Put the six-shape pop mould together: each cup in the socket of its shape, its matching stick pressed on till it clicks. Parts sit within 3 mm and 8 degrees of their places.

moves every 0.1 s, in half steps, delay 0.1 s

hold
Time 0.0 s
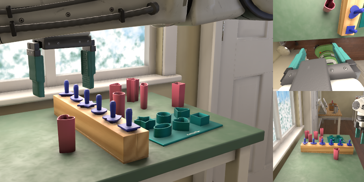C514 R465544402500600500576500565094e445506324

Re501510504
Re502528506
hold
Re501514504
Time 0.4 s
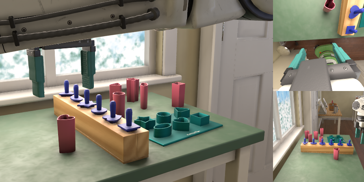C514 R464544402500600500576500565094e445509325

hold
hold
hold
B501499500
B504491500
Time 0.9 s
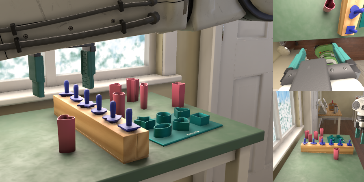C514 R465544402500600500576500565094e445511326

B509480500
B515469500
B520459500
B523452500
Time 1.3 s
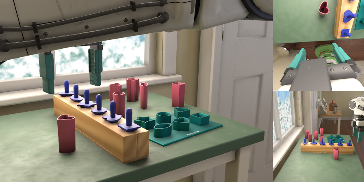C514 R468544410500600500576500565094e449511334

B525447499
B526446499
B525449500
B522455500
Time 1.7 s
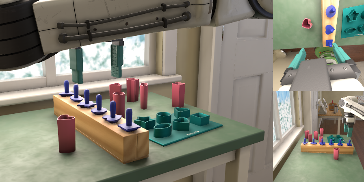C514 R479544433500600500576500565094e459511357

B518463499
B513473499
B507485500
hold
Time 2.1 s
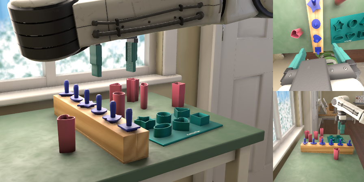C514 R486544450500600500576500565094e466511374

hold
hold
hold
hold
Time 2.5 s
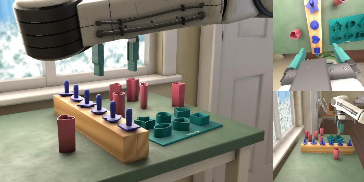C514 R486544451500600500576500565094e467511375

R489506498500506500465e501484492 B500500500
R475512496500514500500e503470480
R460514492500522500500e507482475
R450514489500528500500e509496474
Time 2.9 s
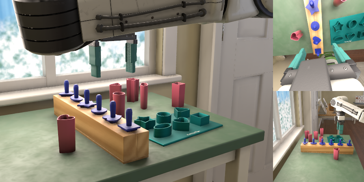C514 R484545451500600500579500561093e467508373

R444516486500532500500
R439516480500534500500
R440516474500534500500
R440518471501536502500e516500467
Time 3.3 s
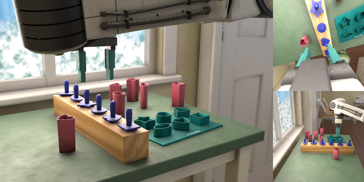C514 R472549448501600500591500542059e469508368

R444520466501536502500e516486464
R447522464500534500500e516490464
R457528467500532500500e515500472
R466532473501526502500e513496476
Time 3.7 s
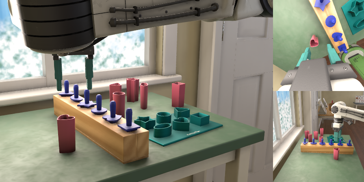C514 R460553441501600500598499518059e472507361

R481532484501516502500e508498487
R493528493
R499520498500502500500
R500510500
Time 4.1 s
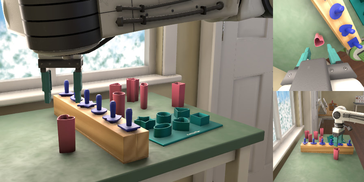C514 R456560437500600500600500505059e474508357

hold
hold
R502500499
hold
hold
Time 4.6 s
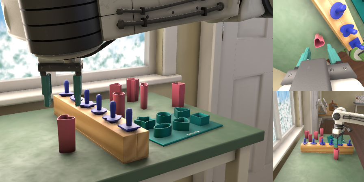C514 R456561437500600500600500505059e475508357

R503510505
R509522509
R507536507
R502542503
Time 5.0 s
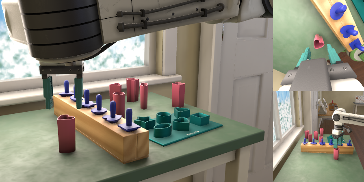C514 R457564438500600500600500505059e475511358

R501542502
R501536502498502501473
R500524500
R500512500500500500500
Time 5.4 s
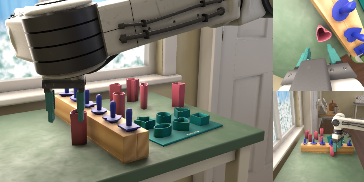C514 R457572438500600500600500504059e475515358

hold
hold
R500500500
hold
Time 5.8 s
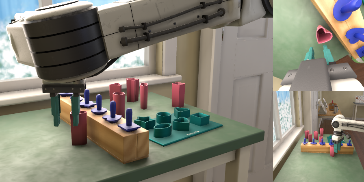C514 R457574439500600500600500504032e476516358

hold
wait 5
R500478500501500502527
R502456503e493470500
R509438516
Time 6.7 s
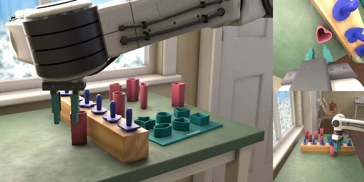C514 R457571439500600500600500504032e475515358

R516434533
R524450551
R528476556500498500500
R522506541
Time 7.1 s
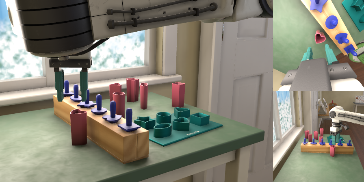C514 R461560447499600500600501504051e471509363

R509522516
R502520503
R500510500
R500504500
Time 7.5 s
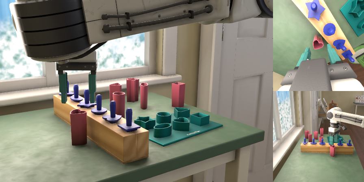C514 R462563450500600500600500505059e469511368

hold
hold
hold
R500514500
R498532501499500498500e501510502
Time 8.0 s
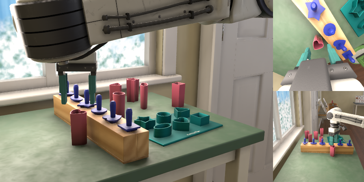C514 R462563450499600500600501505059e470511368

R498540501
R500538500500500500473
R500528500
R500516500
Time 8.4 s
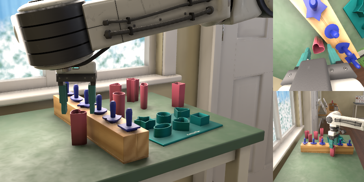C514 R462570450500600500600500505059e470514368

R500506500
hold
hold
hold
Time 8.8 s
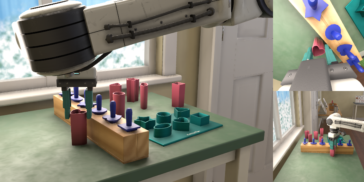C514 R462573450500600500600500505041e471516368

hold
hold
R500478500
R500454500
R500428500
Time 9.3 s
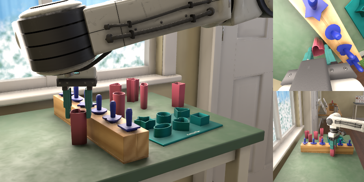C514 R462571450500600500600500505041e470515368

R503412500500498500500
R511398505499488498500e488462511
R523394508499474498500e488484521
R546404516500464500500e485492535
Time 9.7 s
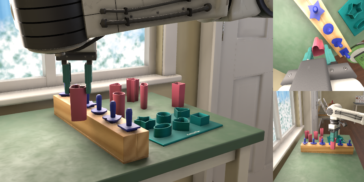C514 R463554451500600500600500509041e468507369

R569422525500456500500e483494549
R589448532499452498500
R600472537499448498500
R605492538500446500500
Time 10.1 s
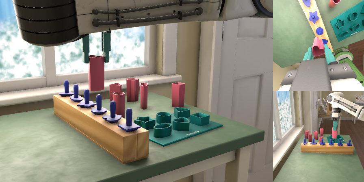C514 R476537456500600500592500538040e465505378

R607506540500446500500
R605518538499446498500e488500584
R605528538500446497500e492502586
R603536538502446499500e496494588
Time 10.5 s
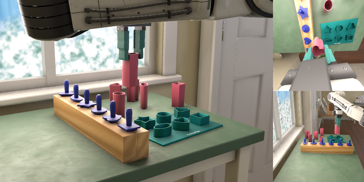C514 R498538464499600500571501571041e462505395

R600542537502446499500e500492590
R596548535500448500500e504478595
R592554533500450497500e510490594
R578556528500456497500
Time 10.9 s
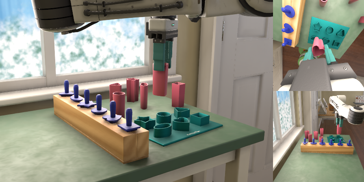C514 R519546471499600500539501592041e462502414

R559554522502466499500
R536546513500478500500
R516536506500488500500
R504522502
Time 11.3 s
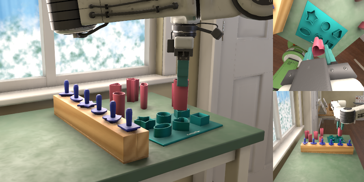C514 R532557476500600500515501599041e465507429

R501510502
hold
R500500500
hold
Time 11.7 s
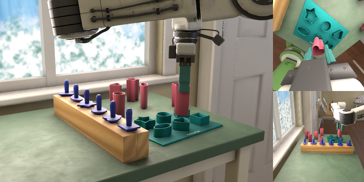C514 R532561476500600500513500599041e465509429

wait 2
R499510498
R498522497
R499532498
R500534500
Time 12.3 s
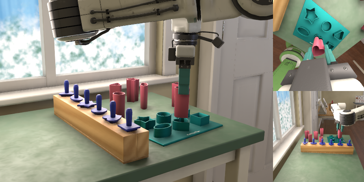C514 R532564476500600500513500599041e465511428

R500532500
R502528499e501510494
R500520500
R500512500
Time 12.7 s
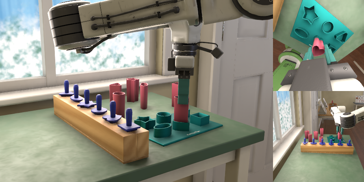C514 R532570476500600500513500599041e466514427

R500506500
R500502500
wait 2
R500500500500500500510
hold
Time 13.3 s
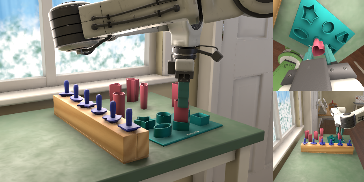C514 R532571476500600500513500599041e466515427

hold
hold
hold
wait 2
R500478500
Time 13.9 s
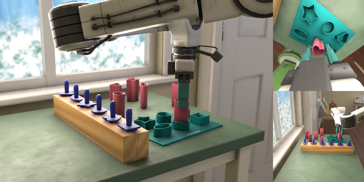C514 R532571476500600500513500599051e466515427

R501456504
R503442525502508499500
R504440551502518499503
R504450578500526500500
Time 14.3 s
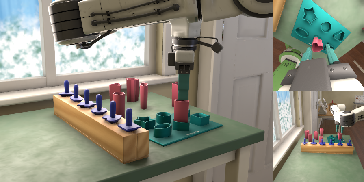C514 R532564478500600500515500599051e466511429

R508464597500530500500e525464578
R509478609500532500500
R508484612501534502500
R508492612501534502500
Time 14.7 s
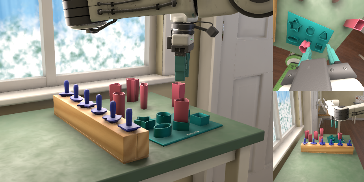C514 R534556497501600500535500594054e470504444

R509498613501532502500
R508506615502532499500e547488570
R507512610502532499500e552496566
R505524594503528500500e545504554
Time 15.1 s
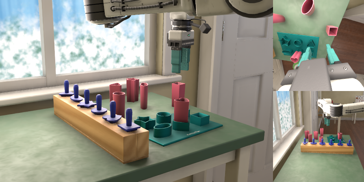C514 R535555521501600499557500582054e480501460

R505536573503524500500
R502540540501514502500
R502532516501506502500
R500524503
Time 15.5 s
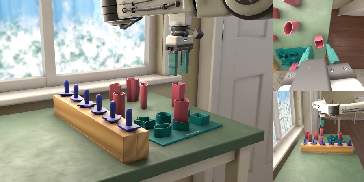C514 R536561536500600499570500572054e488503470

R499512498
hold
hold
R500500500
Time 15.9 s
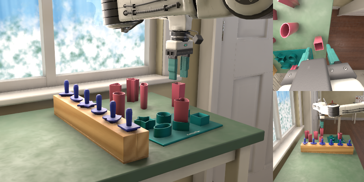C514 R536564537500600500570500571054e489505470

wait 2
R502516499
R503532500
R501542502
R500540500500500500471
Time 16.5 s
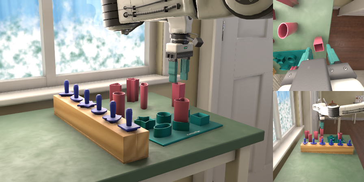C514 R536568537500600500570500571054e489507469

R500528500
R500514500
R500504500
hold
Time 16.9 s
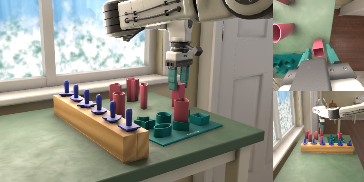C514 R536574537500600500570500571054e489511469

hold
hold
hold
hold
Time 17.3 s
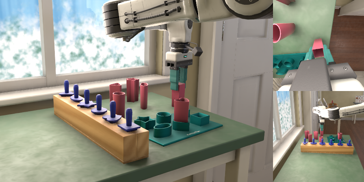C514 R536574537500600500570500571033e489511469

hold
R500480497e497484500
R503460490e493476497
R507448465500502500500e478470483
R513450439500504500500
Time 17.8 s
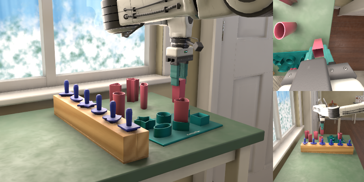C514 R537569535500600500570500571033e489508469

R517452417500506500500
R521460405499506498500
R519468396497506500500e466490458
R521474395497506500500e469490460
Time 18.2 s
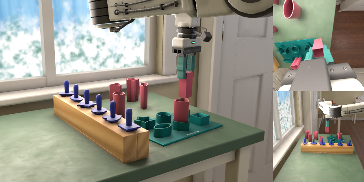C514 R541560518500600501573499568033e482505462

R523482393498506501500e469494460
R524492395500506500500e477502465
R519504406499506498500e481508467
R517514424e487512475
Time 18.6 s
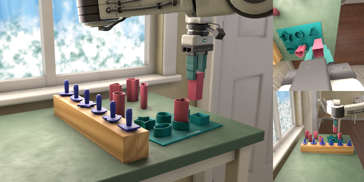C514 R545557496500600501576499565033e475503453

R511524453497502500500
R505528479
R501520494500502500500
R500510497
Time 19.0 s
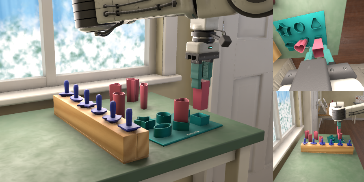C514 R547562488500600500577500564033e474506450

hold
hold
hold
R502510499
R503522500
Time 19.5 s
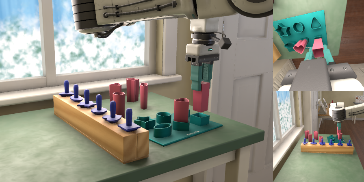C514 R547562487500600500577500564033e474507449

R503530500
R500532500
R500532500
R500526500
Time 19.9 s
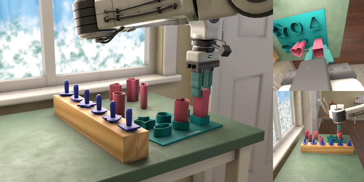C514 R547568487500600500577500563033e474511449

R500520500
R500512500
R500506500
hold
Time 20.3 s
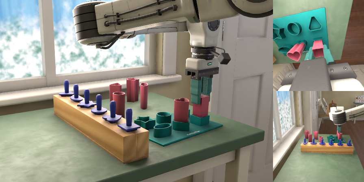C514 R547573488500600500577500564033e474514448

hold
R500502500500500500510
R500500500
hold
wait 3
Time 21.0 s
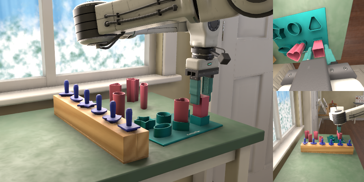C514 R547573488500600500577500564043e474514448

hold
hold
R500478500
R497456502500502500500e496468505
R484442519500508500500
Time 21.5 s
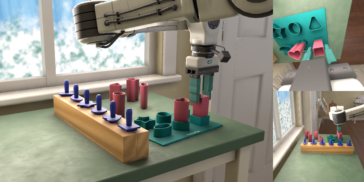C514 R547570488500600500577500563043e474513448

R468440538500518500503
R448448559500526500500
R433462575500530500500
R426476582500532500500e494474495
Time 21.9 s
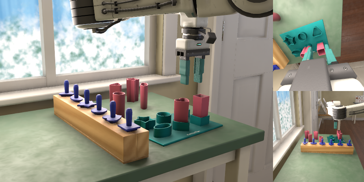C514 R539558497500600500586500552045e473505448

R424484583500534500500e501476504
R422488584501534502500e504486509
R422494584501534502500e508492514
R424502583501534502500e512496521
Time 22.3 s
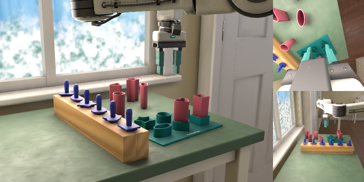C514 R523555515500600500596500530046e472500449

R426512582501534502500e516500526
R438524571501530502500e517506527
R450534555501524502500e517510527
R471536532501514502500
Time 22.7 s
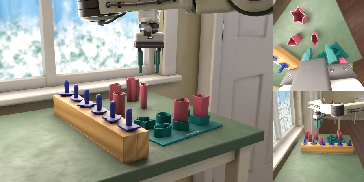C514 R508559530500600499600500507046e476500454

R489534513501506502500
R501524502
R502512499
hold
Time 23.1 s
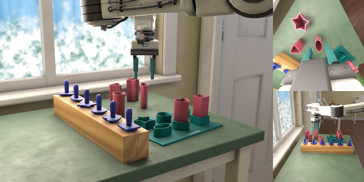C514 R506564533500600500600500503046e477503456

hold
hold
R503516500
R503532500
R502540499
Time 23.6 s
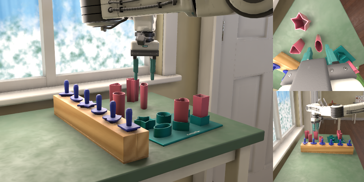C514 R506566533499600500600501503046e477504456

R500536500502500499472
R500528500
R500516500
hold
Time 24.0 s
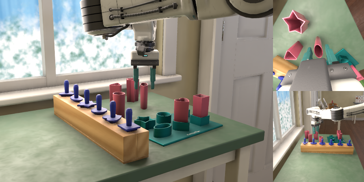C514 R506573533500600500600500503046e478509455

hold
hold
hold
hold
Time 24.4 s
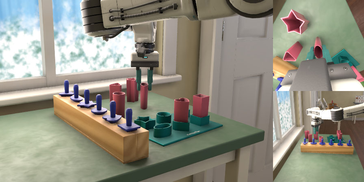C514 R506574533500600500600500503027e478509455

hold
R500480497500502500500e497484500
R502460489498506501500e493472497
R505450465498514501500e480472475
R510452439499524498500e470474458
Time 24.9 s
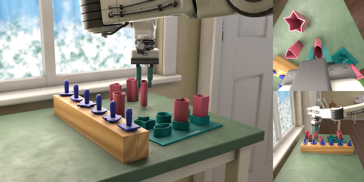C514 R506570532500600500600500501027e477506455

R513456415499532498500
R515464404499536498500
R516472398500536500500
R516476398500536500500e470486426
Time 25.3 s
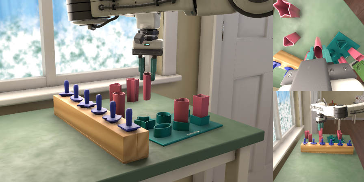C514 R509561516500600500598500480027e470502443

R517478395497538500500e474484428
R517482395497538500500e477490426
R517488395497538500500e480496426
R517490395499538498500e486506424
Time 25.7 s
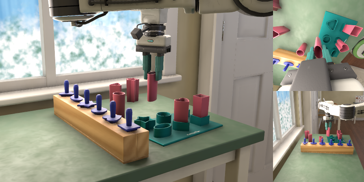C514 R512557495500600500589500455027e464500427

R517496395499538498500e492532423
R517498400500536500500e495530423
R515514411498532501500e496528429
R511520426497526500500e500516441
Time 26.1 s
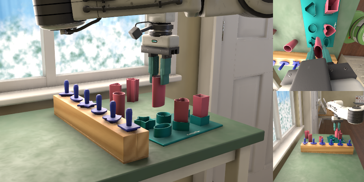C514 R515556473500600501574500432027e461504411

R508526455499518498500e502510462
R505528479500510500500e499498481
R501520494e500498493
R500508497e499500496
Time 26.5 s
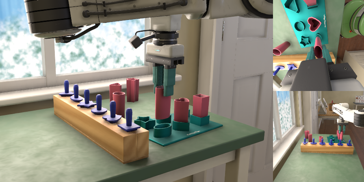C514 R517561463500600500563500423027e461506402

R500502500
hold
hold
hold
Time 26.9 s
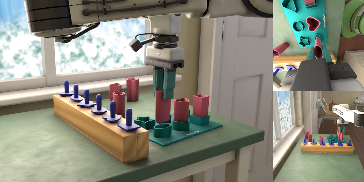C514 R517562462500600500563500423027e461506402

R500510500499500498500
R501522502
R501532502
R502532499
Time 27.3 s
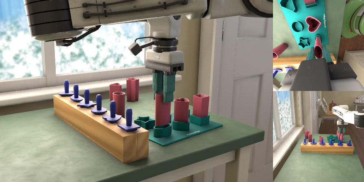C514 R517566463501600499563499423027e462507401

R499530498
R500526500
R500520500
R500512500
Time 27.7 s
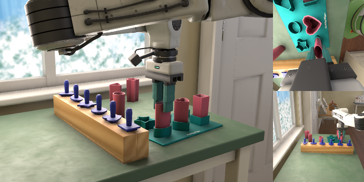C514 R517572463501600499563499423027e462511401

R500506500
hold
hold
R502502499500500500510
R502500499
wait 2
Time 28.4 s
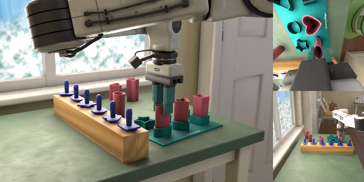C514 R517573463501600500563499423027e463512400

hold
R500498500
hold
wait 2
R500478500
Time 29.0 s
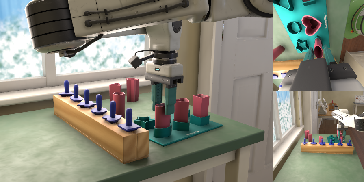C514 R517573462501600499563499423037e463512401

R498456504
R484442519501502502500
R468442538501504502519
R450450560500506500500e495480521
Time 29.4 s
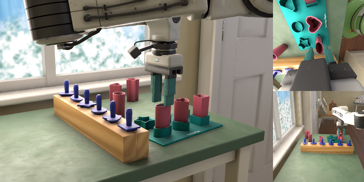C514 R516565464500600500563500422037e462508402

R437464577500506500500e499502530
R430478584500506500500
R430488584500508500500
R428496585501508502500
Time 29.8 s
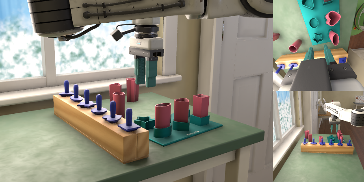C514 R503557479501600500559499420037e462506408

R428506582501508502500
R438518571501506502500
R452530556501504502500e507506537
R473534534e504508519
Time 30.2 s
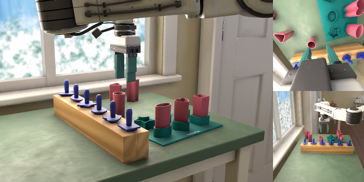C514 R489558495501600499555499416056e462505418

R489534513501502502500
R498524501
R500512500
hold
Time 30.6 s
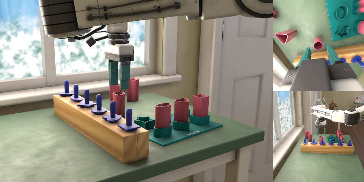C514 R485564500500600500554500416056e463508420

R500500500
hold
hold
R500516500
R500532500500498500500
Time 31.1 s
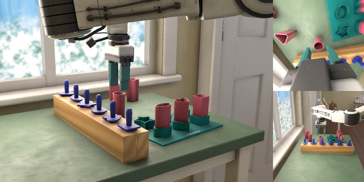C514 R485565500500600500554500416056e463508420

R502540499
R502536499502498499473
R500526500
R500516500500500500500
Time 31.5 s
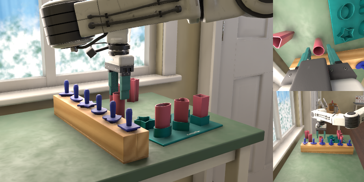C514 R486573500501600500555500416056e464512420

hold
hold
hold
hold
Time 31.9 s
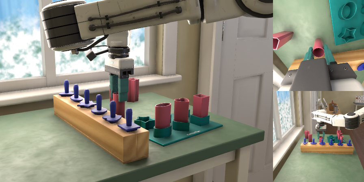C514 R486574500500600500555500416038e464514420

R500500500
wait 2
R502482499
R508462497e496474505
R529450492500504500500
R553450485500506500500
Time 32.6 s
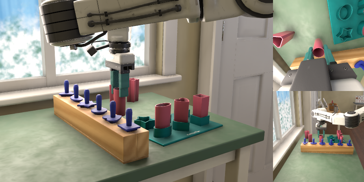C514 R487569499500600500555500416037e464511420

R575454478500506500500
R588460475500506500500
R592468471497508500500e503486525
R591476472499508498500e505488528
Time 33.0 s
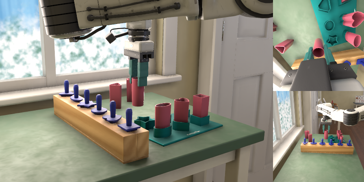C514 R503560495500600501550501414037e463508422

R583492475499506498500
R569504480500506500500
R542518487
R520522493
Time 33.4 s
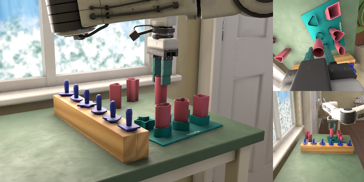C514 R519559490500600500546500411037e465507427

R506518498
R503510500
R500504500
hold
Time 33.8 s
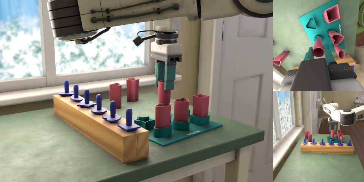C514 R520562490500600500546500411037e465509428

hold
hold
R500510500
R500522500
R500530500
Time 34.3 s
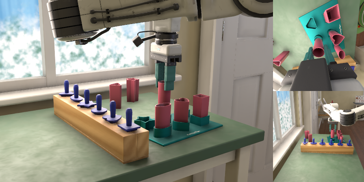C514 R520563490500600500546500411037e465510428

R500532500
R500530500
R500526500
R502518499
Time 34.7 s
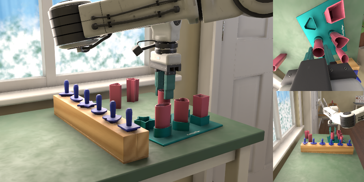C514 R520570490500600500546500411037e466514427

R500512500
R500506500
hold
hold
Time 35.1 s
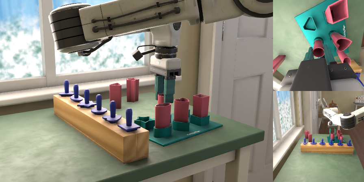C514 R520573490500600500546500411037e466516427

R500502500500500500510
R500500500
hold
hold
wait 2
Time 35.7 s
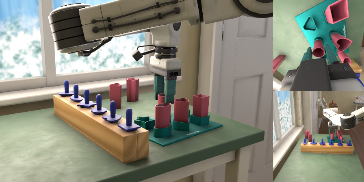C514 R520573490500600500546500411047e466516427

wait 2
R500480500e497484502
R497458502e495468506
R486442515500496500500
R471440532500490500509
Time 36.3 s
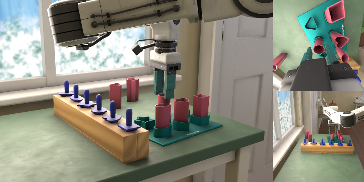C514 R519567490500600500546500411047e466512427

R454448552500486500500
R440462567499484498500
R431474576500482500500
R431482579500482500500e509478533
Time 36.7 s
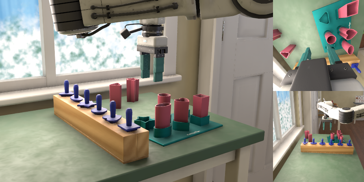C514 R509557502501600500555499417056e466506431

R429490580501482502500e511480536
R428496578501480502500e514486541
R428504578501480502500e519494548
R429510577501482502500e522498548
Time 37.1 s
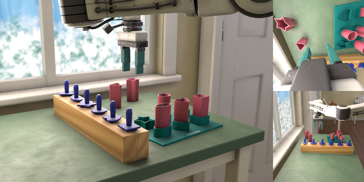C514 R494555518501600499567499425056e468503439

R441524566501484502500e522504545
R455534551501486502500e520510535
R474536528
R490532510
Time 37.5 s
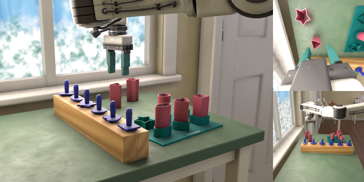C514 R483560531501600499574499433056e473503449

R498524501
R500512500
R502504499
hold
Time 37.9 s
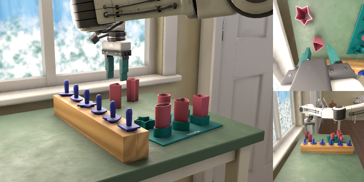C514 R482564531500600500574500433056e473506449

hold
hold
R500516500
R503532500
R503540500
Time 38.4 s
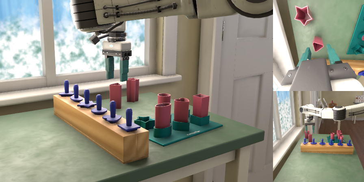C514 R482566531500600500574500433056e473507449

R500536500500500500473
R500528500
R500514500
R500504500
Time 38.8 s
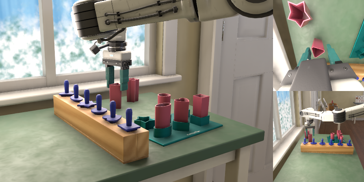C514 R482573531500600500574500433056e474511450

hold
hold
hold
hold
R503482498500498500500
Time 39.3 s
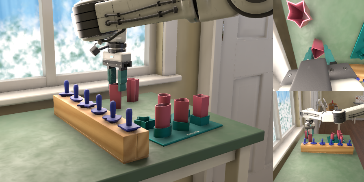C514 R482574532500600500574500433038e474511450

R509462496500494500500e494478495
R527450486500484500500e489472488
R548450474500474500500
R566456465500468500500
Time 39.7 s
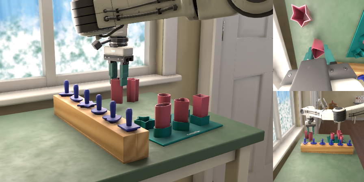C514 R485568530500600500578500437038e473508448

R573462461500466500500
R576470458499464498500e492496486
R578476457499464498500e495494493
R578480457499464498500
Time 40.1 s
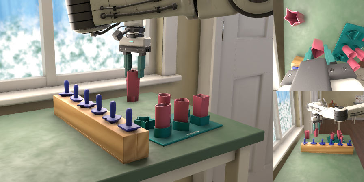C514 R499560522500600501591501458038e471506445

R580484458499464498500
R580486458499464498500
R580490458500464500500
R578496457500464500500e510508515
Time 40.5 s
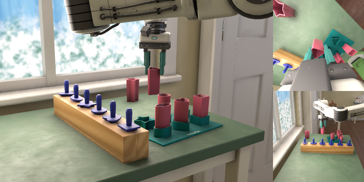C514 R516556514500600500599500483038e471507445

R576502458499464498500e512508516
R569512463499468498500e514512520
R557522470499474498500
R533526481499482498500
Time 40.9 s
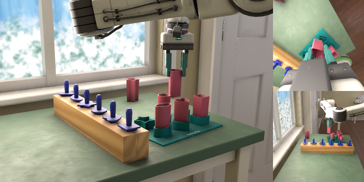C514 R532557505500600500600500508038e473509448

R514526492500490500500
R506520498
R502510499
hold
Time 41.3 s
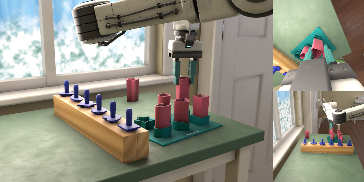C514 R536562503500600500599500517038e474513449

hold
hold
R500510500499500498500
R500522500
R500530500
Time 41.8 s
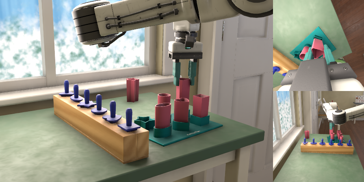C514 R536563503500600500599500517038e474514448

R500532500
R499530498
R499526498
R500518500
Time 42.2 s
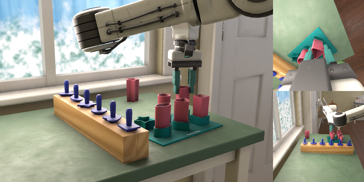C514 R536570503501600500599499517038e475518447

R500512500
R500506500
hold
hold
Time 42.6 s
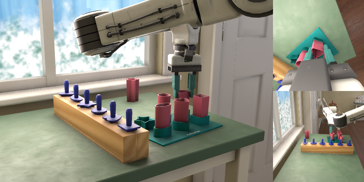C514 R536572502501600500599499517038e475519447

R500502500500500500510
R500500500
hold
hold
hold
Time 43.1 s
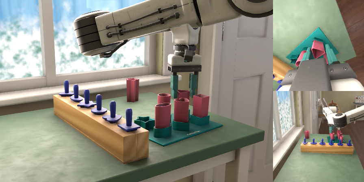C514 R536573503501600500599499517048e475519447

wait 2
R500480500e495480503
R498460504
R487444516501502502500
R474442533500504500519
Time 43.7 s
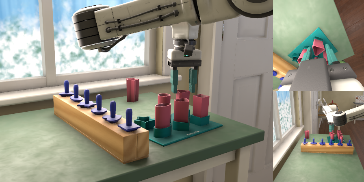C514 R536567503500600500599500517048e475516448

R459450553500504500500
R448464571500506500500
R439474580500506500500
R437480581500506500500e511470526
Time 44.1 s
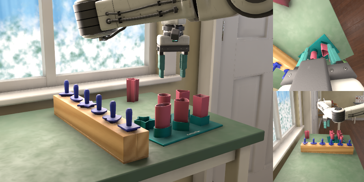C514 R526558515501600500599499513064e475510451

R437486581501506502500
R437492584501506502500
R437496584501506502500
R437500584501506502500
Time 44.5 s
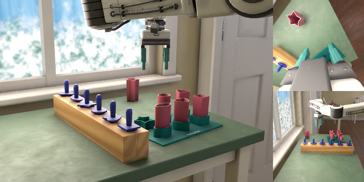C514 R513555533501600499600500509067e478505457

R437506581501506502500e536484548
R439514580501506502500e542484549
R448524569
R461534552501504502500
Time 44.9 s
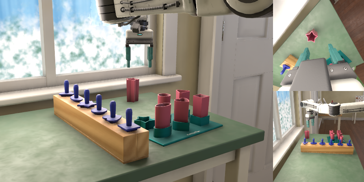C514 R500557550500600499600500505067e486502467

R478536531
R491532511
R497522502
R500512500
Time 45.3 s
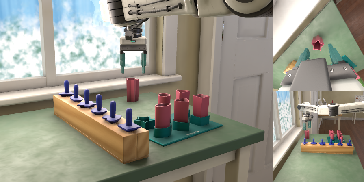C514 R496564555500600499600500503067e492504473

R500504500
hold
hold
R500516500
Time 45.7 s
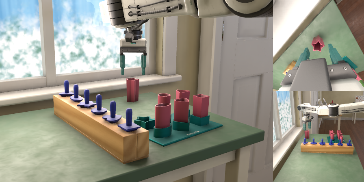C514 R496565555500600500600500503067e492505473

R500532500502500499500
R500540500
R500536500500500500472
R502528499
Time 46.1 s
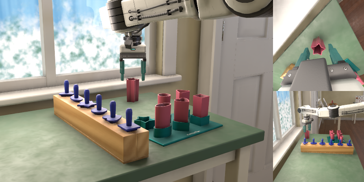C514 R496571555500600500600500503067e492508473

R502516499
R500504500
hold
hold
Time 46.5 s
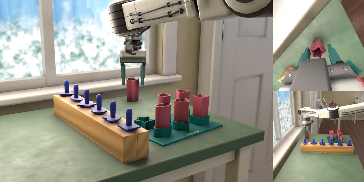C514 R496574555500600500600500503056e493510473

hold
hold
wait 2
R500478497
R501456492500502500500
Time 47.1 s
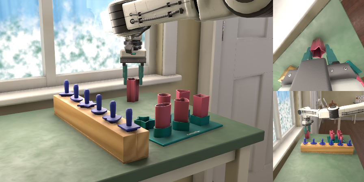C514 R496574555500600500600500503047e493510473

R502440469500504500500e462470468
R506438442500506500500
R510440417500508500500
R514446402499510498500
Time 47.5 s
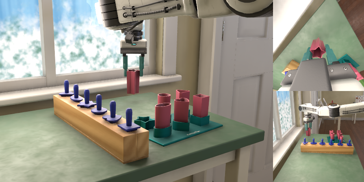C514 R496563549500600501600500501047e486505467

R514452395499512498500e439486418
R514458392499512498500e445486416
R515466389497510500500e453494416
R514470388497510500500e461496420
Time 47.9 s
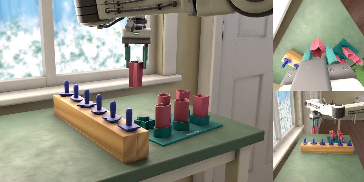C514 R499553528499600501600501493047e473502449

R515474386497510500500e463500413
R515480386499512498500e469492414
R515486386499512498500e470476406
R516494384496510498500e476482407
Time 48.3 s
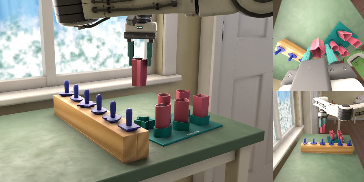C514 R502548505499600501599501485047e465501431

R515508386497510500500e484514411
R514528395499510498500e491536411
R509548430499508498500e498530438
R504564468e500522466
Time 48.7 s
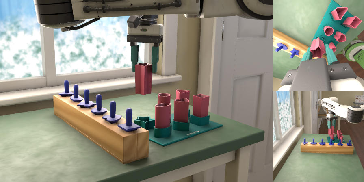C514 R505550481500600501598501478047e461503412

R503562490e503522490
R500542497
R500522500
R501510502
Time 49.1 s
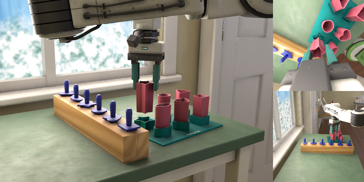C514 R506561477500600500597500476047e462507407

hold
hold
hold
R502510499
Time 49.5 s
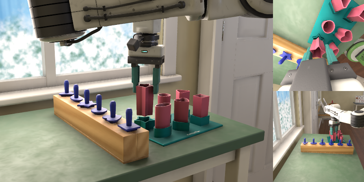C514 R506563477500600500597500476047e462508407

R502522499
R502530499
R500532500
R500530500
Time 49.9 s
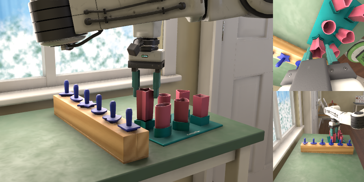C514 R506567477500600500597500476047e462511407

R500524500
R500518500
R500514500
hold
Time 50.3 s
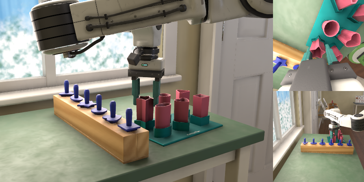C514 R506572477500600500597500476047e463514407

hold
R500502500500500500510
R500500500
hold
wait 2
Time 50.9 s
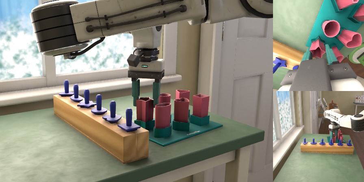C514 R506573477500600500597500476051e463514407

hold
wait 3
R500478500
R498456497
R486438483e491460477
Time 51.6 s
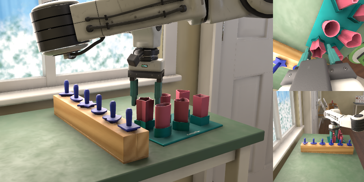C514 R506571477500600500597500476057e463514407

R467434464500500500476e494454453
R451438444e499470422
R439448428e509498403
R436458416e518508387
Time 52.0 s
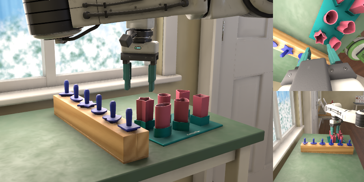C514 R500558470500600500597500476057e462506397

R438468412e524496385
R449486418
R460504433
R477520460
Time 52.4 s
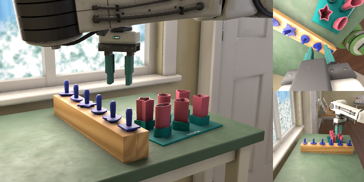C514 R487552453500600501597500476034e466506374

R490526483
R498522497e503500493
R500512500e499486498
hold
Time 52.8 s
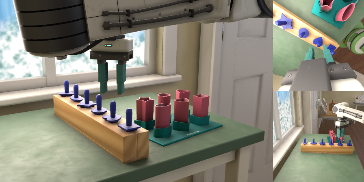C514 R484556448500600500597500476033e470508367

hold
hold
R502514499
R502530499
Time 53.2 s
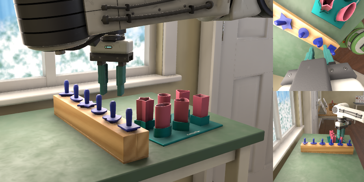C514 R484557448500600500597500476033e469507367

R500542500
R500546500
R500544500
R500538500500500500467
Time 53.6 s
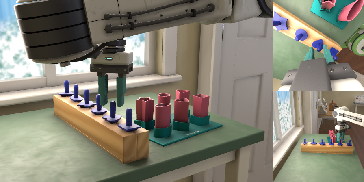C514 R484565447500600500597500476033e470512366

R500526500
R503514500
hold
R500500500
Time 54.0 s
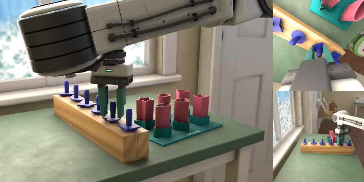C514 R484571447500600500597500476033e471516366

R500500500
hold
hold
hold
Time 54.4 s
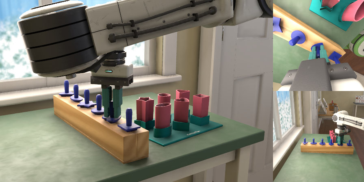C514 R484571447500600500597500476014e471516366

hold
R500480500
R500456500e491468501
R500432500
R501416502500502500500e490466510
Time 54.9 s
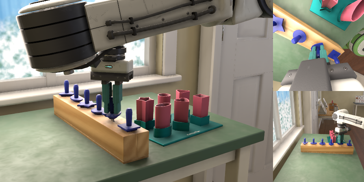C514 R484567448500600500597500476014e471513366

R512408514500516500500e485482528
R527414528500532500500e478490552
R550432546498552501500e469486581
R568452557498568501500e468492604
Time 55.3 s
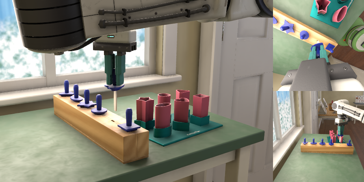C514 R487549450500600501594500465014e467508372

R581468563500576500500e474496616
R584478560499576498500e481494619
R588484555499576498500e488484614
R592488550500576500500
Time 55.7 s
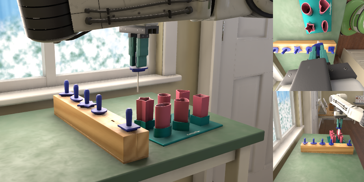C514 R502541463500600500564500423014e462505395

R597494544502576499500e503472611
R598504538502574499500e510442604
R586514528500564500500e510440586
R570522519500552500500e512472572
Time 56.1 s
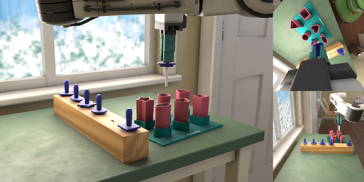C514 R522540472499600500514500401014e462498419

R542530512500534497500
R518528504500518497500
R504520499
R502510499
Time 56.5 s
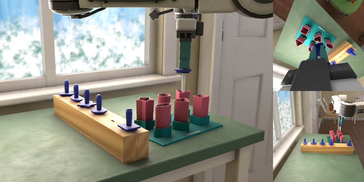C514 R532545475500600500486500401014e464496429

hold
hold
hold
R500520500
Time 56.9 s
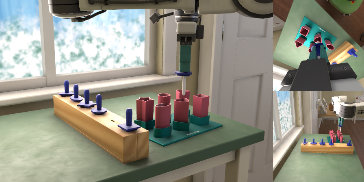C514 R532547475500600500486500401014e464497429

R500544500
R500562500
R500566500
R500556500e505528497
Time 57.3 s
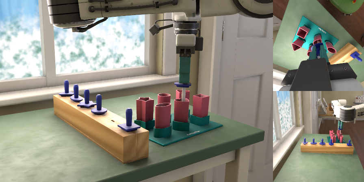C514 R532556475500600500486500401014e464503428

R500542500
R500530500
R500522500
R500516500
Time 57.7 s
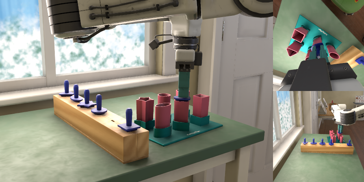C514 R532565475500600500486500401014e465508427

R500516500
R500520500
R500522500
R502520499498498501500
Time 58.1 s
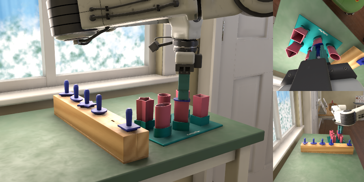C514 R532566475500600500486500401015e465509427

hold
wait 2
R500510500500500500519
R500502500
hold
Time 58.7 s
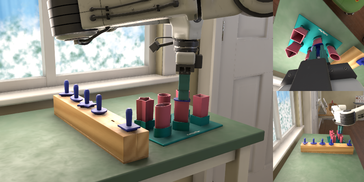C514 R532566475499600500487500401014e465509428

hold
hold
hold
hold
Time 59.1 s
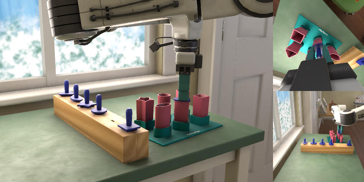C514 R532566475499600500487500401032e465509428

hold
hold
R500482500
R500460500
R497436500
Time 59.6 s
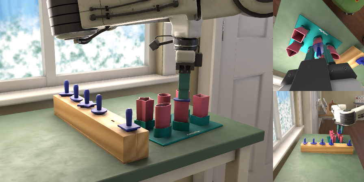C514 R532564475500600500487500401033e465509428

R489424498
R459432490e483454456
R428450485e482486422
R407466480e485520403
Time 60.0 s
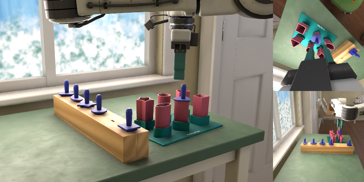C514 R526550474499600500487500401033e463500425

R403478481e493534407
R400490480e497526409
R400494480e500510414
R399498478e503502417
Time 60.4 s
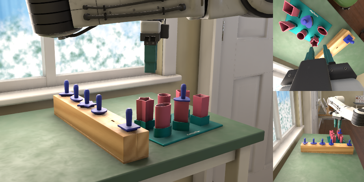C514 R506546470500600500487500401033e461505405

R399504478e506500425
R400510480
R404518482
R420528483e509502457
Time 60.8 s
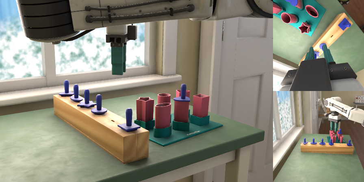C514 R485547466500600500487500401033e463506389

R439536487e507498468
R465534493e504504482
R489530498e503512490
R500520500e501502494
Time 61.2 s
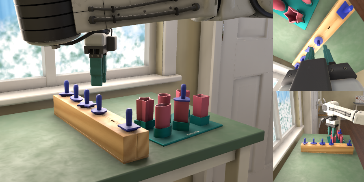C514 R474554463500600500487500401033e464507382

R500510500e499490496
Re499490498
hold
hold
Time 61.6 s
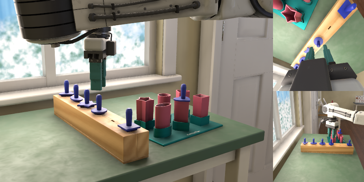C514 R474557463499600500487500401033e464506382

R502514499
R502530499
R502542499
R500548500
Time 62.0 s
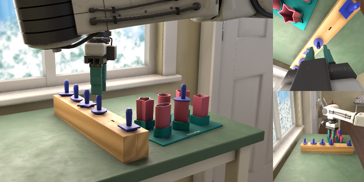C514 R474561463499600500487500401033e464508382

R500546500
R500540500500500500467
R500526500
R500514500
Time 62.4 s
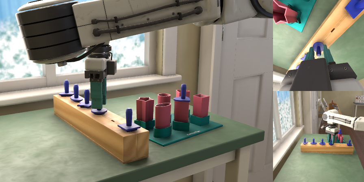C514 R474570463500600500487500401033e466514381

hold
hold
hold
hold
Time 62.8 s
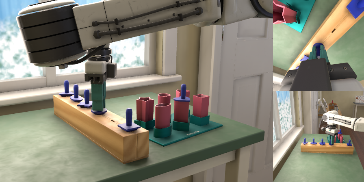C514 R474571463500600500487500401014e466515381

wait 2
R500480500
R500458500500500497500e494472499
R503436500
R503420500500500500500
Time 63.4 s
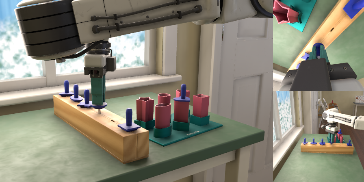C514 R474565463500600500487500401014e465512381

R512412506e492474516
R525412514500498500500e491484529
R550430529499496498500e489500554
R571450541500494500500
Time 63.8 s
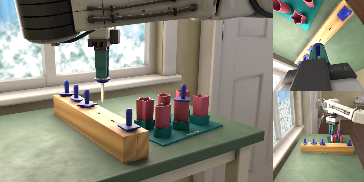C514 R477547465500600501488501401014e464506384

R585468550
R589474550500496500500
R589482550499494498500
R589488550499494498500
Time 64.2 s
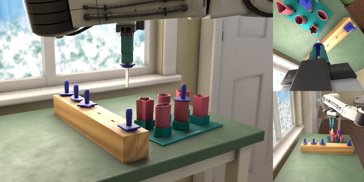C514 R495540475500600500491500400014e461504401

R590496551500494500500e505466594
R589502550
R577512543502496499500e512452575
R560522536502496499500
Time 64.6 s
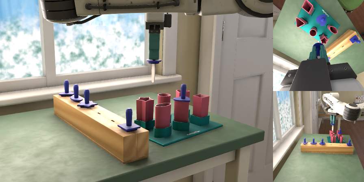C514 R514540486500600500495500400014e462499421

R534526520
R516528508
R504520502
R501510502
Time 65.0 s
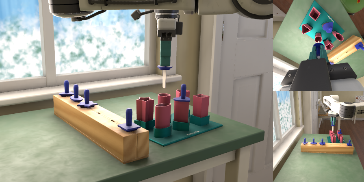C514 R520546490500600500497500400014e464497429

hold
hold
hold
R499520498
R499544498498500501500
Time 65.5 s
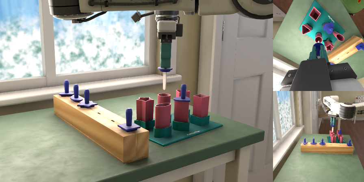C514 R520546490500600500496500400014e464498430

R500562500
R501566502e503536498
R500558500e503530493
R500544500e501520494
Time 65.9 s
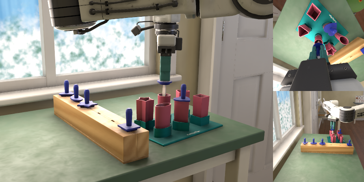C514 R520558490500600500496499400014e465505429

R502530499
R500520500
R500516500
R500516500
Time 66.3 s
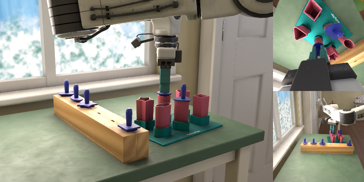C514 R520565490500600500496500400014e465509428

R500518500
R502522499
hold
hold
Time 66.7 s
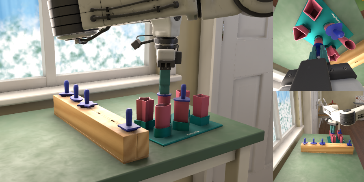C514 R520566490500600500497500400015e465509428

R500516500
hold
hold
R500508500500500500519
R500500500
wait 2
R500500500
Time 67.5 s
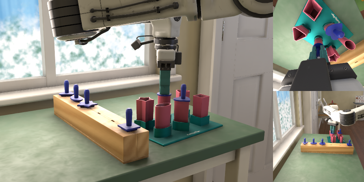C514 R520566490500600500497500400014e465509428

hold
hold
hold
hold
R500478500
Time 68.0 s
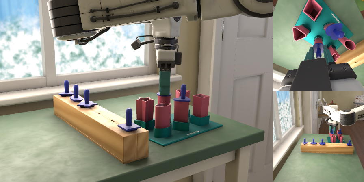C514 R520566490500600500497500400033e465509428

R500454500
R494430502
R483418504e492450496
R450426513e489454478
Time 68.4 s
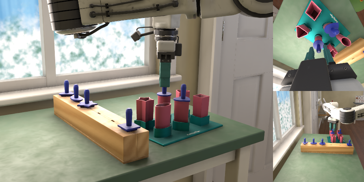C514 R519558490500600500496500400033e465505429

R417446522e489464466
R398466526e490478465
R394478526e492486471
R390484529e497494478
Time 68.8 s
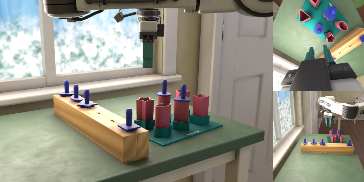C514 R505546494500600500496500400033e463497423

R389494530e498510487
R389500530e499504496
R390508529500500500500e501502504
R390508529e501496509
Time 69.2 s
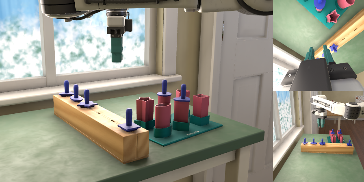C514 R481544500500600499496499400033e462497421

R390510529
R390518529
R396524530
R410534525
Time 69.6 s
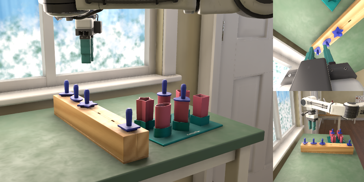C514 R458546506501600499496499400033e463497424

R431538520
R459538512
R485536506
R498524501
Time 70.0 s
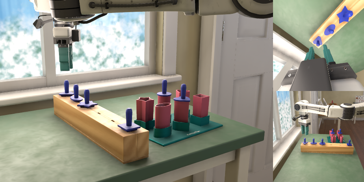C514 R443553509501600499497500400033e465500430

R500512500
hold
R501502502
hold
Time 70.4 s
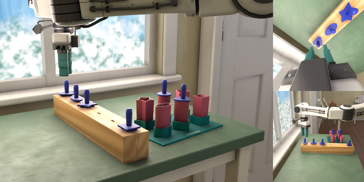C514 R442557510500600500496500400033e465502430

hold
hold
R503514500e500500500
R503528500
R501542502
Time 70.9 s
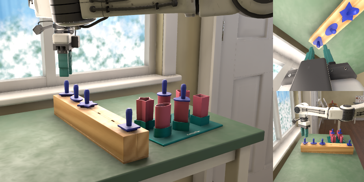C514 R443558510500600500496500400033e465502431

R500548500
R500546500
R500538500501500502467
R500526500
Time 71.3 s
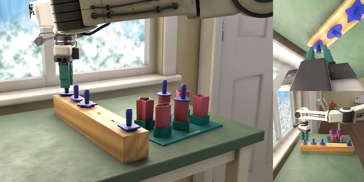C514 R443567510500600500496500400033e466507431

R502514499
hold
hold
hold
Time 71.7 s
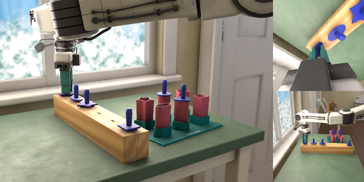C514 R443571510500600500496500400015e466509431

hold
hold
R500480500
R500456500
R500430500e494460499
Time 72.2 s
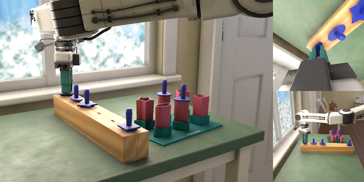C514 R443570510500600500496500400014e466508431

R504416499e494452502
R520410498499496498500e495450496
R541418496499490498500
R569438493500484500500
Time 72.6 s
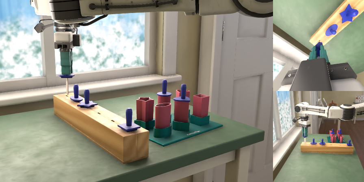C514 R445554510500600500497500400014e465499430

R592458491500482500500
R604472490499480498500
R608478490499480498500e498492494
R608482490499480498500
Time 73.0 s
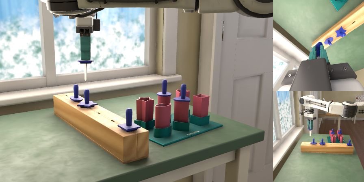C514 R462543508499600500510500401014e464496427

R608484490499480498500
R609488491500478497500
R610490493499478498500
R609494491499480498500e508494529
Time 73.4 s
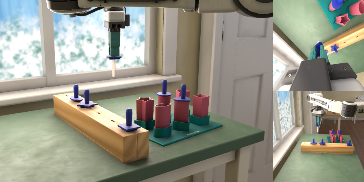C514 R484540506500600500525500403014e464495428

R609496491500480500500
R610496489500480500500
R609500491499480498500
R609504491499480498500
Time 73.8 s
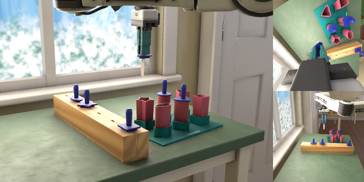C514 R507539505499600500539501408014e466495435

R606510491499480498500
R594516490500482500500
R574522494502484499500
R547526496500490497500
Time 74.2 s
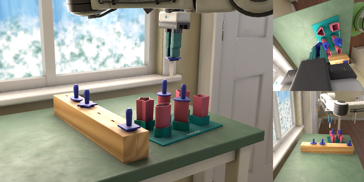C514 R529541503499600500552500414014e471497446

R522526499499494498500
R507518500500498500500
R502510499e494454495
hold
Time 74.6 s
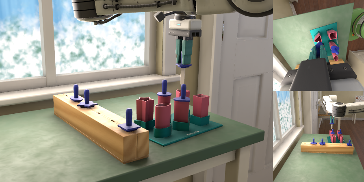C514 R535546502500600500556500417014e473500450

hold
hold
hold
hold
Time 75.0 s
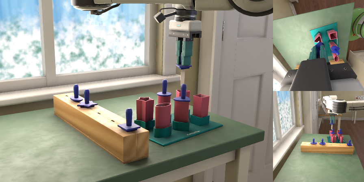C514 R535547502500600500556500417014e472494449

R501520502
R503544500
R503562500
R502566499
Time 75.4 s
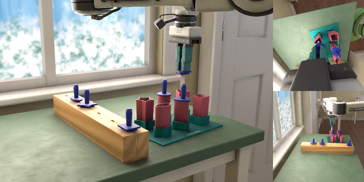C514 R536553502500600500556500417014e473497449

R500558500e502528499
R500544500
R500528500
R500520500
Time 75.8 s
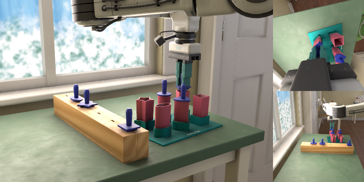C514 R536564502500600500556500417014e473503449

R500518500
R500516500
R500518500
R500522500
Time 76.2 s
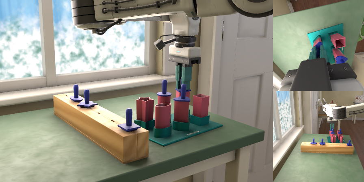C514 R536566502500600500556500417014e473505449

hold
hold
R499510498500500500519
R499502498
R500500500
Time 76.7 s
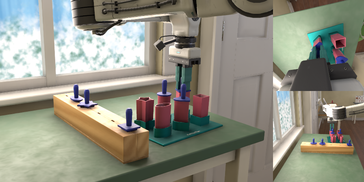C514 R536566502500600500556500417014e473505449

hold
hold
hold
hold
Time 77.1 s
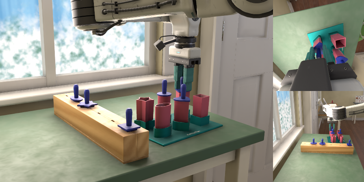C514 R536566502500600500556500417033e473506449

hold
hold
R500478500
R500456500
R496432498e498456501
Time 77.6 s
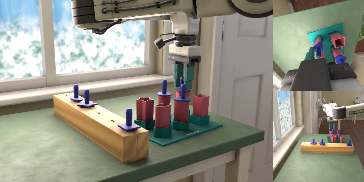C514 R536563502500600500556500417033e473505449

R487420495e490446490
R455426485
R425444474
R405460469
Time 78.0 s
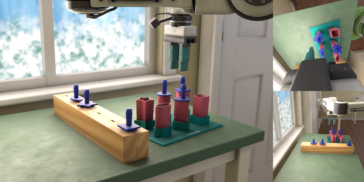C514 R529549500500600501556501417033e470496445

R398478467
R395488466e474492411
R397492465498500501500
R397498465e487550426
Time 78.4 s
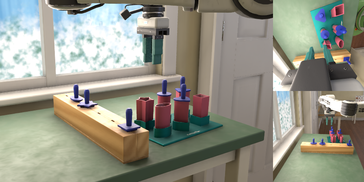C514 R508544493500600500556500417033e464494427

R395504466e491572428
R395508466e496560432
R395510466
R397516465
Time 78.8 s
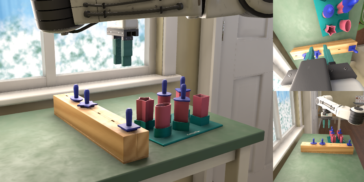C514 R486545486501600500556500417033e461504411

R401522467
R414530472e500496456
R435538480e501496463
R464536487e501494480
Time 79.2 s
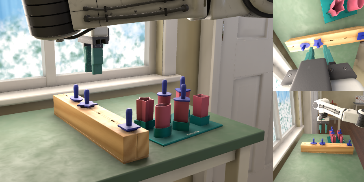C514 R465552479500600500556500417033e462505398

R487532495e501502487
R497520500
R500512500
hold
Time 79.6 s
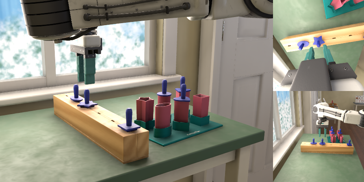C514 R463556479500600500556500417033e462506397

hold
hold
R503512500
R503528500
R502542499
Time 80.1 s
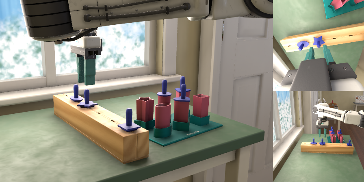C514 R463557479500600500556500417033e462507397

R500548500
R500546500
R500538500500500500467
R500526500
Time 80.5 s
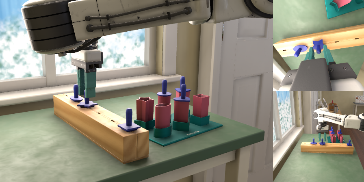C514 R464567479500600500556500417033e463512396

R501514502
hold
hold
hold
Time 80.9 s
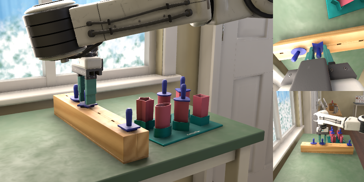C514 R464571479500600500556500417028e463515397

hold
hold
hold
hold
R500482500
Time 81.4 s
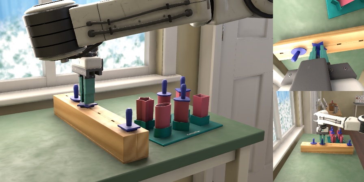C514 R464571479500600500556500417014e463515397

R500460500e494472499
R500436500
R503420500
R513412498500502500500
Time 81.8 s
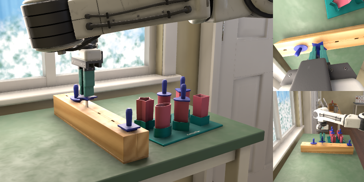C514 R463563479500600500556500417014e462510397

R528414498500504500500e497480510
R555430498500508500500e498494511
R581452497499512498500
R595466496499514498500e499504523
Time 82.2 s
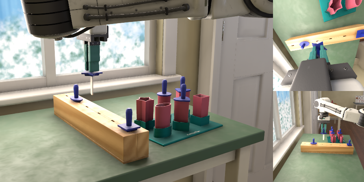C514 R470546479500600501554501416014e461505398

R598476497499514498500e500512532
R600486496500514500500e501506536
R598494497500514500500e499488537
R588504496499512498500e499490533
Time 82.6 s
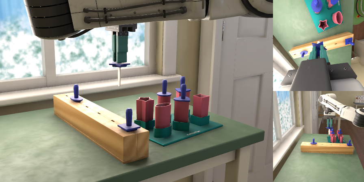C514 R490541478499600500545501411014e461505404

R571516496499510498500e501502529
R543524499e500506514
R519526499e501500504
R506518501502502499500e500498497
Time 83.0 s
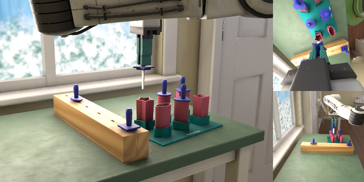C514 R505544477500600500538500408014e461505410

R500510500
hold
hold
hold
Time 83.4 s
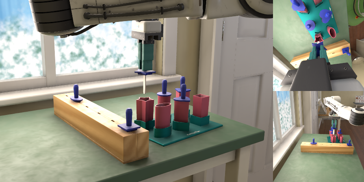C514 R505546477500600501537501407014e461505409

R502520499e500494497
R503544500497500500500e499504496
R501560502e500512493
R500566500e503522493
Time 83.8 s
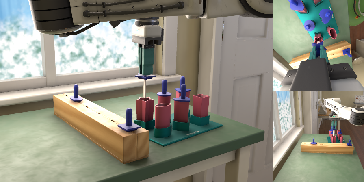C514 R505551477500600500537500407014e461505409

R499558498e502526489
R500544500e503524493
R503528500
R502522499
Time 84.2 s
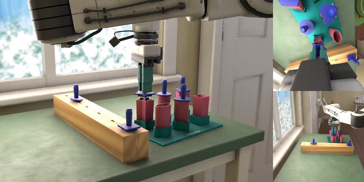C514 R505563477500600499537499407014e462509407

R500518500
R500514500
R500518500
R500522500
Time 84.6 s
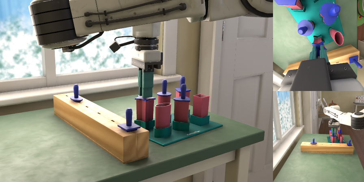C514 R505566477500600500537499407014e462511407

R500522500
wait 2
R500508500500500500518
R500502500
R500500500
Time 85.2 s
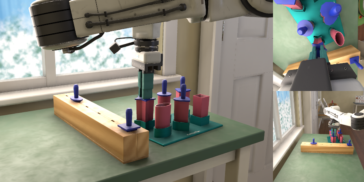C514 R505566477500600500537500407015e462512407

hold
hold
hold
hold
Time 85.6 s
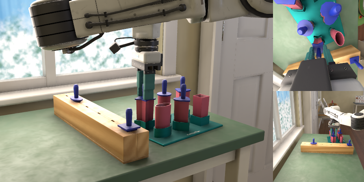C514 R505566477500600500537500407033e462512407

hold
R502478499
R500454500
R494430502
R485418506
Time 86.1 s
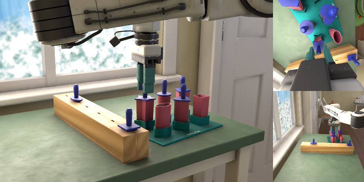C514 R505560477500600500537500407033e462509407

R454424515e497480500
R422442525e499498496
R402466530e500506493
R394482533
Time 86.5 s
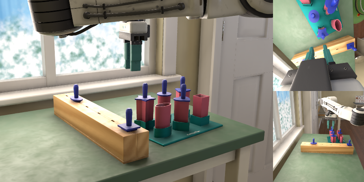C514 R494546481500600500537500407033e461504407

R391494536
R389504537
R391516536
R394524533
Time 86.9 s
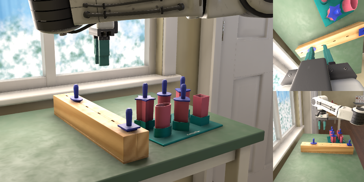C514 R471545489501600499537499407033e461504408

R409536528e501498519
R432542521e502506513
R460542513
R485538506
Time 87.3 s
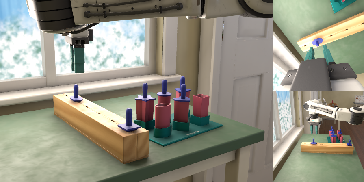C514 R454552494501600500537499407033e462504413

R498526501
R499512498
hold
hold
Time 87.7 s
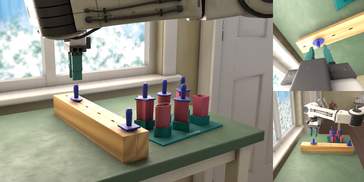C514 R453557494500600500537500407033e462507413

hold
R500514500
R500530500
R500544500
R500548500
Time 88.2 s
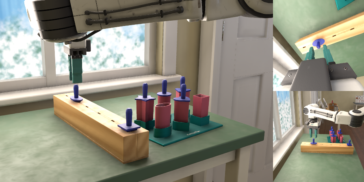C514 R453560494500600500537500407033e462509413

R500546500
R500538500501500502467
R502524499
R502514499500500500500
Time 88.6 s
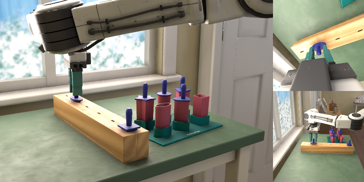C514 R453569494500600500537500407033e463514413

hold
hold
hold
hold
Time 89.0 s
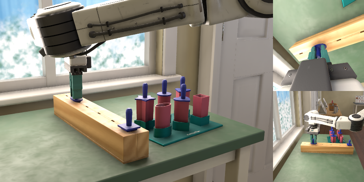C514 R453571494500600500537500407015e463515412

hold
hold
R500480500e496482498
R500456500
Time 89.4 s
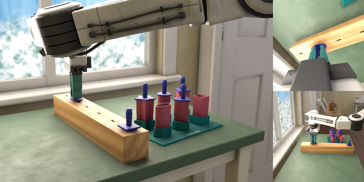C514 R453571494500600500537500407014e463515412

R500430500
R503414498500502500500
R519408492500514500500
R538414481500530500500
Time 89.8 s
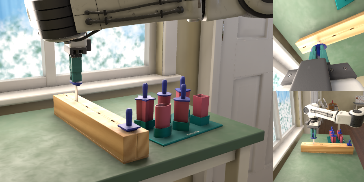C514 R454555494500600500536500407014e462508412

R565434467499544498500e497484478
R585454457499556498500e499506471
R597470453499562498500
R597478451499562498500
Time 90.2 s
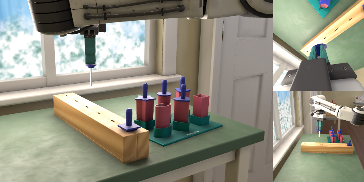C514 R468543487500600500502500400014e461504408

R599484450499564498500
R599488450499564498500
R602492450499564498500e500500490
R602496450499564498500
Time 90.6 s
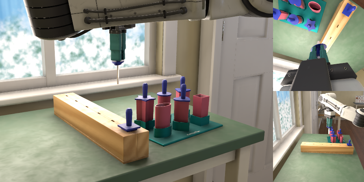C514 R489539477500600500458500409014e461506403

R602500450499564498500e500492503
R599506452499562498500e500494510
R588516458499556498500e500504514
R572524466499546498500e499502513
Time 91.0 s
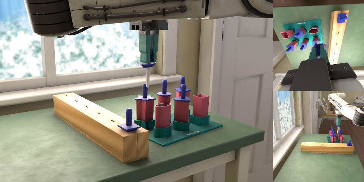C514 R509540466499600500422500437014e461504403

R544530479499530498500e501504509
R520528491500514500500e500510500
R508520497e499504496
R503510500500502500500e498488497
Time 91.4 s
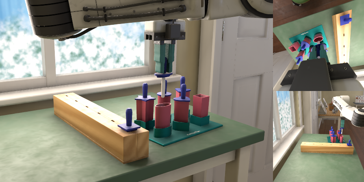C514 R517546462500600500412500452014e461506405

Re498488497
hold
hold
hold
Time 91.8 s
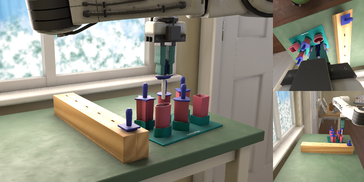C514 R517547463500600500412500453014e461504404

hold
R500520500
R500544500e500512490
R502562499e500510486
R500566497e500508486
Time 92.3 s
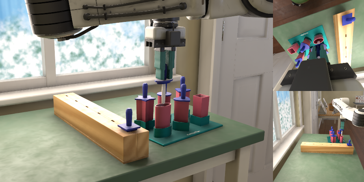C514 R517551463500600500412500453014e461506404

R500556500
R500544500
R500536500
R500526500
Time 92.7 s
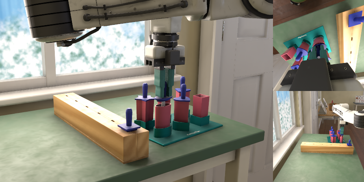C514 R517562463500600500412500453014e462508402

R500522500
R500520500
R500518500
R500520500
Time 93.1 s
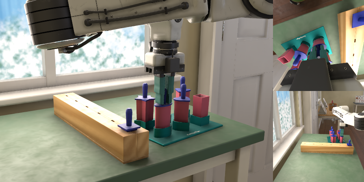C514 R517566462500600500412500453014e462511401

R498518501
hold
hold
R500510500500498500519
R500502500
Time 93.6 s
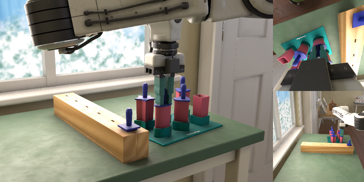C514 R517567463500600500412500453014e462511401

R500500500
hold
hold
hold
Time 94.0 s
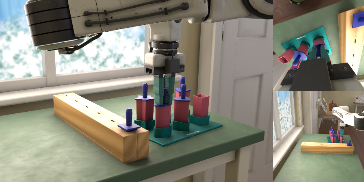C514 R517566462500600500412500452024e462511401

hold
hold
hold
R500480500
R500458500
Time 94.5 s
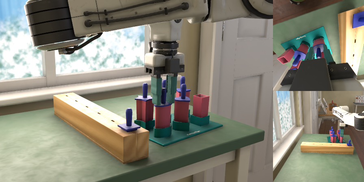C514 R517566462500600500412500452033e462511401

R499434498
R490424493e497480492
R465430475e501496453
R440446457
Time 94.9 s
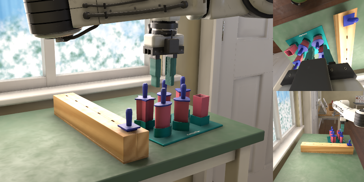C514 R515552461500600500412500452033e461506401

R429468438
R430488425
R440504415
R452516411e552514365
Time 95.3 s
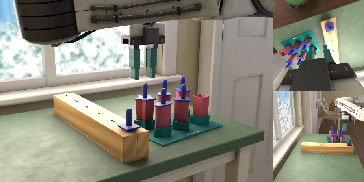C514 R501547448500600500412500452033e465506379

R466528421e553490381
R478534437e547472408
R489534464e530482449
R497532485e515504480
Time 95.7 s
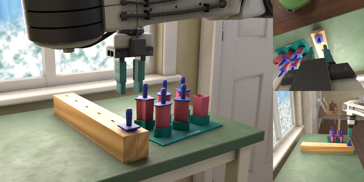C514 R495554432500600500412500452033e477504352

R500522497e504498495
R500510500e499486496
Re498486501
hold
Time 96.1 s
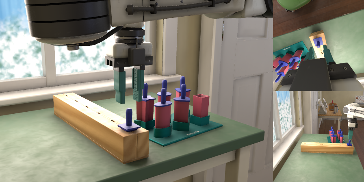C514 R494557432500600500412500452033e477503351

hold
hold
R502514499
R502530499
R502542499
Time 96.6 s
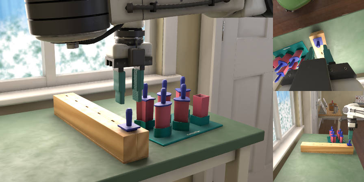C514 R494558432500600500412500452033e478503351

R502546499
R502544499
R500538500500502500467
R500526500
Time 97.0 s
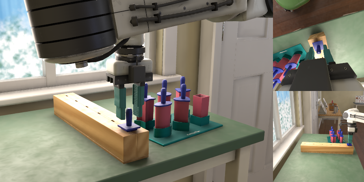C514 R495567432500600500412500452033e479510351

R500514500
hold
R500500500
hold
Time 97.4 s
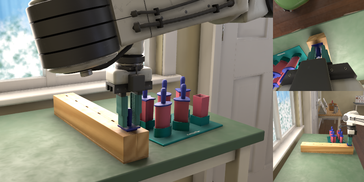C514 R495571432500600500412500453018e480512350

hold
hold
hold
R500480500
R500456500
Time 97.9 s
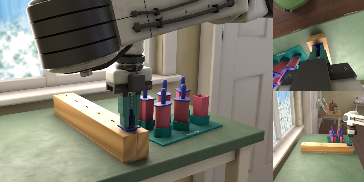C514 R495571432500600500412500453014e479512351

R500430500
R502414503e488470511
R508404514e478486528
R514406534500498500500e462508564
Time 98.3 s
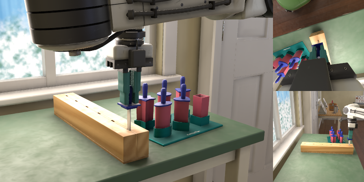C514 R495555432500600500412500453014e478505351

R527422559499496498500e445514605
R541440579499496498500e438512637
R551454589e444496653
R557464592500496500500e457492658
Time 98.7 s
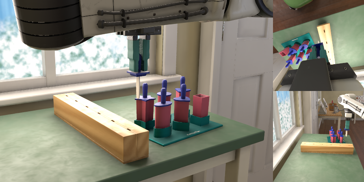C514 R501540445500600500413500451014e468506371

R564472590e472486654
R568476586500496500500e487490654
R575482582500496500500e498478646
R581488580502496499500
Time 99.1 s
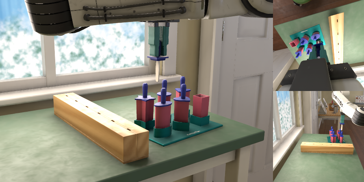C514 R515534464500600499414500449014e461504404

R586494574502496499500e515400607
R589502570502496499500e527372596
R588514562502496499500e538416603
R588528555502496499500e542480608
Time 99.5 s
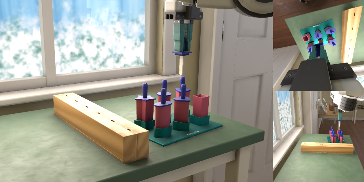C514 R533533479500600500416499446014e465486429

R573540541e540510592
R554550528502498499500e531524564
R528546515e515526531
R511536505
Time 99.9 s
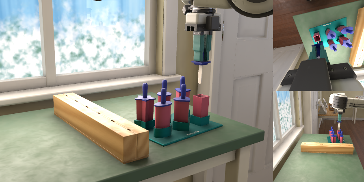C514 R547542487500600500417500445014e473486449

R503522500
R500512500500500500500
hold
hold
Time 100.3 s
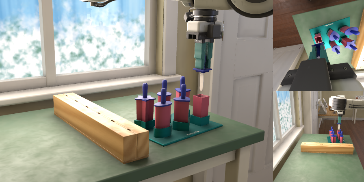C514 R547547487500600500417500444014e473489450

hold
R502520499
R500544497
R500562497
R499566498
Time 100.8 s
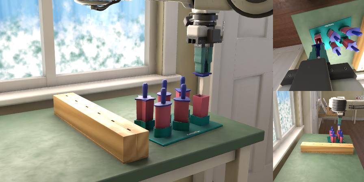C514 R547551487500600500417500444014e473492450

R500556500e500526500
R500542500
R500530500
R500522500
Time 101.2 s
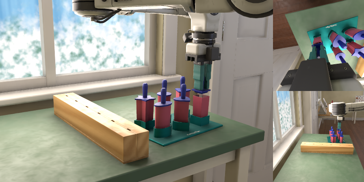C514 R547563487500600500417500444014e473498450

R500518500
R500516500
R500518500
R500520500
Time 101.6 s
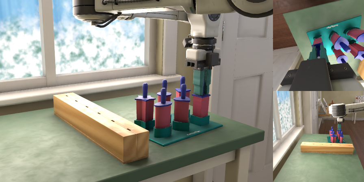C514 R547566487500600500417501444014e473501450

R499520498
hold
hold
R499508498498500501519
R499502498
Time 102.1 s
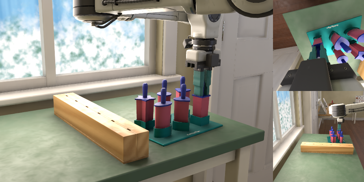C514 R547567487500600500417501444014e473501450

R499500498
hold
R500500500
hold
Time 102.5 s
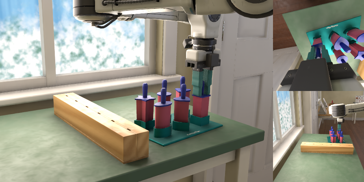C514 R547566487500600500417500445028e473501451

hold
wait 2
R500480500
R500458500
R500434500
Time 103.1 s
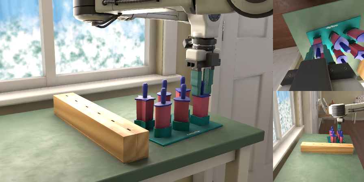C514 R547565487500600500417500445033e474500451

R500420497500500500540
R502410486500500500540e494442492
R502408472500500500540e495440486
R504416450500500500540e491446477
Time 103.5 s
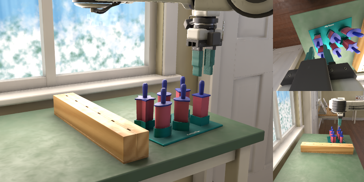C514 R547549486500600500417500445033e473491450

R506432429499500498540e491458470
R507454424500500500540e488468469
R506474429500500500534e492478474
R505486445
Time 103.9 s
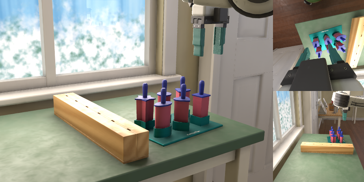C514 R548535473500600501417500445069e471481444

R503492463
R502498482
R500500493
hold
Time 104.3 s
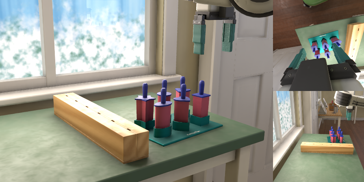C514 R549533465500600501417500444094e470479441

hold
hold
hold
hold
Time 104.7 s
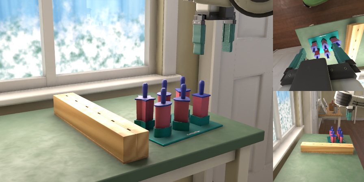C514 R549533465500600500417500444094e470479441

hold
hold
hold
hold
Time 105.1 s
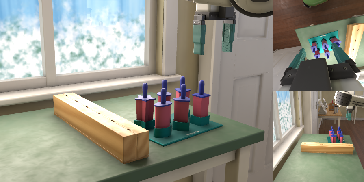C514 R549533465500600500417500444094e470479441

hold
hold
hold
hold
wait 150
done
